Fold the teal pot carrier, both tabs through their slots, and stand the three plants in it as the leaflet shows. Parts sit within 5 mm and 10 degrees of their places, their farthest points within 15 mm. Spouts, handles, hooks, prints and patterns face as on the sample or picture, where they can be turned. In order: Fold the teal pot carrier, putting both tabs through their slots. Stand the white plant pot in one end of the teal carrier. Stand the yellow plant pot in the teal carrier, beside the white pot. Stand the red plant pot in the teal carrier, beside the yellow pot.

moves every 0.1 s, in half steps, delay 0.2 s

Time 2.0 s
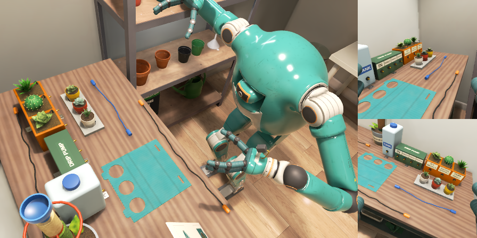C551 R508629467442549435419472552126t500425646i512574647m488574647e527645563 L550668359408507539540508591126t500575645i512426647m488426647e669701337

hold
B501502500
B503507501
B507513501
B510520502
B513525502
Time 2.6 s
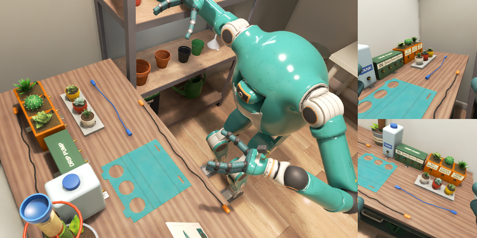C551 R508629466442549435419472552126t500425646i512574647m488574647e527645562 L550668357408507539539509591126t500575645i512426647m488426647e669701336

B515530502
B516533502
B517534503
B517534503
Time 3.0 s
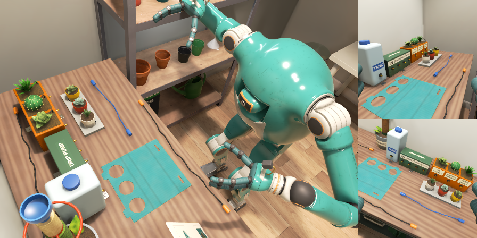C551 R509629454442549435419472551126t500425646i512574647m488574647e527645550 L551668346408507539539509592126t500575645i512426647m488426647e670701325

B516533503
B515531503
B514527502
B511522502
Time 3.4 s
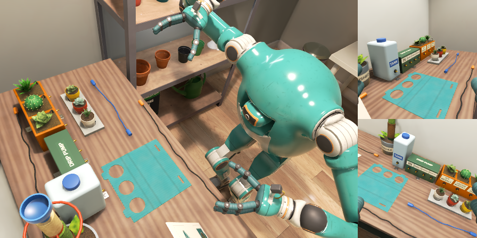C551 R510629434443549434418472551126t500425646i512574647m488574647e527645532 L554668326408507538538508592126t500575645i512426647m488426647e673701309

B508517501
B505510501
hold
hold
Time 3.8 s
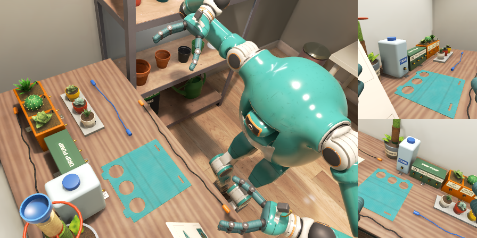C551 R511629423443549434418472550126t500425646i512574647m488574647e528645520 L555668316407507537538508592126t500575645i512426647m488426647e674701298

hold
hold
hold
hold
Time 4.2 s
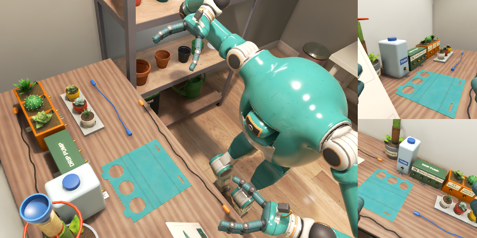C551 R511629423443549434418472550126t500425646i512574647m488574647e528645519 L555668316407507537538509592126t500575645i512426647m488426647e674701297

hold
hold
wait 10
Re486508488
Re476514480
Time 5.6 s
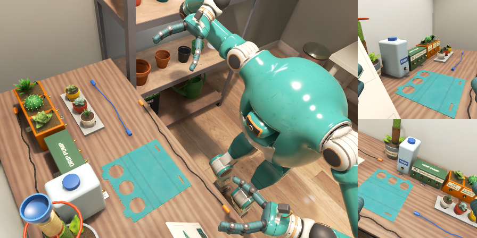C551 R511629423443549434418472550126t500425646i512574647m488574647e528645519 L555668316407507537538508592126t500575645i512426647m488426647e674701297

Re475516480
Re477512479
Re474514477
Re473516474
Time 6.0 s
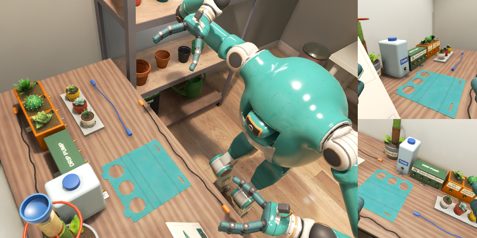C551 R511629423443549434418472550126t500425646i512574647m488574647e524647516 L555668316407507537538508592126t500575645i512426647m488426647e674701297

Re472516471
Re469516465
Re470516463
Re471514462
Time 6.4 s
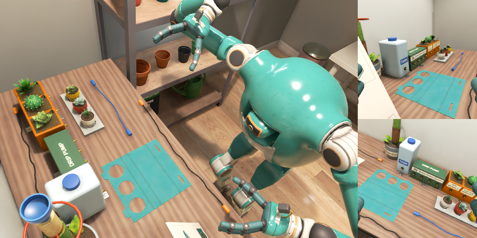C551 R511629423443549434418472550126t500425646i512574647m488574647e518651511 L555668316407507537538509592126t500575645i512426647m488426647e674701297

Re469514456
Re468516451
R499500497502500501500t500506500i500494500m500494500e474510459 L499498502t500493500i500507500m500507500
R498508492504498500500t500512500i500488500m500488500e491504486 L497502505t500488500i500512500m500512500
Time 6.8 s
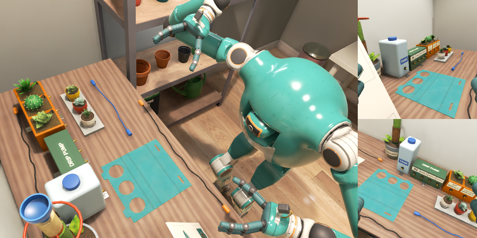C551 R511629423443549434418472550126t500425646i512574647m488574647e511654502 L555668316407507537538508592126t500575645i512426647m488426647e674701297

R493518483509496500500t500511500i500489500m500489500e509494514 L493506510499500497500t500489500i500511500m500511500
R489530474514494499500t500509499i500490499m500490499e522480535 L489508517497498496500t500497501i500502501m500502501
R486540463521492500500t500507500i500489500m500489500e528464545 L483508523496498495500t500504500i500501500m500501500
R484550455524490497500t500506500i500489500m500489500e526452537 L477514531497498494500t500500499i500502499m500502499
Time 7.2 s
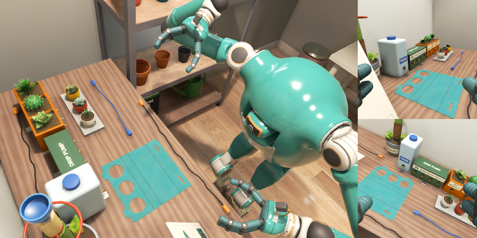C551 R510632420444552435417470547108t500437646i512562647m488562647e509655498 L554669317407508537538509592109t500564646i512438647m488438647e674700296

R484554450526488498500t500506500i500488500m500488500 L471516537498496492500i500503499m500503499
R482556449526486498500t500507499i500489497m500489497 L468518542496496491500t500496500i500499500m500499500
R480556448525486495500t500507500i500489493m500489493 L467520544494496490500t500489501i500508501m500508501
R480556448525484495500t500508500i500487487m500487487e459500441 L465520545494496490500t500499500i500501500m500501500
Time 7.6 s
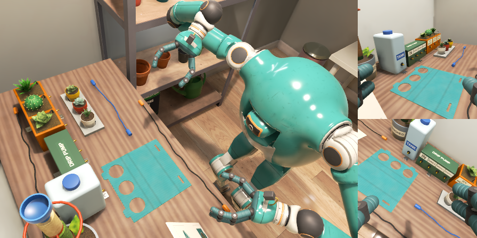C551 R506643411450564442414463534086t500445646i512548647m488548647e514645505 L548672324407514535536509593108t500564645i512439647m488439647e669698293

R481556447524484497500t500509498i500488487m500488487 L464522542495496488500t500498500i500503500m500503500
R482558445525484495500t500509494i500489491m500489491 L462522541495496488500t500503499i500497499m500497499
R481554447525484495500t500509490i500490496m500490496 L459522537494494490500
R482556449525482495500t500511487i500491499m500491499 L457526534493494487500
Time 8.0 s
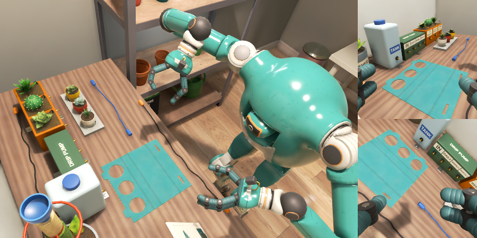C551 R502656399458576451410461517059t500455644i512531633m488531633e507644494 L541677334408522531534510594101t500560646i512442647m488442647e655703292

R482556449523482494500t500511489i500488499m500488499 L454530525493496487500i500499500m500499500
R480556448523482494500t500509494i500495500m500495500 L452532517493496487500
R481556447522482494500t500506498i500495500m500495500 L451534510493496487500
R481556447522482494500t500505500i500497500m500497500 L450532505493496487500
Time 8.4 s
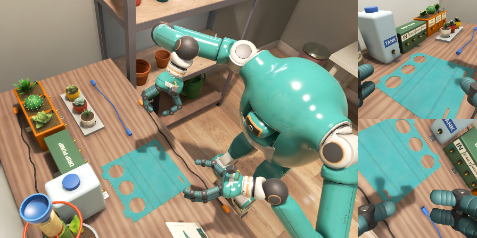C551 R498668388467586461407464497034t500469630i512520631m488520631e500650478 L531683340409532526531512594104t500561645i512440646m488440646e639707294

R480556448522480494500t500505500 L451532498493494487500
R480556448520480493500t500507500 L450534491493494487500
R482556449519482490500t500506500 L451534485495496488500
R481556447519480490500t500506500 L452532483495496488500
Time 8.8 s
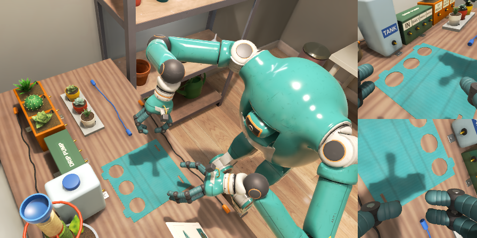C551 R494681377477593473407471478024t500476630i512516631m488516631e497655463 L520690341411542521529513595104t500561645i512439646m488439646e627707296

R481556447519480490500t500500499 L453532482495496488500
R480556448519480490500t500502498i500498499m500498499 L451532481495496488500
R480558448517480489500t500500499i500499500m500499500 L453530482494496490500
R481558447517480489500t500503499i500498499m500498499 L457528483494496490500
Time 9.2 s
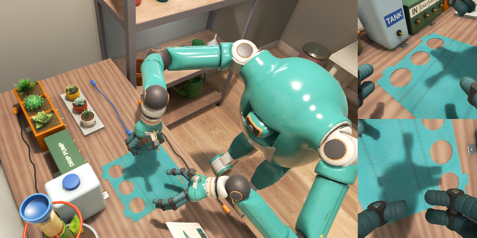C551 R490693366488598485409483461018t500481629i512516631m488516631e497659448 L510698337415550517527514595104t500561645i512439647m488439647e618705297

R482554449516480488500t500504499i500497499m500497499 L463526485494496490500
R484548455513482489500t500502501i500501500m500501500 L470520488497496494500
R486540463511486492500i500502501m500502501 L479516493497498496500
R489528474507490495500 L487510495497498496500
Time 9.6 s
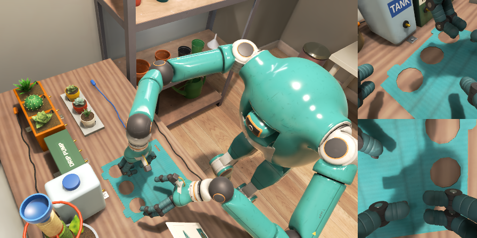C551 R487706355499600497416498446013t500484628i512513630m488513630e501660431 L501704333419557512526516595104t500561645i512439647m488439646e611703298

R492516485504494497500 L491504495
R497506494
hold
L500500500
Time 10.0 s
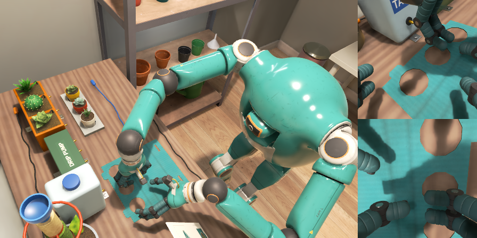C551 R485711350503600502419504441015t500484629i512515631m488515631e505661420 L498706332420559511525517595104t500561645i512439647m488439647e608702299

R500500500500500500500
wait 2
R500508500
R498518499
R496530498500502500500
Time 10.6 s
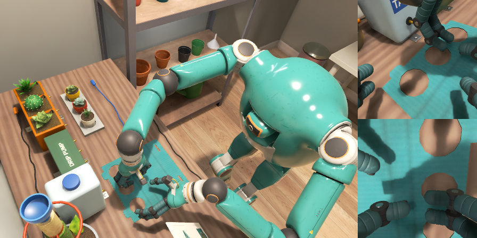C551 R485711350503600502420504441015t500484629i512515631m488515631e505661420 L498706332420559511525517595104t500561645i512439647m488439647e608702299

R495536497
R496536498500502500500
R498528499
R498520499
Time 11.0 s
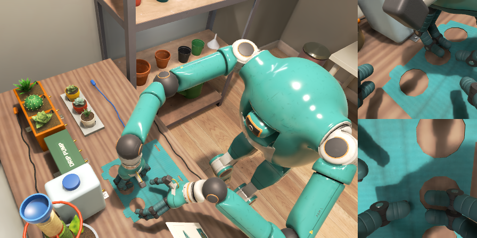C551 R484717350503600502419503441015t500484629i512515631m488515631e506663419 L498706332420559511525517595104t500561645i512439647m488439647e608702299

R502514501
R512510504
R523510508
R528508511
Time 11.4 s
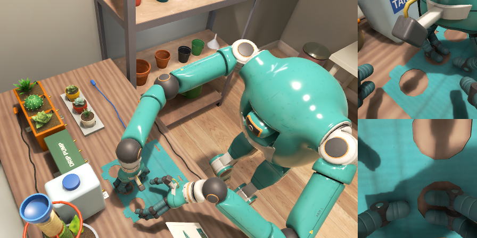C551 R484721350503600502419503442015t500484629i512516631m488516631e507665419 L498706332420558511525517595104t500561645i512439647m488439647e608702299

R528506511t500498502
R519500508
R504492500t500497503
R483486489500500500500
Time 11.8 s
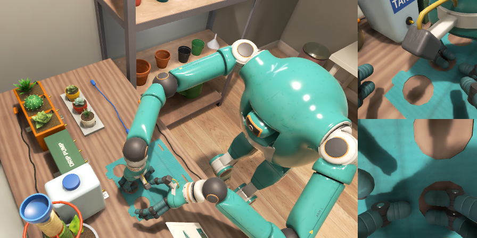C551 R489721351502600502419503442014t500485628i512516630m488516630e505666423 L498706332420559511525517595104t500561645i512439647m488439647e608702299

R466484475499498502500t500499501 L500500500
R456492467498496504500t500501499
R455498465497498505500
R464500474
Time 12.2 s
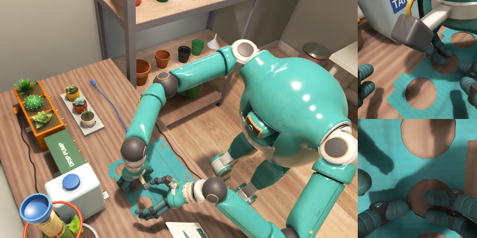C551 R486719349502600502419503441017t500482631i512516631m488516631e506664419 L498706332420558511525517595104t500561645i512439647m488439647e608702299

R477500483497498501500
R490500493
R497500496499500502500
hold
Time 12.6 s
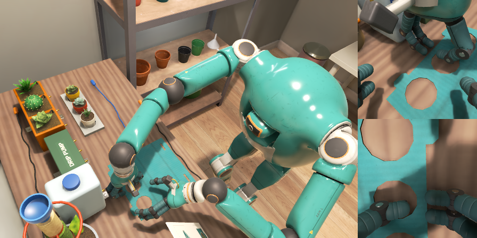C551 R478719343501600500420501440016t500483630i512516631m488516631e511661410 L498706332420559511525517595104t500561645i512439647m488439647e608702299

hold
R497508501500502500500
R496516500
R497518501
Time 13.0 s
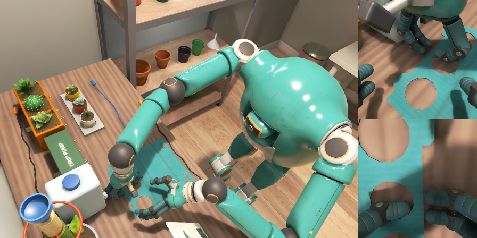C551 R478719343500600500420500440016t500483630i512516631m488516631e512660410 L498706332420559511525517595104t500561645i512439647m488439647e608702299

R498514499
hold
hold
hold
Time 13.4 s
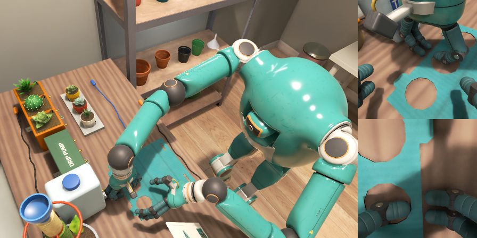C551 R477721343500600500419500441015t500483629i512515630m488515630e512661409 L498706332420558511525517595104t500561645i512439647m488439647e608702299

Rt500504500i500495500m500495500
R500504500
Rt500504500
R502502501t500503501i500496501m500496501
Rt500500501i500496501m500496501
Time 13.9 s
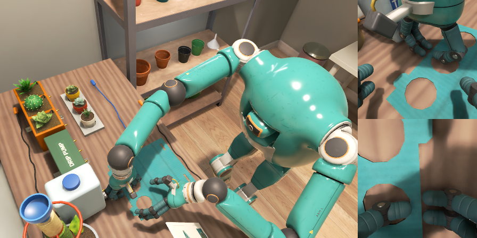C551 R477721343500600500419500441009t500486629i512512630m488512630e512661409 L498706332420559511525517595104t500561645i512439647m488439647e608702299

Rt500500499i500499499m500499499
Rt500502497i500498498m500498498
Rt500505496i500497497m500497497
R500502500
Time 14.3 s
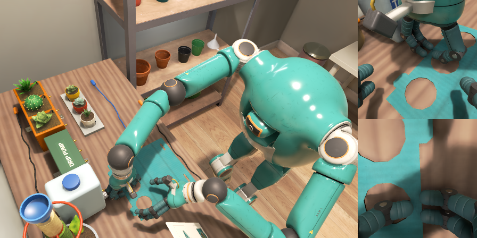C551 R477721343500600500419500441006t500487630i512510631m488510631e512661409 L498706332420559511525517595104t500561645i512439647m488439647e608702299

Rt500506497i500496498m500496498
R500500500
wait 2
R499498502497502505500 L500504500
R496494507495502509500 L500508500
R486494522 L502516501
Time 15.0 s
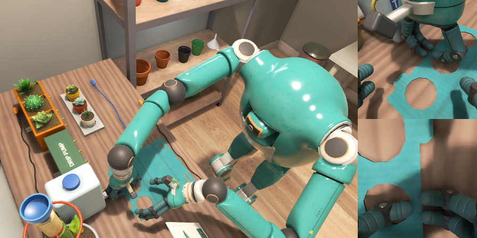C551 R477721343500600500419500441007t500487629i512511630m488510630e512661409 L498706332420559511525517595104t500561645i512439647m488439647e608702299

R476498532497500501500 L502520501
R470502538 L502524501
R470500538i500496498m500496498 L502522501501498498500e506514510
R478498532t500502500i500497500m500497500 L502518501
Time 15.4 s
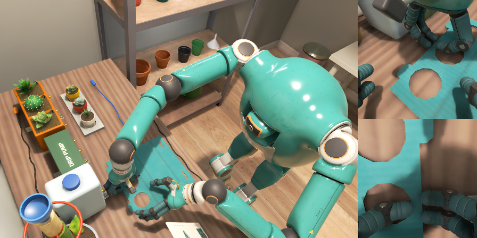C551 R474720347496600497419495442004t500489628i512510630m488510630e508662416 L498709332420558511525517595104t500561645i512439647m488439647e609703300

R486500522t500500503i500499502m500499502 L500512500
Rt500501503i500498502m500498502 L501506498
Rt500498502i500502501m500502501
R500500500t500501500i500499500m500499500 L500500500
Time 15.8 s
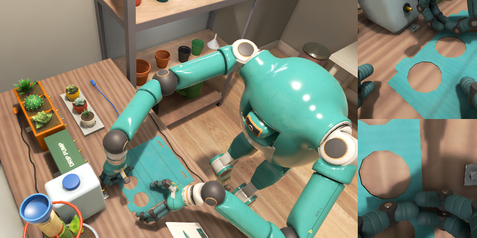C551 R469720353496600497419495442000t500493627i512506629m488506629e505663422 L498713332420559510524516596104t500561645i512439647m488439647e610705301

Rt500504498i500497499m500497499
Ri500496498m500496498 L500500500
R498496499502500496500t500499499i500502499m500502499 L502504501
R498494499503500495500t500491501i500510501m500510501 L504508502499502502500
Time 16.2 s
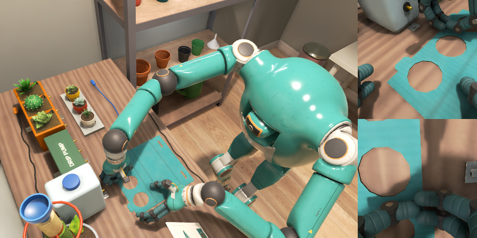C551 R469720354496600497419495442000t500494628i512504630m488504630e505663422 L498713332420559510524516596104t500561645i512439647m488439647e610706301

R498492499505500496500t500487502i500511501m500511501 L504512502
R497494501505500496500i500511501m500511501 L499512502
R500496500 L493508510
Rt500498500 L485508519
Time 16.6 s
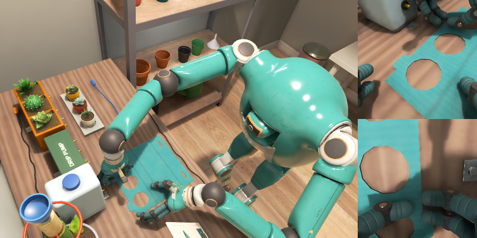C551 R469719354499600500419499441011t500485629i512513630m488513630e506661420 L499714332419558511525517595104t500561645i512439647m488439647e611706301

L479508527t500502500
L477508531
L479506530
L485504524
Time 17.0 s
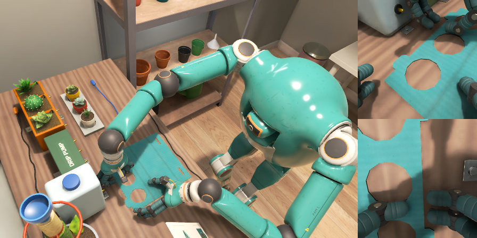C551 R469719354500600500419500441019t500482630i512518630m488518630e506661418 L496715336419558511525516595104t500560645i512439647m488439647e608707303

L493496508
L504488493t500502500
L515488472
L522496460t500500501
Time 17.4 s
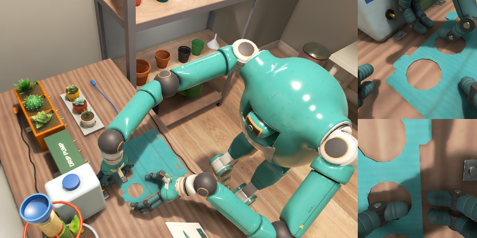C551 R469719354500600500419500441019t500481630i512518630m488518630e506661418 L493714340420559511525516595105t500561645i512439647m488439647e604706306

L520502463t500499500
L514500478
L506500489
hold
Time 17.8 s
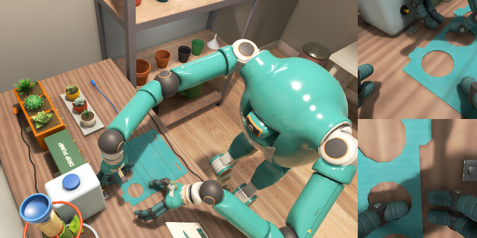C551 R469719354500600500419500441019t500481630i512518630m488518630e506661418 L497713333420558511525517595106t500562646i512439647m488439647e609705301

hold
R500506500 L500500500
R498512499
R498516499
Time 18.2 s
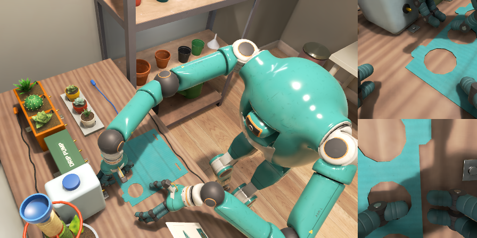C551 R469719354500600500419500441019t500481630i512518630m488518630e506661418 L498713332420558511525517595105t500561645i512439647m488439647e610705300

R500514500
hold
hold
hold
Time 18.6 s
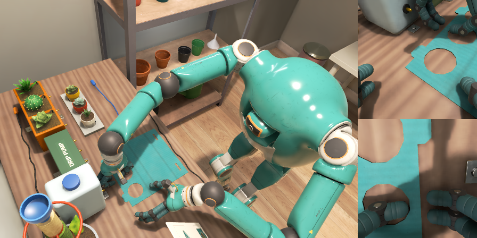C551 R469721354500600500419500441019t500482629i512518630m488518630e507662418 L498713332420558511525517595105t500561645i512439647m488439647e610705300

Rt500506501i500496501m500496501
Rt500506500
Ri500495500m500495500
Rt500503500i500495500m500495500
Rt500502500i500495500m500495500
R502504501t500502500i500496500m500496500
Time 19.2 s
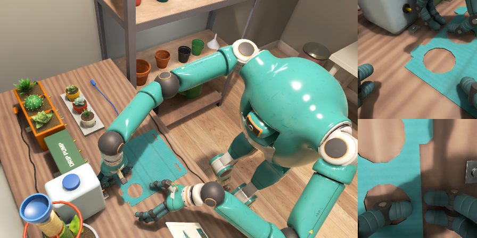C551 R469721354500600500419500441010t500487629i512514630m488514630e507662418 L498713332420558511525517595105t500561645i512439647m488439647e610705301

Rt500498500i500500501m500500501
R502504501t500501499i500498499m500498499
Rt500504497i500497498m500497498
Ri500496498m500496498
Rt500505497
Ri500495498m500495498
Rt500506497
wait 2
R500498500498500504500 L498518499
R500492500494500506500 L499532497501500498500
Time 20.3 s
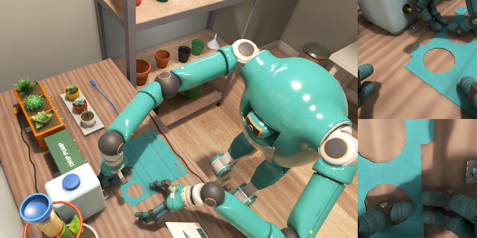C551 R469721354500600500419500442007t500488629i512511630m488511630e507662418 L498713332420558511525517595105t500561645i512439647m488439647e610705301

R500490500493502510500 L501524498e506512510
R500488500491500513500
R502486501488500518500
R503480504482500525500 L501520498
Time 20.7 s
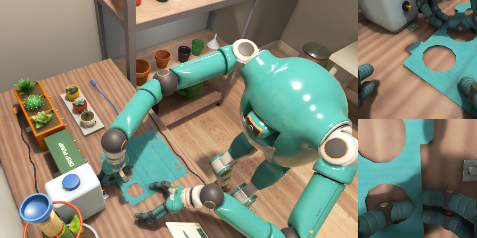C551 R469720354495600497419494442006t500488629i512511631m488511631e505662422 L498715332419558512525515596104t500561645i512439647m488439647e611706301

R504478505481500526500
R504478505481500526500t500507496i500494497m500494497 Lt500501501
R506480506480500525500 Lt500502501
R508480507479500527500
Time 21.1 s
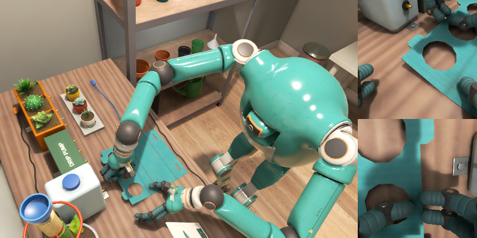C551 R469716354478596485422474444006t500488630i512511631m488511631e500663435 L498715332419558513525514596104t500561645i512439647m488439647e611706302

R510480507480500528500
R511478508481500526500 Lt500502500
R513480509481500526500
R515482510481500526500
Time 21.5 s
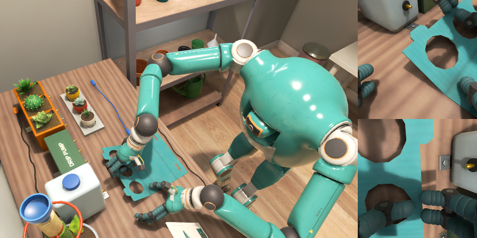C551 R470711355459586471430450450006t500488630i512511631m488511631e498664447 L498715332419558513525513596104t500561646i512439647m488439647e611706302

R517482511481500526500
R517484511481500526500 Lt500502499
R517486511485498519500
R513490509491498513500
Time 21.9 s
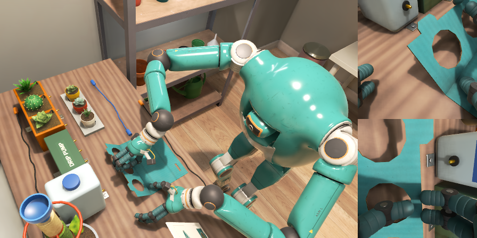C551 R473707357445574461440432457006t500487630i512511631m488510631e498666455 L498715332419558513525513596105t500561646i512439647m488439647e611706302

R509494505 Lt500502500
R502498501499500502500
R501500498
hold
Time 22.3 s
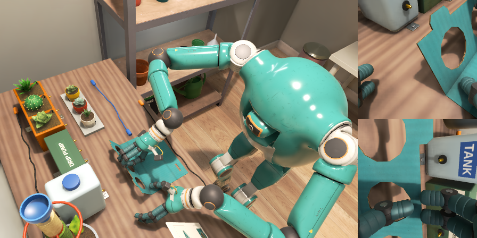C551 R476704359436561454450421464006t500487631i512510631m488510630e499668459 L497715332419558513525514596105t500562645i512439647m488439647e611706302

Rt500506495i500497498m500497498
Rt500502499i500499500m500499500
R503498499t500499500i500501500m500501500
R504498502t500498500i500502500m500502500
R503498504t500492500i500508500m500508500 L501518498
R507498504501500498500t500485500i500516500m500516500 L501508498
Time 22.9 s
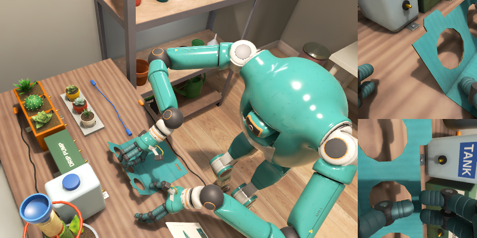C551 R476704359436561454450421464005t500488630i512510631m488510630e499668459 L498715332419558513525514596105t500562645i512439647m488439647e611706302

R517496507503502495500t500482499i500520500m500520500 L501494498
R533490515507502492500i500515500m500515500 L501480494492492498500
R552484521508502489500 L501470489495482502500
R567480527509502487500 L501480485497474501500t500499500
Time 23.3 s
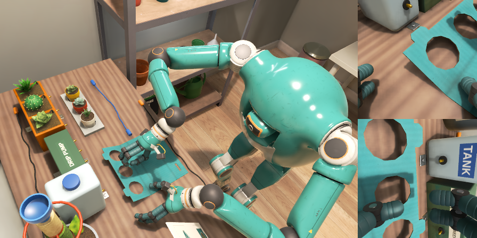C551 R479703360437563455449422464033t500474630i512524631m488524631e499667460 L498715332420559512525514596106t500563645i512439647m488439647e610706301

R575480529510502485500 L501494482498470499500
R579484527509502482500 L498506483500474500500
R580490520506504480500 L495514488500484500500t500499500
R582494512503508481500 L495518493
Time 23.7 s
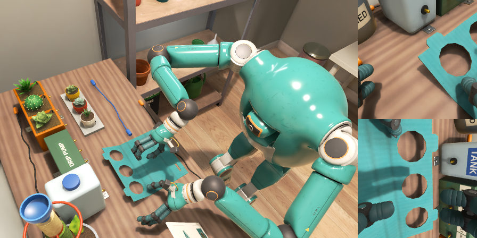C551 R492699366442571460442430460048t500467629i512532631m488532631e498664459 L498711328420559497508517598106t500562645i512439647m488439647e608706304

R581498510501508482500 L496514495
R582500508499508481500e501498460 L499510497
R580502507501508482500e498476458 L498510499
R574506506501508482500e499464459 L500512500
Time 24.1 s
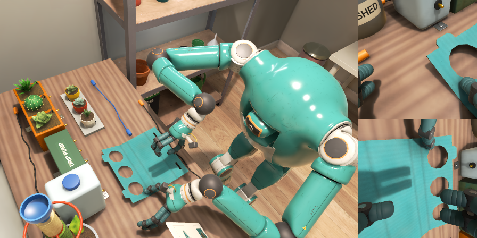C551 R510698369451579464431439461049t500466630i512532631m488532631e498664452 L497713326420559491501517599105t500562645i512439647m488439647e607708306

R568510505500506484500e501464464 L502512501
R551518502499504488500e504488472 L509512505500498500500
R534526500500502491500e507512479 L519512510498496499500
R521530500501502494500 L526510519496494498500e512510502
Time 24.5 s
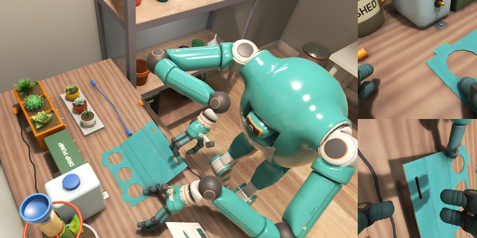C551 R525699371458584465423447465049t500466630i512532631m488532631e498658444 L497715326420559491501516599105t500561645i512439647m488439647e608709306

R513526498 L531510523497494496500t500502500e508484477
R505520498 L529510522t500504500e504460454
R504518497 L525510516497498496500t500506499e502452451
L518512509t500507499e501470469
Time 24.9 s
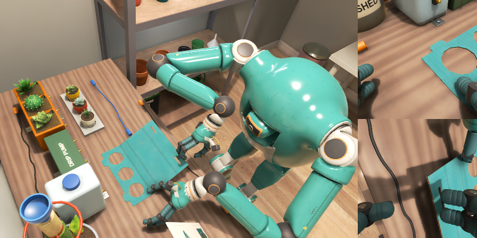C551 R532704371462586466419452466049t500466630i512532631m488532631e499661440 L500715329419558488497516599101t500557646i512439647m488439647e610709305

Lt500508499
Lt500508499
R498500499 Lt500508499
Lt500508499
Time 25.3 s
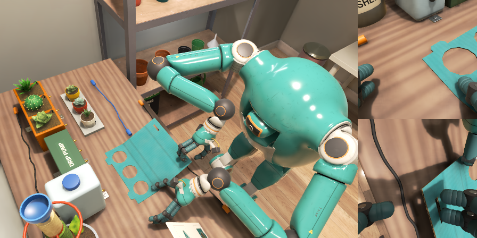C551 R533707370463586466419452466049t500466630i512532631m488532631e499663440 L504715331420558486494516599102t500559646i512439647m488439647e610702298

Lt500508498
R495500497 L504512505t500509498
R487502491 L508512507e501494494
R479504484 L511512508t500509498e500490491
R473504479499500502500 L511512508e500490491
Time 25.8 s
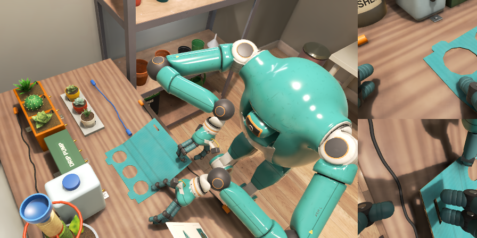C551 R532707370463586466419452466049t500466630i512532631m488532631e499663440 L504715331420558486494515599103t500560646i512439647m488439647e610702298

R475508480 L508506507t500509498e499490493
R481514485501502503500 L506496506e494488494
R490518493 L505482507497506501500
R496518498 L505466507499512506500t500502499
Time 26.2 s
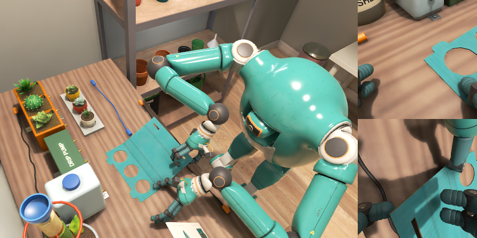C551 R527708366462586466419451467049t500466630i512532631m488532631e499663441 L506715332420558486494515599105t500562646i512439647m488439647e610700297

R502512501 L509468512501520512500t500495501
R502506501 L515484519500526516500t500493501
L518498521501528519500
L518500521501528519500t500497501
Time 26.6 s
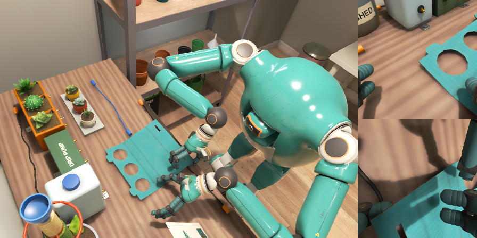C551 R526712365461586467420451467049t500466630i512532631m488532631e499665441 L507709335416554495504516599109t500566644i512439647m488439647e612698294

L518500521501528519500
L519502524503530520500
L517504523503530520500e548508496
L516506520501528519500e542516502
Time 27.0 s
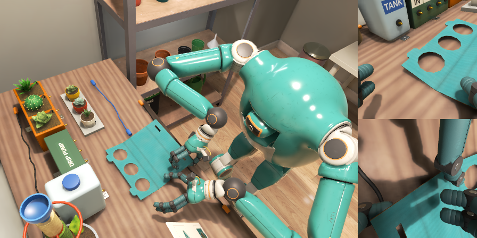C551 R526712365461586467420451467049t500466630i512532631m488532631e499665441 L511708340410541514522517596105t500562646i512439647m488439647e622698290

L512514516501520514500e533520506
L507524508501510507500e522524514
L503528504501504503500e518530521
L500534500e516534525
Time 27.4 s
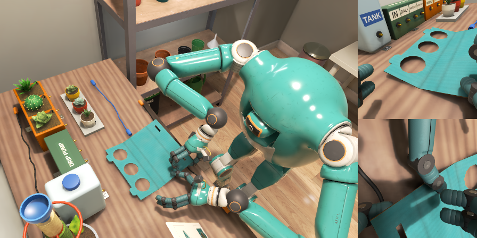C551 R526712365461586467420451467049t500466630i512532631m488532631e499665441 L514710344409531529536519591105t500562646i512439647m488439647e631701290

R499498497500500496500t500502499 L499538497e512532525
R494494494500498491500 L499538497e509526521
R484490487504498484500t500504498 L499538497e507520517
R475486480506498476500
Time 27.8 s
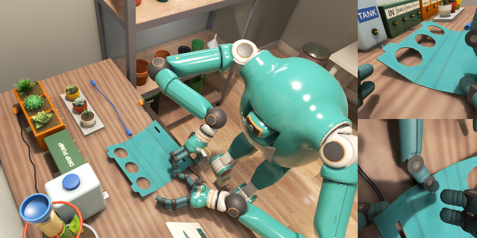C551 R526712365462587467419452467051t500464631i512532631m488532631e499665441 L515714345409527532538518591104t500561646i512439647m488439647e634706294

R468488476506498472500t500506497 Lt500502499
R464496474508498473500 Lt500503499
R467504477507498474500t500507496
R472508480504498480500 Lt500505500
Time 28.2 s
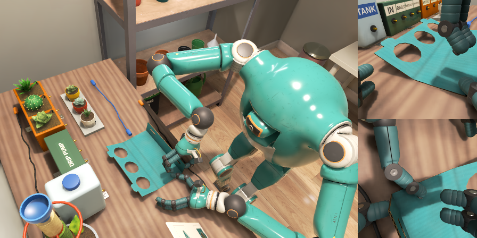C551 R521711361478593470413468463051t500464631i512532631m488532631e499663444 L514715345409527533538517591102t500559646i512439647m488439647e635708295

R480504487502500488500t500506498
R489490494 Lt500506500
R489472494503498499500 Lt500506499
R482456491507494499500
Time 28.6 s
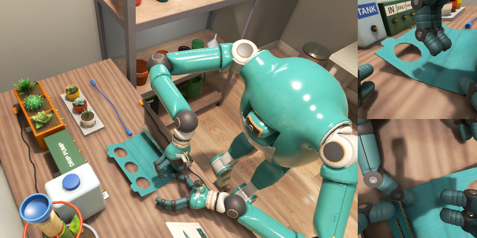C551 R517711358490596473410480462047t500468628i512532631m488532631e499663444 L514715344409527532537517591103t500559646i512439647m488439647e635708295

R467462477514490499500t500500501 Lt500507499
R447482463522484498500t500498501 Lt500507499
R433498455524480497500t500497501
R427504449524478497500t500497501
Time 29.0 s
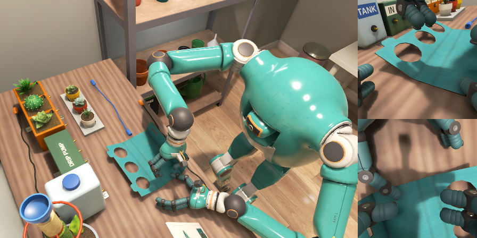C551 R513703355492597477412482457045t500470628i512532631m488532631e499658440 L514715344409527532537517591103t500560646i512439647m488439647e635708295

R429508450522480496500 Lt500507498
R433518452516486495500 Lt500508498
R446522462510494494500
R463518476506498497500
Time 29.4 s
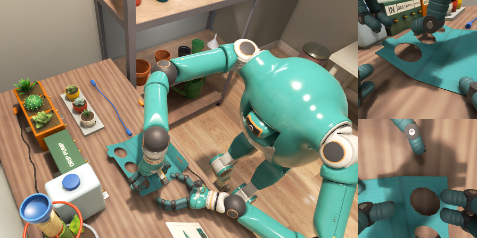C551 R497704344498600496420496440048t500467629i512532631m488532631e503654423 L514715344409527532537517591104t500560646i512439647m488439647e635708295

R480512487 Lt500508499
hold
hold
Lt500509498
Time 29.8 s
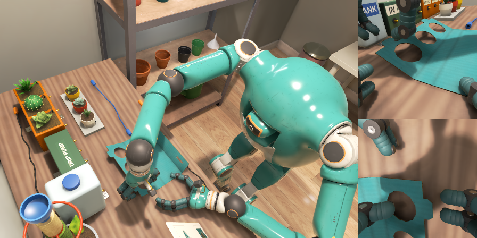C551 R491708340500600500421501439048t500467629i512532631m488532631e509653412 L514715344409527532537517591104t500561646i512439647m488439647e635708296

hold
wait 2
R496502500
Lt500509498
hold
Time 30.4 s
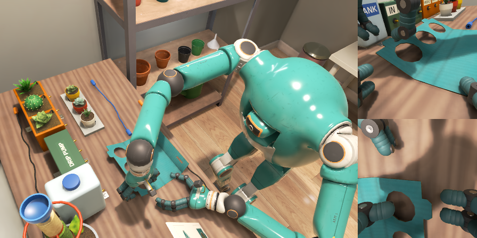C551 R491708340500600500421500439048t500467629i512532631m488532631e509653412 L514715344409527532537517591104t500561646i512439647m488439647e635708295

hold
R497512501
R496524500500498500500
R493530501
R495528502 Lt500510498
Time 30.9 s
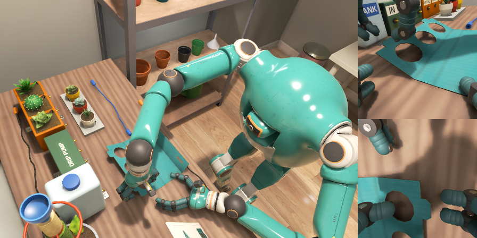C551 R490709340500600500421500439048t500467629i512532631m488532631e509654412 L514715344409527532537517591104t500561646i512439647m488439647e635708295

R503526506
R512522511
R520516518
R527508521
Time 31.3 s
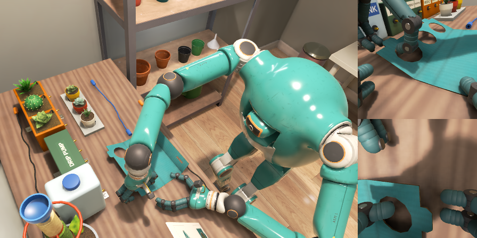C551 R490715340500600500421500438048t500467629i512532631m488532631e509657412 L514715344409527532537517591105t500561646i512439647m488439647e635708295

R525486520
R522466519
R528462520501508498500
R538468523501520498500
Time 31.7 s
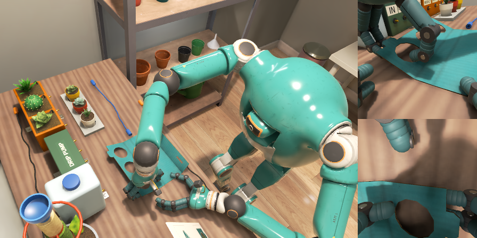C551 R495715344499600500421499438048t500467629i512532631m488532631e506658418 L514715344409527532537517591105t500561646i512439647m488439647e635708295

R545480526497528496500
R547490527493534496500
R548500526489534494500m500498500
R546504525484532491500m500498500
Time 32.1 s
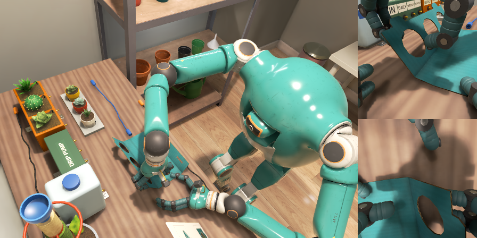C551 R503708349500600499414500449049t500467629i512532631m488534631e503656424 L514715344409527532537517591105t500562646i512439647m488439647e635708295

R543502525478526486500i500497500 Lt500509497
R540498526474520481500i500496500
R538500527474508477500
R535504528475498475500i500494499 Lt500509498
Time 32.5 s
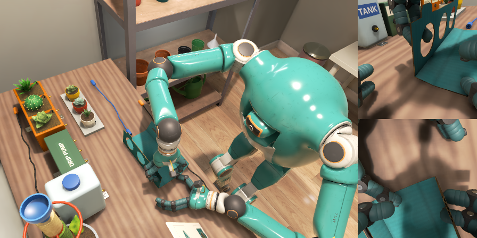C551 R513708354505599486405500470050t500467630i512535631m488532631e500660436 L514715344409527532537517591105t500562646i512439647m488439647e635708295

R530508528478488474500
R527512526482482474500i500492498m500500499
R522510523487478473500i500491498 Lt500506499
R515506519491476470500 Lt500505500
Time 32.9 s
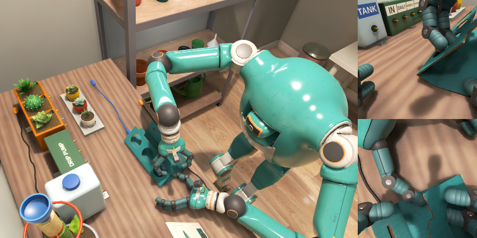C551 R520708360521592468405511470051t500467630i512536632m488532632e498667451 L514715344409527532537516591108t500564644i512439647m488439647e635708295

R513502518495476475500i500493499m500497498 Lt500504500
R512500516495478484500 Lt500503500
R507500508m500497499
R503500504i500496500m500497499 Lt500503500
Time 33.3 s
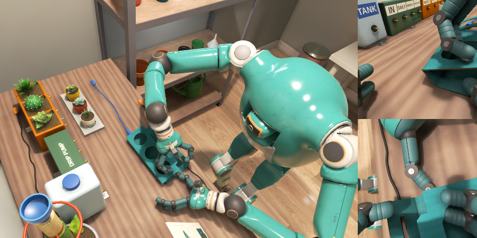C551 R524709364543584467415526454049t500467630i512531630m488534631e500672457 L514715344409527532538516591108t500565645i512439647m488439647e635708295

R500502500501498498500i500497500m500497499 Lt500502500
Ri500500501 Lt500502500
Ri500501501 Lt500501500
R502502501501498503500i500502502
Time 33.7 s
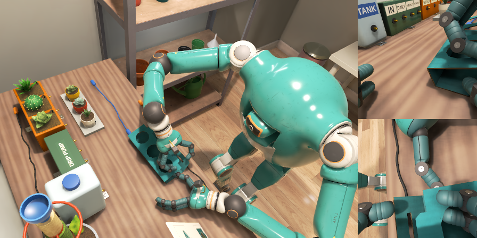C551 R526709366548582468418528449047t500467630i512527629m488533630e500673458 L515715344409527533538516591107t500564645i512439647m488439647e635708295

R510506507499498506500i500503502m500497500 Lt500501500
R516512513495500513500i500504502 Lt500501500
R515522510492506519500i500504502m500496499 Lt500499500
R512526504490512522500i500504502m500495499
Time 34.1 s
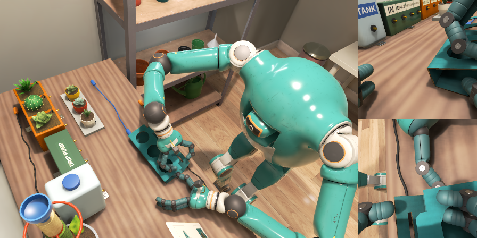C551 R526709366547582468418526449047t500467630i512528630m488533631e500673459 L515715344410527533538516591107t500563645i512439647m488439647e635708295

R504520497490512522500i500505501m500494498
R498514492493510517500i500506502
R497508494495506509500i500506502m500494498 Lt500499500
R497504496i500506502m500494498
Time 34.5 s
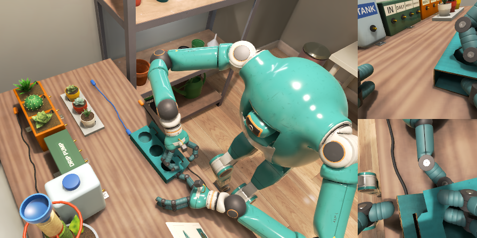C551 R528713367532586460412511453048t500467630i512529630m488534631e500673464 L515715345410527533538516591106t500562645i512439647m488439647e635708295

Ri500507502
Lt500499501
Rt500504500i500499502m500497499
R497502496t500511500i500489501m500499500
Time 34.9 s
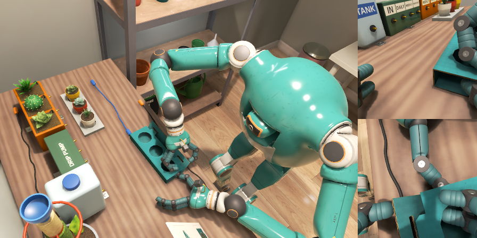C551 R528714367527586457411506455048t500467630i512531630m488532631e501674465 L515715345410527533538516591106t500562645i512439647m488439647e635708295

R494502494t500511500 Lt500498501
R493502496t500509500i500488500
R491502495t500499499i500502499m500496499
R489502494t500501497i500501498m500494498
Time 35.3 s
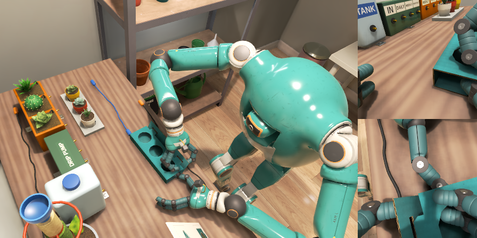C551 R527714366527586457411506455034t500476630i512522631m488532631e501674465 L515715345410527533538516591105t500562646i512439647m488439647e635708295

R489504494t500504497i500500498m500492498
R491504495t500505497m500495499
R490502497t500507498i500496500m500494499
Ri500496500m500495499
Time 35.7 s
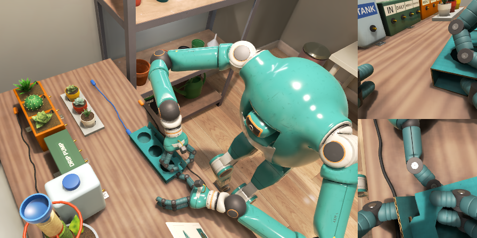C551 R526714365527586457411506455028t500478628i512520628m488527629e500674464 L515715345410527533538516591105t500562646i512439647m488439647e635708295

Rt500506499m500495499
Rt500505499i500496500m500495499
Lt500498500
Rt500503500i500499501m500497500
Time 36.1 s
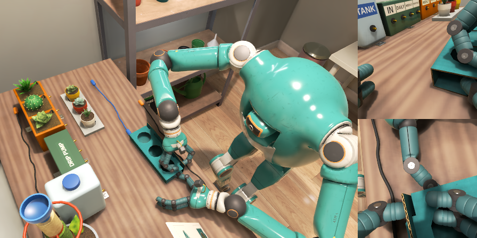C551 R525714365527586457411506455020t500482627i512516628m488522629e500674464 L515715345410527533538516591105t500562646i512439647m488439647e635708295

Rt500502500
hold
Rt500503499i500500501m500496499
Rt500504498i500499500m500495498
Rt500506498i500497500m500493498 L499512497496498500500
L501502498498500499500t500498501
Ri500498501m500494498 L507498495498500499500
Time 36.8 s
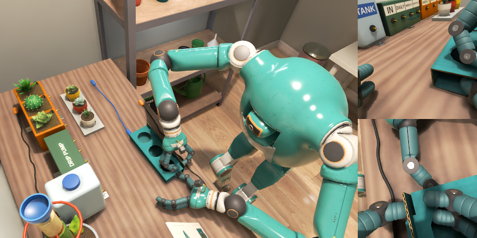C551 R525714365527586457411506455017t500483628i512514628m488522630e500674464 L515715345410527533538516591105t500562645i512439647m488439647e635708295

Ri500500502 L517496489
Rt500504499i500501502 L529496484t500501500e533494493
Rt500503499i500502502m500495498 L538494480e544496494
R501504498t500502500i500503502 L539492487e543496496
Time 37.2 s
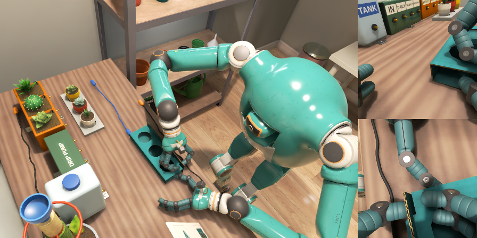C551 R525714365527586457411506455015t500484628i512511628m488521630e500674464 L517715343410528533538516591103t500560646i512439647m488439647e637707294

Rt500501500m500496499 L531492494
Ri500504503 L517494498
Rm500497499
Rt500501500 L500502500
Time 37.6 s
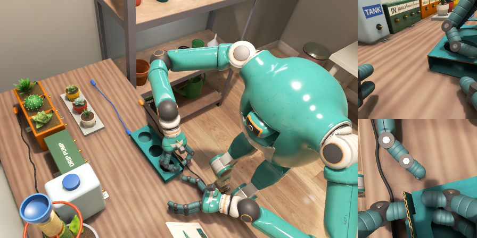C551 R525714365527586457411506455016t500484629i512512628m488521630e500674464 L525713341410528533538516591104t500561646i512439647m488439647e646706293

Rt500500501
Ri500504502
hold
R500504500t500500499i500502501m500499499 L506498501
R500502500i500499500m500499500 L514494503
R500500500t500499500i500502500m500502500 L530490507
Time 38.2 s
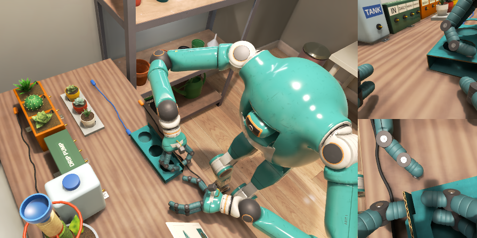C551 R525714365527586457411506455016t500483630i512512628m488522630e500674464 L525713341410528533538516591104t500561646i512439647m488439647e646706293

R500498500t500497500i500503500m500503500 L547482510
R501490498t500496500i500505500m500504500 L556478505
R501476498t500494500i500509501m500505500 L560476498e560486503
R501458498501502503500m500502500 L560476494e563484505
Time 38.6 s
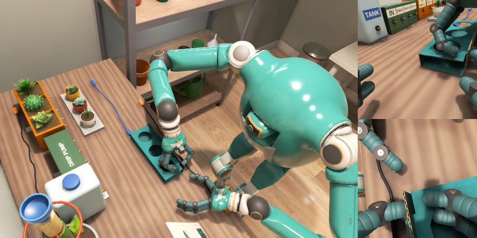C551 R525714365527586457411506455019t500482629i512513628m488523631e500673464 L532711342410528533538516591104t500561646i512439647m488439647e652705293

R499436497502506508500i500506502m500499500 L559476491
R499434497501508510500t500498500i500504501 L550480491
R499448497500508509500 L538484493
R498472499502506505500 L521490495
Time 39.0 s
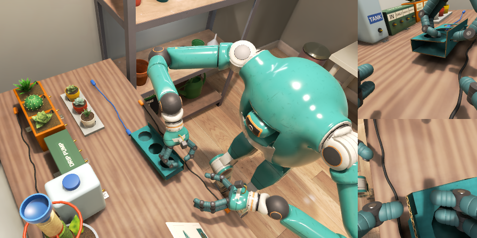C551 R525703364523587457409503458030t500476629i512522630m488526631e499668462 L546705341410528533538517591104t500561646i512439647m488439647e665701293

R498488499501502503500 L507496499
hold
hold
hold
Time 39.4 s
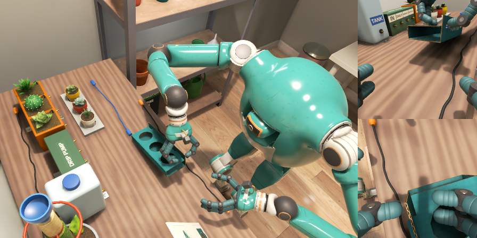C551 R524697364518588457408500461032t500475629i512523630m488525631e498664460 L550703340410528533538516591104t500561646i512439647m488439647e671696292

hold
R501506498
R503512495502500501500
R505520491505500503500
R507528490506500506500
R507534490506500506500
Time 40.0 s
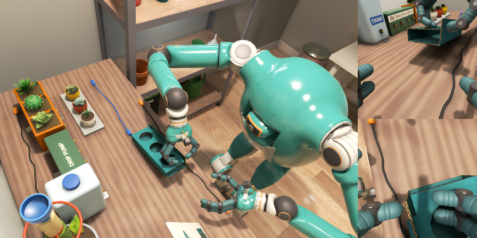C551 R525699364518589457408500461032t500475629i512523630m488525631e498664460 L550703340410528533538517591104t500561646i512439647m488439647e671697292

R509534491506500506500
R507532492505500503500
R504530493505500503500m500499500
R505526496504500505500
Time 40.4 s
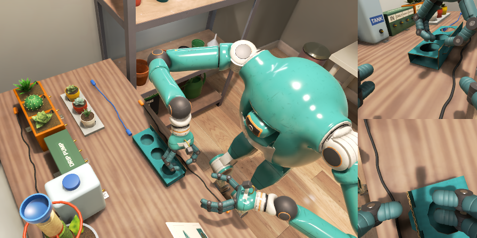C551 R526706362514591462408498461032t500475629i512523630m488525631e498667455 L550703340410528533538516591104t500561646i512439647m488439647e671697292

R505522496504500505500m500499500
R502518496
R499514497502500501500
R494510503
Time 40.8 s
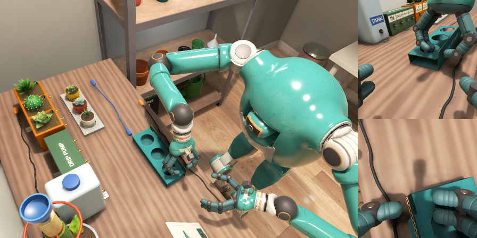C551 R527712360512593465408497461032t500475629i512523630m488524630e499669452 L550703340410528533538516591104t500561646i512439647m488439647e671697292

R489506508
R489496508m500501502
R494480503m500500501
R496460503
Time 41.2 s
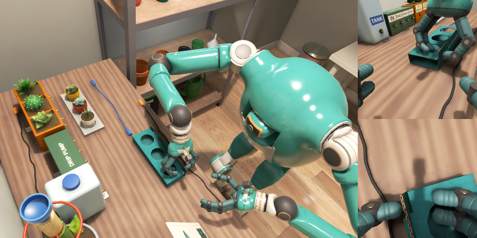C551 R525713361512593466408497461032t500475629i512523630m488524630e499669453 L550703340410528533538516591104t500561646i512439647m488439647e671697292

R494442503
R480438512
R466444520
R469458520
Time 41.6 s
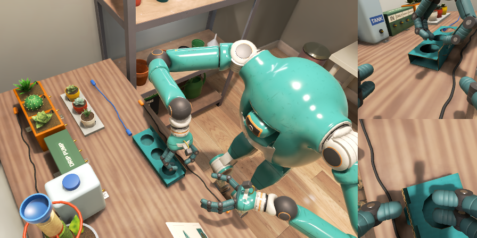C551 R524703362512593465408497461032t500475629i512523630m488524631e498665453 L550703340410528533538516591104t500561646i512439647m488439647e671697292

R480476512
R490490506
hold
hold
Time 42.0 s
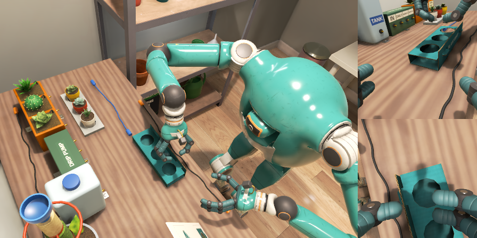C551 R518696366512593465408497461031t500475629i512523630m488524631e497660457 L550703340410528533538516591104t500561646i512439647m488439647e671697292

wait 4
R501500498
hold
R500500500
hold
Rt500500501i500500501
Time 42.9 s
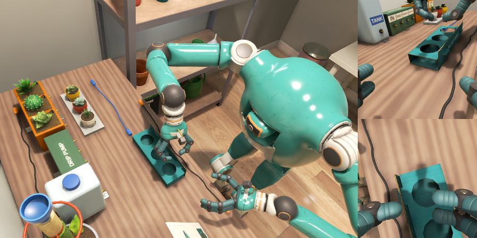C551 R518696366512593466408497461031t500475629i512523630m488524631e497660457 L550703340410528533538516591104t500561646i512439647m488439647e671697292

Rt500495506i500506506m500506505
Rt500480515i500521515m500521514
Rt500466517i500538516m500539516
Rt500461510i500542509m500542509
hold
Rt500483498i500514499m500513499
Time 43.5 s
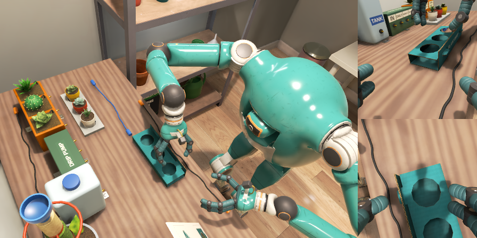C551 R518696366512593466408497461087t500449647i512553647m488553647e497660457 L550703340410528533538516591104t500561646i512439647m488439647e671697292

Ri500504499
hold
R499500502t500503500i500496500m500496500
R490500506499508502500t500512500i500488500m500488500
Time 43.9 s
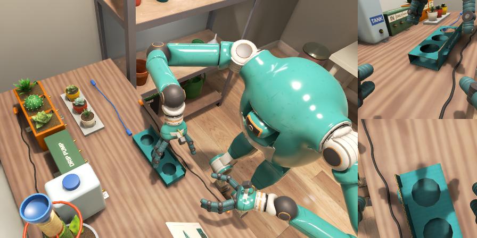C551 R518696366512593466408497461126t500426646i512574647m488574647e497660457 L550703340410528533538516591104t500561646i512439647m488439647e671697292

R481498510498516504500i500488500
R476498514495520504500t500509499i500489499m500490499
R473498517495520504500t500507499i500489499m500490499
R465498522494526506500t500506500i500489500m500489500
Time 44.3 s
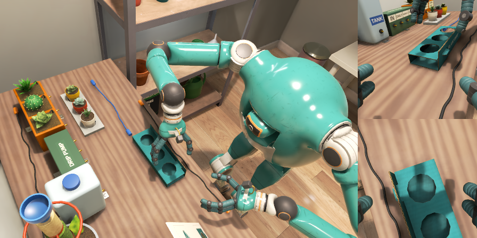C551 R515695367508593464405495468108t500437646i512562647m488562647e497659459 L550703340410528533538516591104t500561646i512439647m488439647e671697292

R458498527493534508500t500506500i500487500m500489500
R454498530493536508500t500506500i500489500m500488500
R453498529493536508500t500507500i500495500m500496500
R454498527493536508500t500508500i500496500m500495500
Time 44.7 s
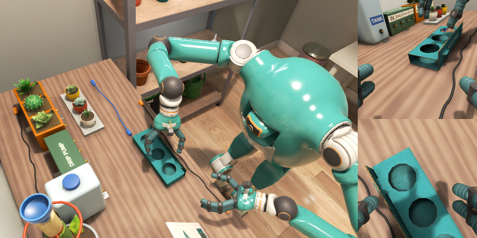C551 R507695372495591459401490489087t500444646i512548646m488549647e498658467 L550703340410528533538516591104t500561646i512439647m488439647e671697292

R454496527493536508500t500509500
R454498527492538507500t500499500i500497500
R453498529492538507500t500503500i500493500m500493500
R454498530493536508500t500503500i500499500m500499500
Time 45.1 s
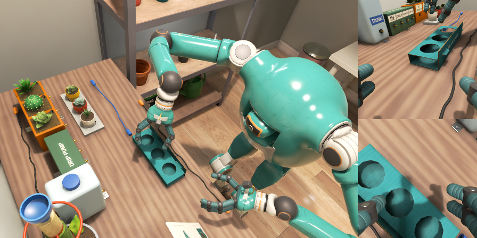C551 R496694378479588458403485517072t500454646i512543646m488543647e499657475 L550703340410528533538516591104t500561646i512439647m488439647e671697292

R454496527495536509500i500501500
R454496527493536508500t500504500i500499500m500498500
R454498527493536508500t500501500i500502500m500501500
R454498527493536508500
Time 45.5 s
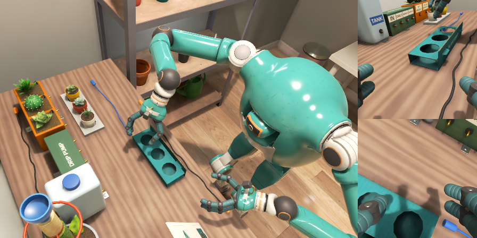C551 R486693384463584461412481543068t500456646i512540646m488541647e501656480 L550703340410528533538516591104t500561646i512439647m488439647e671697292

R454498527493536510500
R452498526493538510500
R452498526493538508500
R454498527493536508500
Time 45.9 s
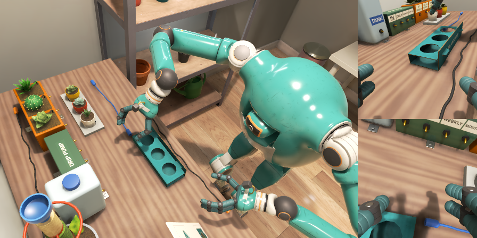C551 R476693390448580469428479566068t500457646i512542646m488541647e502656483 L550703340410528533538516591104t500561646i512439647m488439647e671697292

R454498527493536508500
R452498526493536508500
R453498524493536508500e497500494
R452498526493538508500
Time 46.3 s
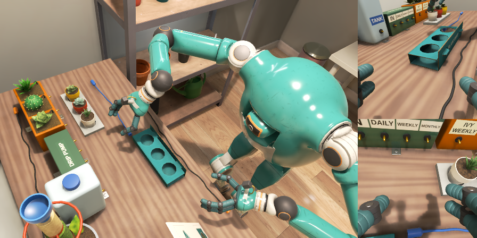C551 R466692396438576479447480583068t500457646i512542646m488542647e502657482 L550703340410528533538516591104t500561646i512439647m488439647e671697292

R454496527493538508500
R453496524493536510500
R455498524493534508500
R462498520494528506500
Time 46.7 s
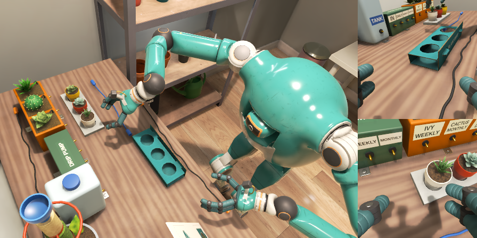C551 R454691403430571495477483596068t500457646i512542646m488542647e501658480 L550703340410528533538516591104t500561646i512439647m488439647e671697292

R468498517496524507500
R474498515497520505500
R478498511496516503500
R487500507496510503500
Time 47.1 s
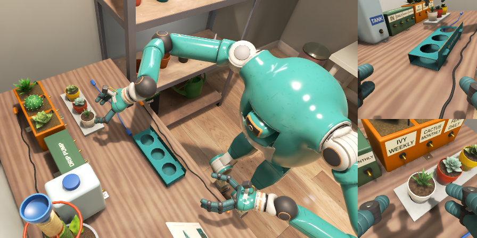C551 R447691407427568507496486599068t500457646i512542646m488542647e500660477 L550703340410528533538517591104t500561646i512439647m488439647e671697292

R495500502499504502500
hold
R500500500
hold
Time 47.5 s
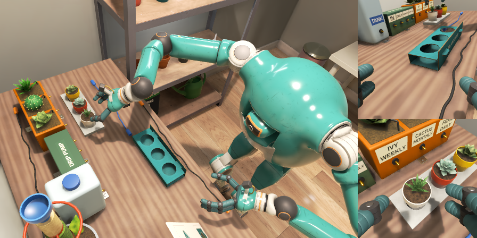C551 R444691409427567511504488599068t500457646i512542646m488542647e500660475 L550703340410528533538516591104t500561646i512439647m488439647e671697292

R495508502
R487516502
R478530504
R471538503
R471538503
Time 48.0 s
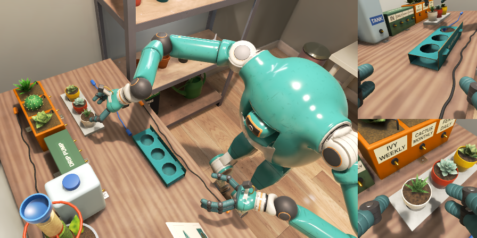C551 R442693409426567511504488599068t500457646i512542646m488542647e500661475 L550703340410528533538516591104t500561646i512439647m488439647e671697292

R478530502
R483528502
R483526502
R485522503
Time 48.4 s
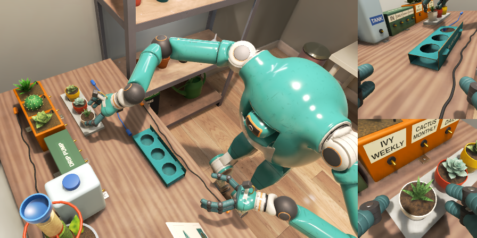C551 R437699409427567511504488599068t500457646i512542646m488542647e500664475 L550703340410528533538516591104t500561646i512439647m488439647e671697292

R489516503
R495510502
hold
hold
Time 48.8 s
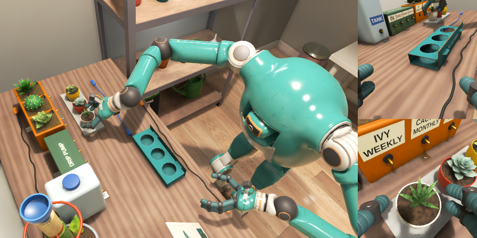C551 R433705410426567511504488599068t500457646i512542646m488542647e500666474 L550703340410528533538516591104t500561646i512439647m488439647e671697292

hold
Rt500508500i500492500m500492500
Rt500512500i500488500m500488500
Rt500512500i500488500m500488500
Rt500502500i500498500m500498500
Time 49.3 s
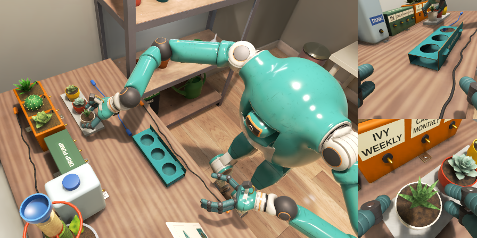C551 R433705410426567511504488599061t500461646i512538647m488538647e500666474 L550703340410528533538516591104t500561646i512439647m488439647e671697292

Rt500504499i500498500m500497499
Rt500507498i500497499m500494498
Rt500508498i500495499m500493499
Rt500509498i500494499m500490499
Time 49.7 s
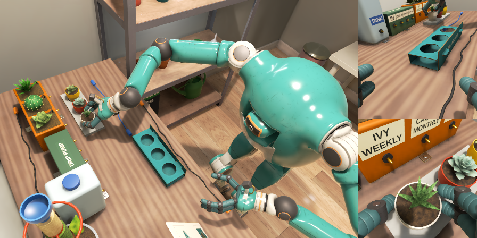C551 R433705410426567511504488599049t500466646i512531647m488534647e500666474 L550703340410528533538516591104t500561646i512439647m488439647e671697292

hold
Rm500489498
Rt500508499i500498500m500488498
R500494500
R500484500
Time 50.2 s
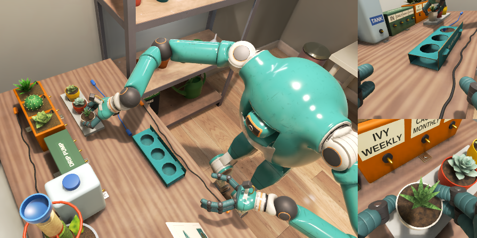C551 R433705410426567511504488599045t500468645i512526646m488534647e500666474 L550703340410528533538516591104t500561646i512439647m488439647e671697292

R504466497500498500500
R511448497500496500500
R532446492500492500500
R561460483500486500500
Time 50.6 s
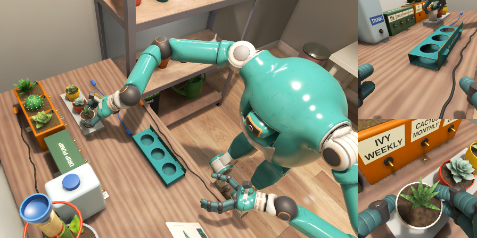C551 R434702410426567511503488599045t500468645i512526646m488534647e500665475 L550703340410528533538516591104t500561646i512439647m488439647e671697292

R583478477501480498500
R593488475501476498500
R594492473500476500500
R593492475500478500500
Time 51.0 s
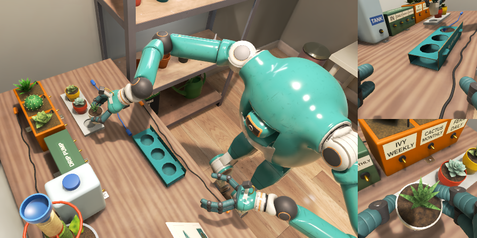C551 R445693406426567503493488599045t500468645i512526646m488534647e501660478 L550703340410528533538516591104t500561646i512439647m488439647e671697292

R594492473501478498500
R594492473501476498500
R594492473500476500500
R591492474500476500500
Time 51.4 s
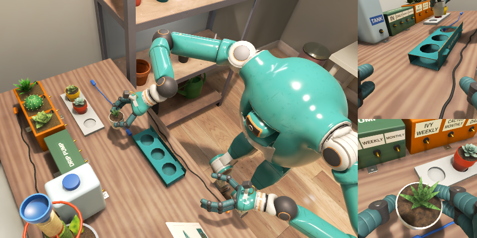C551 R466691401426567491476487596045t500468645i512526646m488534647e501660480 L550703340410528533538516591104t500561646i512439647m488439647e671697292

R586500476501478498500
R576512477501480498500
R554520484500486500500
R526524494
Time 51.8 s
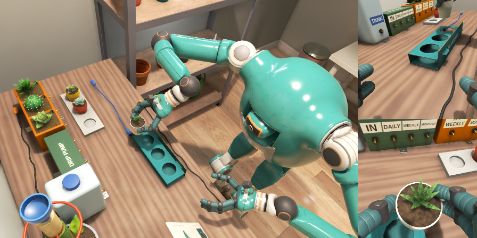C551 R486690395429567478459487590045t500468645i512526646m488534647e500661477 L550703340410528533538517591104t500561646i512439647m488439647e671697292

R508520498
hold
hold
R500500500
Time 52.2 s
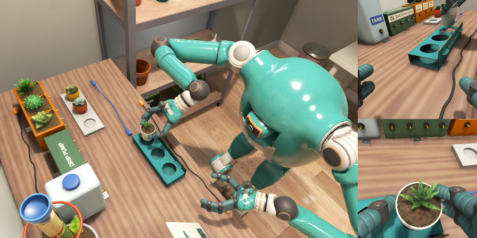C551 R494694393431567473454487588045t500468645i512526646m488534647e500665474 L550703340410528533538516591104t500561646i512439647m488439647e671697292

hold
R500506500
R498518499
R498528499
R498532499
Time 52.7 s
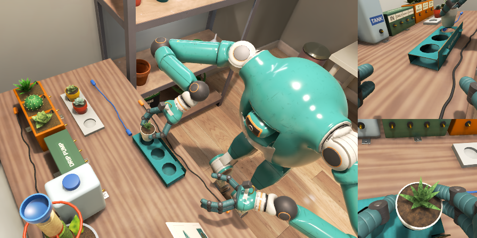C551 R494695392431567473454487588045t500468645i512526646m488534647e500666474 L550703340410528533538516591104t500561646i512439647m488439647e671697292

R501530498
R501526498
R500524500
R500522500
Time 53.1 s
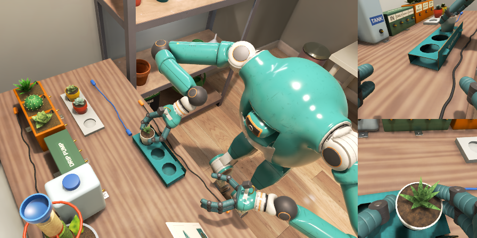C551 R493701392431567473454487588045t500468645i512526646m488534647e501669474 L550703340410528533538516591104t500561646i512439647m488439647e671697292

R500518500
hold
hold
hold
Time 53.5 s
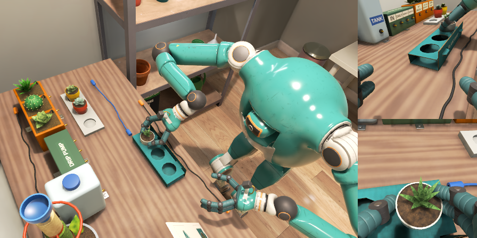C551 R493706392431567473454487588045t500468645i512526646m488534647e502672475 L550703340410528533538516591104t500561646i512439647m488439647e671697292

R500500500t500504499m500494499
R500502500t500499500i500500499m500499500
Rt500498500i500502500m500502500
R500500500t500498500i500503500m500503500
R500496500t500497500i500505501m500504500
R500492500t500493500i500511501m500506500
R502484501t500495500m500503500
R502472501i500508500m500501500
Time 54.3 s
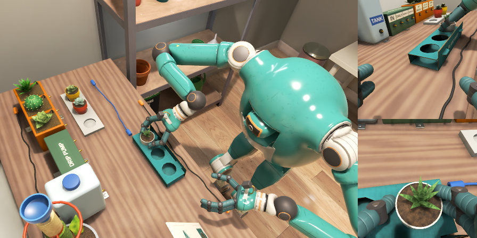C551 R493706392431567473454487588050t500465645i512528646m488537647e502672475 L550703340410528533538516591104t500561646i512439647m488439647e671697292

R504448502t500499500
R500428504
R477432517500510500500
R452446531500522500500e497442519
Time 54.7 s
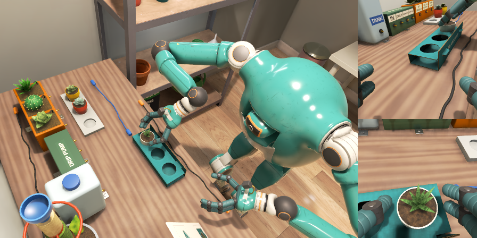C551 R494699392431567473454487588062t500460645i512538646m488540647e501668474 L550703340410528533538516591104t500561646i512439647m488439647e671697292

R430470542500532500500e500442530
R418490547500536500500
R412500550500538500500
R410496549500538500500 L500500500
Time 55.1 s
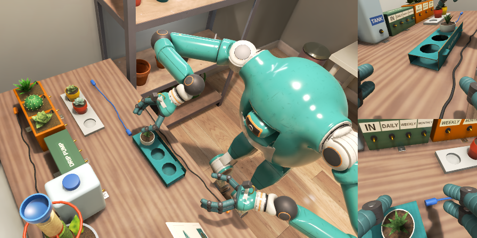C551 R485688398428567483467487593062t500460645i512539646m488540647e500657478 L550703340410528533538517591104t500561646i512439647m488439647e671696292

R410490549500538500500
R410490549500536500500
R410488549500536500500
R411488547499538502500
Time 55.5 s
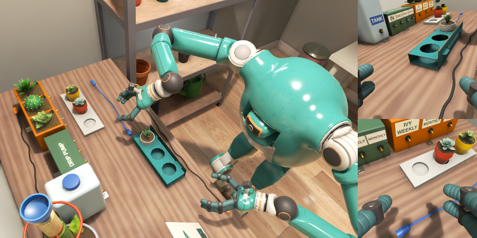C551 R465687409426567504494488599062t500460645i512539646m488540647e501655481 L550703340410528533538516591104t500561646i512439647m488439647e671697292

R411490547501538503500
R413496548502536501500e493480480
R410502549500536500500e492482473
R410510549499536502500e491500466
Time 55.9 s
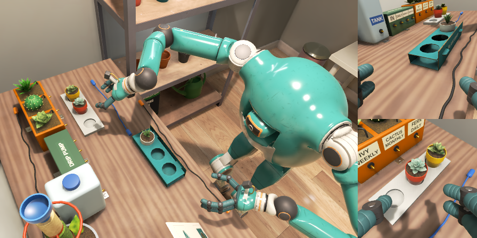C551 R446685421430567524522488597062t500460645i512539646m488540647e501654479 L550703340410528533538516591104t500561646i512439647m488439647e671697292

R417524544499534502500
R429534539502530501500
R447526526502522501500
R469518515500512500500
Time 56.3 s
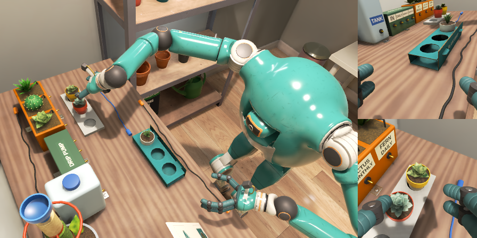C551 R427687432440568542547488587062t500460645i512539646m488540647e499653472 L550703340410528533538516591104t500561646i512439647m488439647e671696292

R486508506499504502500
R496502503
R500502500
hold
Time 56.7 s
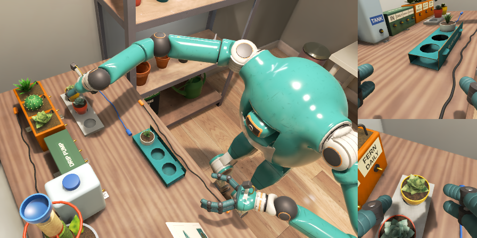C551 R419691436445568549557487581062t500460645i512539646m488540647e498655466 L550703340410528533538516591104t500561646i512439647m488439647e671696292

Rt500497500i500503500m500502500
R495506504
R487516507500502500500
R477528513
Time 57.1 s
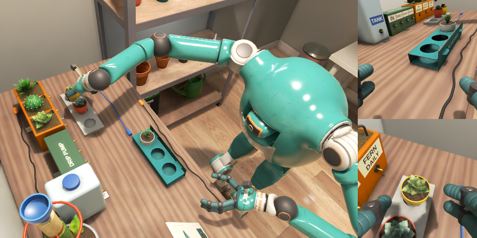C551 R419691436444567549556488582064t500459646i512540646m488540647e498655466 L550703340410528533538516591104t500561646i512439647m488439647e671696292

R471536516t500499500
R473536517502500501500
R481530515
R484528512
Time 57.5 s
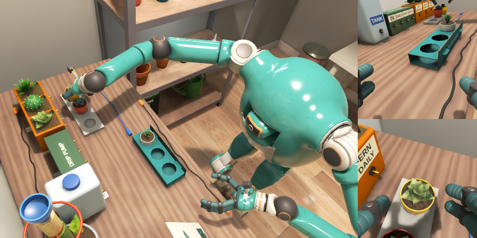C551 R414698439445567549557487581067t500457645i512542646m488541647e498657465 L550703340410528533538516591104t500561646i512439647m488439647e671696292

R487526511
R490524510
R491518509
hold
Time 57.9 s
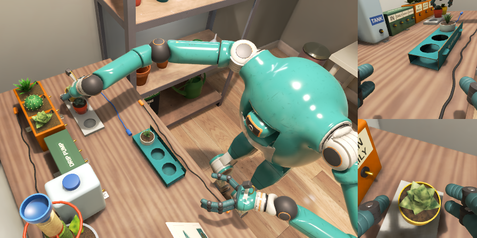C551 R411704442445567550557487581067t500457645i512542646m488541647e498660463 L550703340410528533538516591104t500561646i512439647m488439647e671696292

hold
hold
R500500500
Rt500504500i500496500m500496500
Rt500512500i500488500m500488500
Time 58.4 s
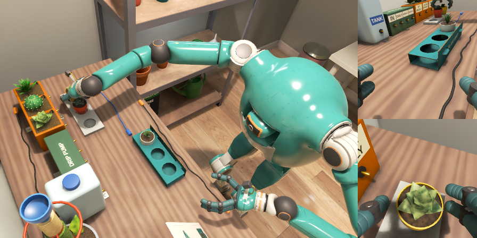C551 R410705443445567550557487581067t500457645i512542646m488541647e498661463 L550703340410528533538516591104t500561646i512439647m488439647e671696292

Rt500512500i500488500
Rt500504500i500497500m500497500
Rt500503499i500499500m500498499
Rt500506498i500497499m500495498
Rt500508498i500495499m500492498
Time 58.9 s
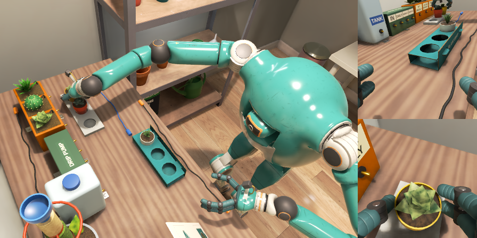C551 R410705443445567550557487581050t500466646i512532646m488534647e498661463 L550703340410528533538516591104t500561646i512439647m488439647e671696292

hold
Rt500508499i500496500m500490499
Ri500497500
Ri500497500m500489499
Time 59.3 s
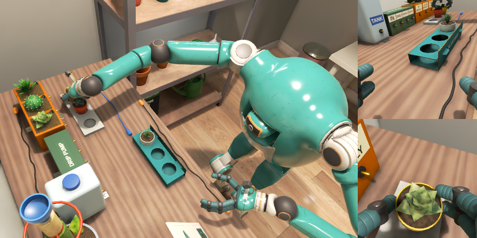C551 R410705443445567550557487581047t500468645i512529646m488534646e498661463 L550703340410528533538516591104t500561646i512439647m488439647e671696292

R500498500m500488498
R500486500
R500472500
R500452500
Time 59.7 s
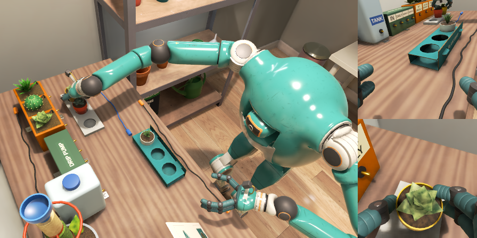C551 R410705443445567550557487581045t500468645i512526646m488534647e498661463 L550703340410528533538516591104t500561646i512439647m488439647e671696292

R500436500
R500428500
R503428499
R510428494500498500500
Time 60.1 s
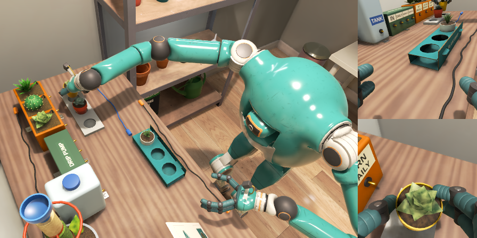C551 R410696443445567550557487581045t500468645i512526646m488534647e498657464 L550703340410528533538516591104t500561646i512439647m488439647e671696292

R522432485500494500500
R549454468500486500500
R573478453500478500500
R587494445500474500500
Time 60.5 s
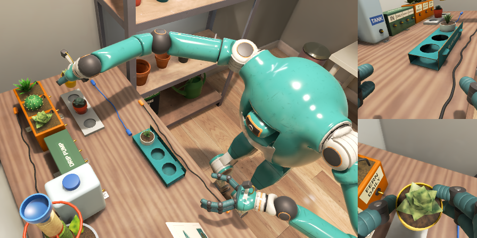C551 R412681441443567548556487582045t500468645i512526646m488534647e497650465 L550703340410528533538516591104t500561646i512439647m488439647e671696292

R589500441500472500500
R590502439501472498500
R590500439499472497500
R590500439498474499500e502492505
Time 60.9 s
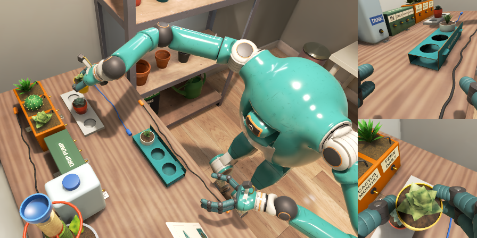C551 R429677429435566537539488591045t500468645i512526646m488534647e499648475 L550703340410528533538516591104t500561646i512439647m488439647e671696292

R591500440500474500500e500486500
R590500439501472498500e498484495
R590498439499472497500e498476483
R590498439499472497500e497472476
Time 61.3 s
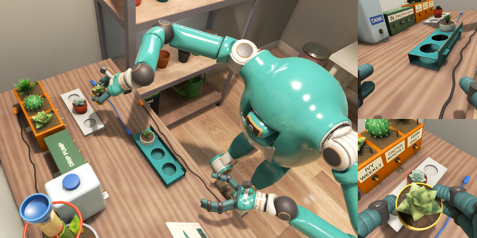C551 R448677416429566523520488597045t500468645i512526646m488534647e500647476 L550703340410528533538516591104t500561646i512439647m488439647e671697292

R590500439501472498500e496468469
R588500438500472500500e496468466
R588498438498472499500e497468460
R589498441499472497500e499466452
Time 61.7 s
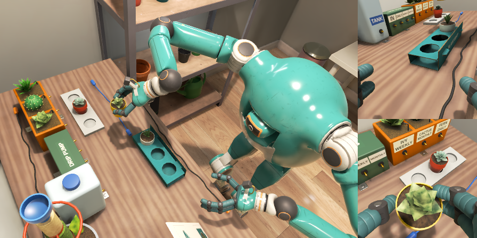C551 R468677403426567508499487599045t500468645i512526646m488534647e499641472 L550703340410528533538517591104t500561646i512439647m488439647e671697292

R586498442501474498500e499462447
R587498440500474500500e499470438
R584502441500474500500e505466437 Le500500500
R575524450501476498500t500508499i500498499m500488498e503484440
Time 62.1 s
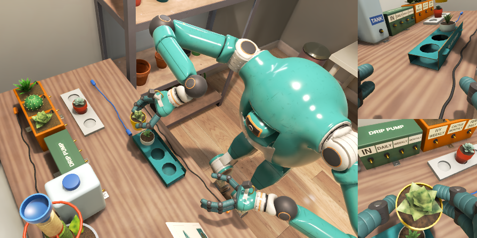C551 R487677389426567492479487597045t500468645i512526646m488534647e499634462 L550703340410528533538516591104t500561646i512439647m488439647e671697292

R558542461499480497500e502514449
R533564477e494538465
R511574492500496500500e494542478
R501560498
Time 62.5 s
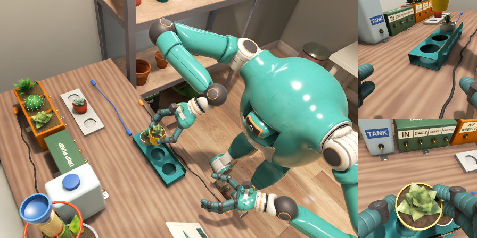C551 R503681378429567479462488592045t500468645i512526645m488534647e499631448 L550703340410528533538516591104t500561646i512439647m488439647e671697292

R500542500
R500520500
hold
hold
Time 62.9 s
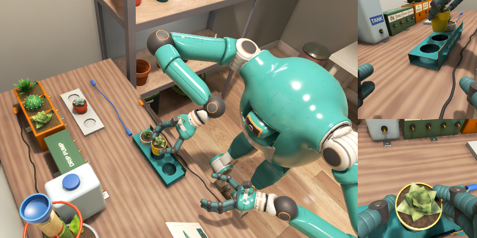C551 R504694377429567478460488591045t500468646i512526645m488534647e498639445 L550703340410528533538516591104t500561646i512439647m488439647e671697292

hold
hold
hold
R499498502
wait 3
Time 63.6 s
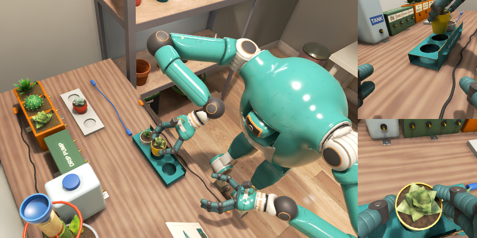C551 R504694377429567478460488591045t500468646i512526645m488534647e498639445 L550703340410528533538516591104t500561646i512439647m488439647e671697292

R501512498
R501524498
R501532498
R500530500
R502530501
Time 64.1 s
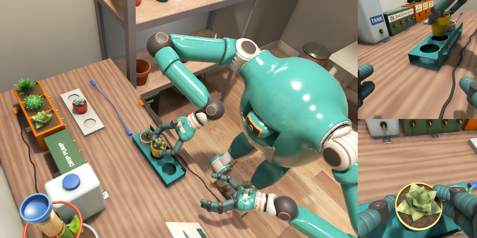C551 R504697377429567478460488591045t500468646i512526645m488534647e498641444 L550703340410528533538516591104t500561646i512439647m488439647e671697292

R500528500
R500524500
R500520500
R500512500
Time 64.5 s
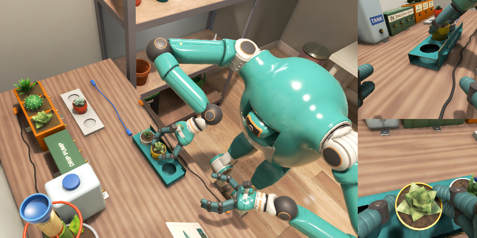C551 R504703377429567478460488591045t500468646i512526645m488534647e498645443 L550703340410528533538516591104t500561646i512439647m488439647e671697292

hold
hold
R500502500t500507499i500499500m500491499
Rt500502500m500497500
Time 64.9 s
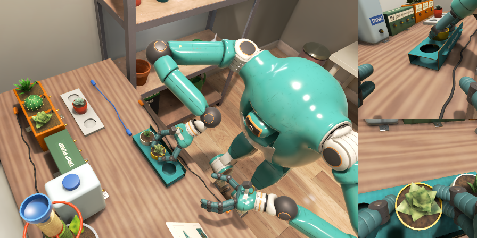C551 R504706377429567478460488591045t500468646i512526645m488534647e498647443 L550703340410528533538516591104t500561646i512439647m488439647e671697292

Rt500499500i500501500m500501500
R502498501t500498500i500502500m500502500
Rt500497500i500504500m500503500
R500494500t500496500i500505500m500504500
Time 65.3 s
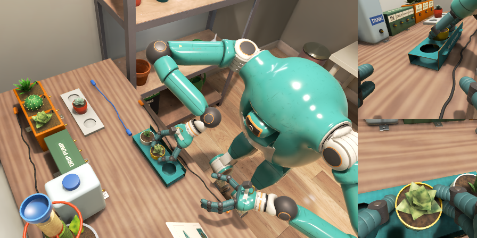C551 R504706377429567478460488591046t500467646i512526646m488535647e498647443 L550703340410528533538516591104t500561646i512439647m488439647e671697292

R500484500t500494500i500510501m500505500
R503470499i500509501m500502500
R504448500i500507501
R500432504e502452513
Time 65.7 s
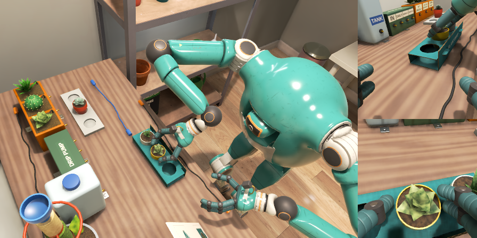C551 R505705377429567478460488591056t500463646i512532646m488539647e498646443 L550703340410528533538516591104t500561646i512439647m488439647e671697292

R481432519500502500500i500502500e502448538
R457444534500506500500
R434468546500508500500
R420494555500510500500
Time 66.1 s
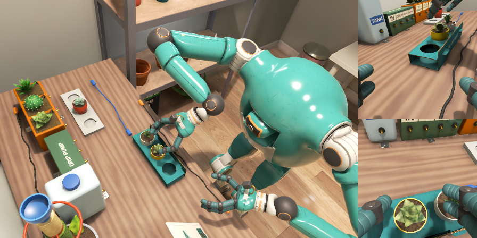C551 R502690379429567479461488591062t500460646i512538647m488539647e498638447 L550703340410528533538517591104t500561646i512439647m488439647e671697292

R411504559500510500500
R412506557500510500500
R414506558500510500500
R412504557500510500500e519494574
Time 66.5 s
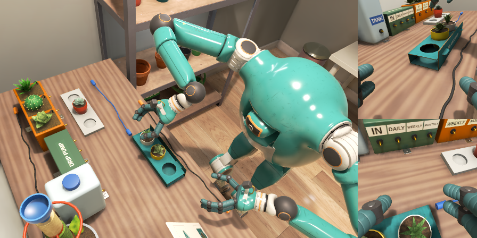C551 R485688391427567484468488594063t500460646i512539647m488539647e499635466 L550703340410528533538516591104t500561646i512439647m488439647e671696292

R412504557500508500500e521492562
R412504557500508500500e521496554
R412504557500510500500e518498546
R413506560500510500500e517498536
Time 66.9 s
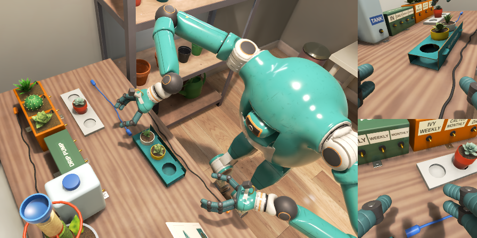C551 R466690404427567489474487596063t500460646i512539647m488539647e503634482 L550703340410528533538516591104t500561646i512439647m488439647e671697292

R414504558499510502500
R416504555499510502500
R422504551500508500500
R435504545500506500500
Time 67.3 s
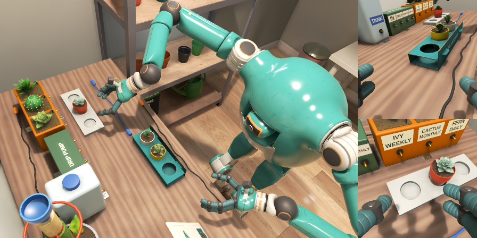C551 R446690417426567494482488598063t500460646i512539647m488539647e507634490 L550703340410528533538517591104t500561646i512439647m488439647e671697292

R450502534500506500500
R465502522
R481500510499502502500
hold
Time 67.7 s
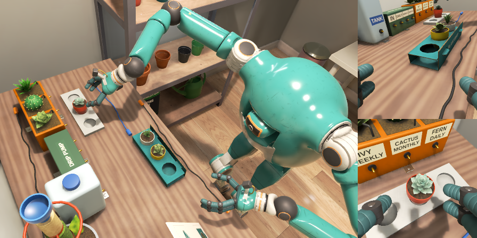C551 R434691425426567498486488598063t500460646i512539647m488539647e508635493 L550703340410528533538516591104t500561646i512439647m488439647e671697292

hold
hold
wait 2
R496508500t500497500i500503500m500503500
R489516499
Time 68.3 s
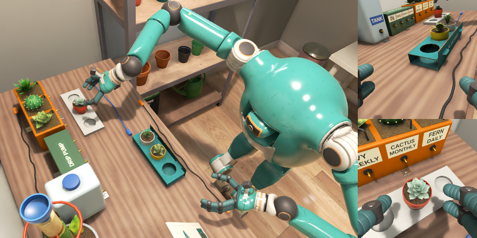C551 R432691426426567498487488598063t500460646i512539647m488539647e508635493 L550703340410528533538516591104t500561646i512439647m488439647e671697292

R478528499501500498500
R471538498
R473538499
R480530498
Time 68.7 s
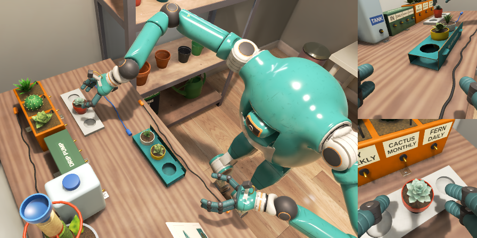C551 R428696426426567499487488598068t500457646i512541647m488542647e507637491 L550703340410528533538516591104t500561646i512439647m488439647e671697292

R482524499
R484524500
R486522501
R489518499e496502491
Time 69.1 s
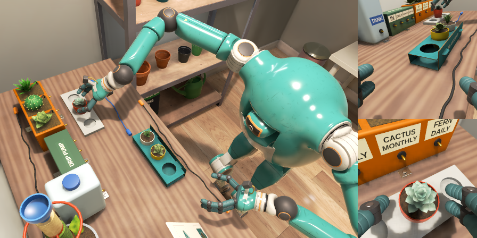C551 R424702426426567498487488598068t500457646i512541647m488542647e504640488 L550703340410528533538516591104t500561646i512439647m488439647e671697292

hold
hold
hold
R499500502
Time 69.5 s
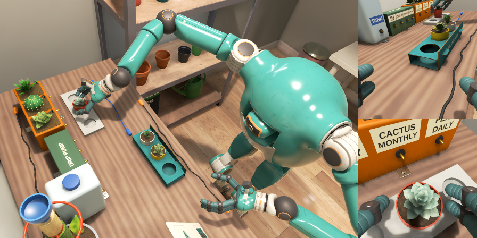C551 R422705426426567498487488598068t500457646i512541647m488542647e504641486 L550703340410528533538516591104t500561646i512439647m488439647e671697292

Rt500504500i500496500m500496500
Rt500512500i500488500m500488500
Rt500512500i500488500
Rt500507500i500493500m500493500
Rt500503499m500497499
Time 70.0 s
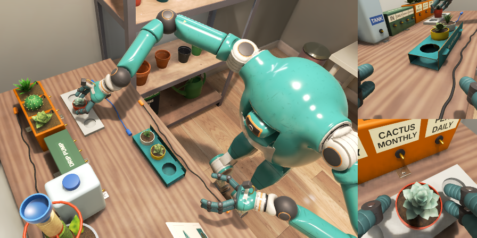C551 R422705426426567498487488598064t500459646i512540647m488540647e504641486 L550703340410528533538516591104t500561646i512439647m488439647e671697292

Rt500506498i500497499m500494498
Rt500508498i500496499m500492498
hold
Rt500509498i500496499m500490498
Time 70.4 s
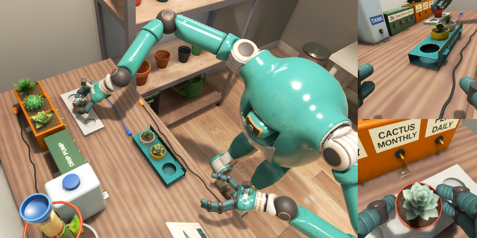C551 R422705426426567498487488598048t500467645i512529646m488534647e504641486 L550703340410528533538516591104t500561646i512439647m488439647e671697292

Rm500489498
hold
R500498500
R500486500
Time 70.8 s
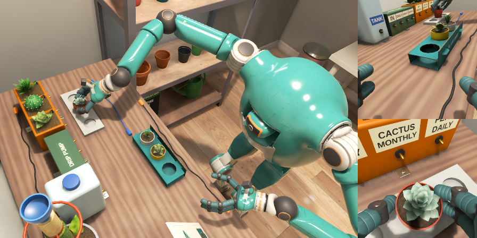C551 R422705426426567498487488598046t500468645i512527646m488534647e504641486 L550703340410528533538516591104t500561646i512439647m488439647e671697292

R500470500
R501448498
R505430496
R519426485500498500500
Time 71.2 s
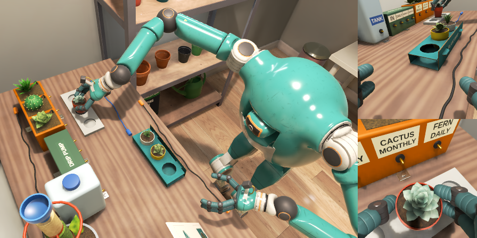C551 R422701426426567499487488598046t500468645i512527646m488534647e504640487 L550703340410528533538516591104t500561646i512439647m488439647e671697292

R539436473
R565458455500494500500
R582482444500492500500e501484494
R590492439500492500500
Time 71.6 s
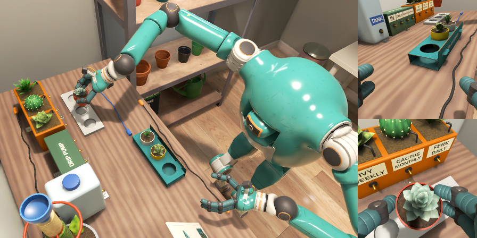C551 R428686422426567497485488598046t500468645i512527646m488534647e506635489 L550703340410528533538517591104t500561646i512439647m488439647e671697292

R591492437500494500500
R589492437500492500500
R590494439501492498500
R590494439501492498500
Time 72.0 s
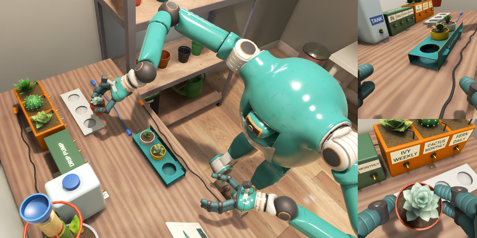C551 R448684408426567493480488597046t500468645i512527646m488534647e505633486 L550703340410528533538517591104t500561646i512439647m488439647e671697292

R591494437500492500500e485492444
R589494437500492500500e485490440
R588492438500492500500e486496429
R590494439500492500500e488496425
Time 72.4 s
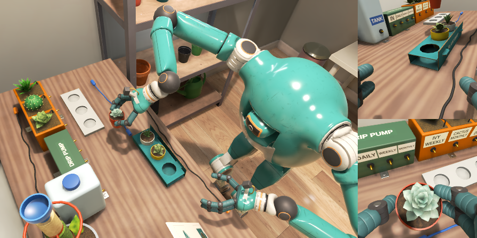C551 R465683397427567489474488596046t500468645i512527646m488534647e502632477 L550703340410528533538517591104t500561646i512439647m488439647e671697292

R590492439500492500500
R590492439500494500500
R591492437500492500500
R588494438501492498500e508490402
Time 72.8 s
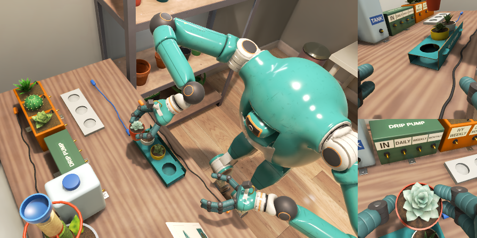C551 R487681382427567484468488594046t500468645i512527646m488534647e499631461 L550703340410528533538516591104t500561646i512439647m488439647e671697292

R588494438500492500500e525464400
R584504441500492500500e535450401
R579520447500494500500e539458407
R550546466500496500500e528484431
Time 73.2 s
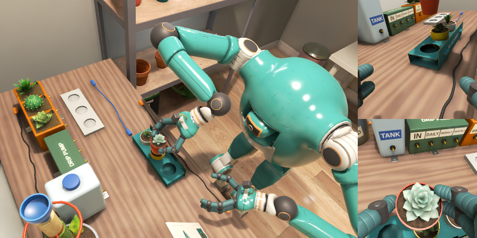C551 R506680368428567480463487592046t500468645i512527646m488534647e501627440 L550704340410528533538516591104t500561646i512439647m488439647e671697292

R524570486e511520454
R506562497e500532475
R501540498
R500520500
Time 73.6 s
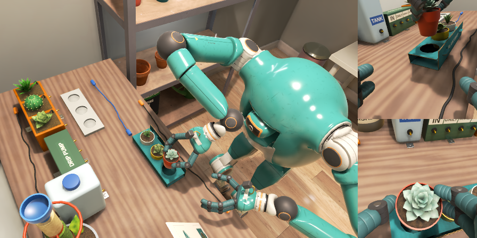C551 R516691362429567479461487591046t500468645i512527646m488534647e507624424 L550703340410528533538517591104t500561646i512439647m488439647e671697292

hold
hold
hold
R500512500
R500524500
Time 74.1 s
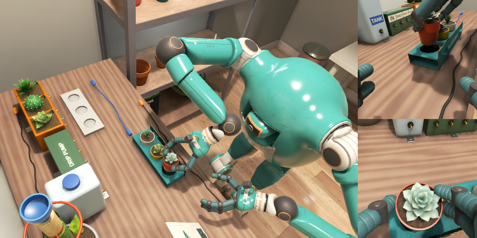C551 R516695362429567478461487591046t500468645i512527646m488534647e507628422 L550703340410528533538516591104t500561646i512439647m488439647e671697292

R500530500
R501530498
R500530500
R500528500
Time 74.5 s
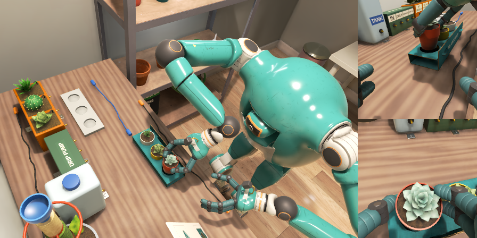C551 R516699362429567478460487591046t500468645i512527646m488534647e507631421 L550703340410528533538516591104t500561646i512439647m488439647e671697292

R500522500
R500518500
R500512500
hold
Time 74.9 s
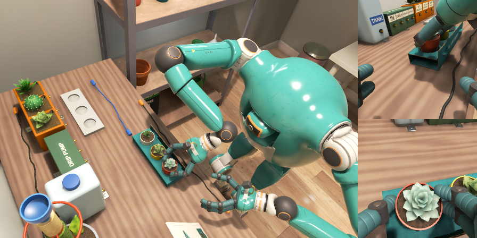C551 R516705362429567478460487591046t500468645i512527646m488534647e506635419 L550703340410528533538516591104t500561646i512439647m488439647e671697292

hold
R500502500t500506499m500492499
Rt500502500i500499500m500497500
Rt500499500i500501500m500501500
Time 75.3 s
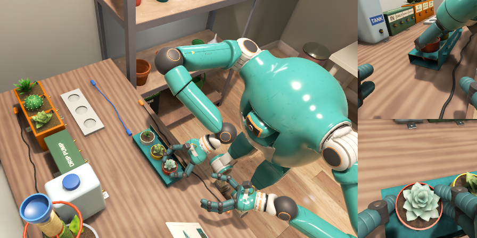C551 R516706361429567478460487591046t500468645i512527646m488534647e506636419 L550703340410528533538516591104t500561646i512439647m488439647e671697292

R502500501t500498500i500502500m500502500
R502498501t500497500i500504500m500503500
R500494500t500496500i500505500m500504500
R500484500t500495500i500508500m500505500
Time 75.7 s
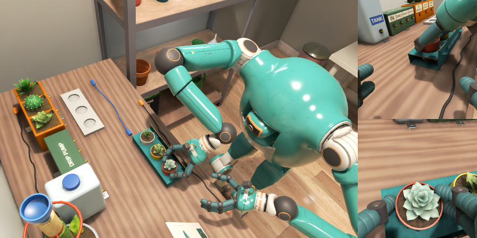C551 R516707362429567478460487591049t500466645i512529646m488536647e506636419 L550703340410528533538516591104t500561646i512439647m488439647e671697292

R502474501t500496500i500507501m500502500
R504454502i500506501
R504434500m500499500e504450514
R508418502t500499500
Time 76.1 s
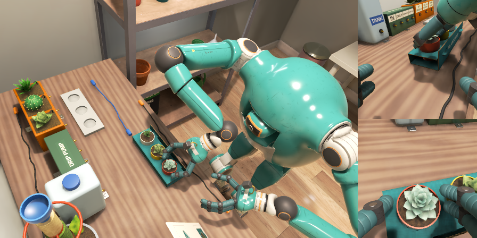C551 R516703362429567478460487591059t500461645i512536646m488540647e506634420 L550703340410528533538516591104t500561646i512439647m488439647e671697292

R512414504
R513418505e512440520
R514422503e524428515
R514444503500500500500e520442513
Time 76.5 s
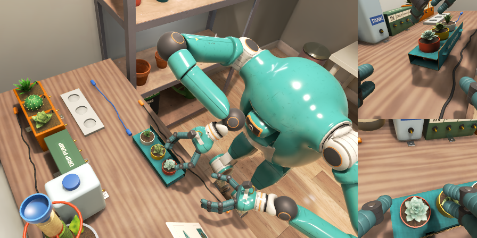C551 R518687362429567478460487591062t500460645i512539647m488539647e508623423 L550703340410528533538516591104t500561646i512439647m488439647e671696292

R510466503e510468510
R504486502
hold
hold
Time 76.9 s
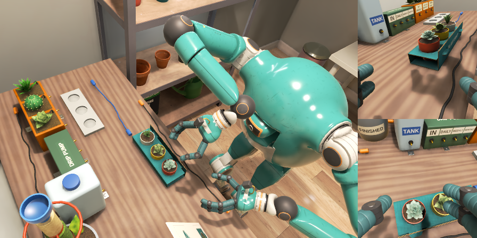C551 R521675363429567478460488591062t500460645i512539647m488539647e512612426 L550703340410528533538516591104t500561646i512439647m488439647e671697292

hold
hold
hold
hold
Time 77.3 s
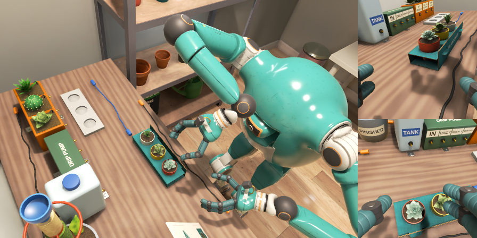C551 R521674363429567478460487591062t500460645i512539647m488539647e512611426 L550703340410528533538516591104t500561646i512439647m488439647e671697292

hold
hold
hold
hold
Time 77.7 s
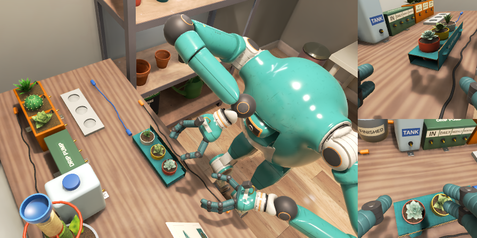C551 R521674363429567478460487591062t500460645i512539647m488539647e512611426 L550703340410528533538516591104t500561646i512439647m488439647e671697292

done
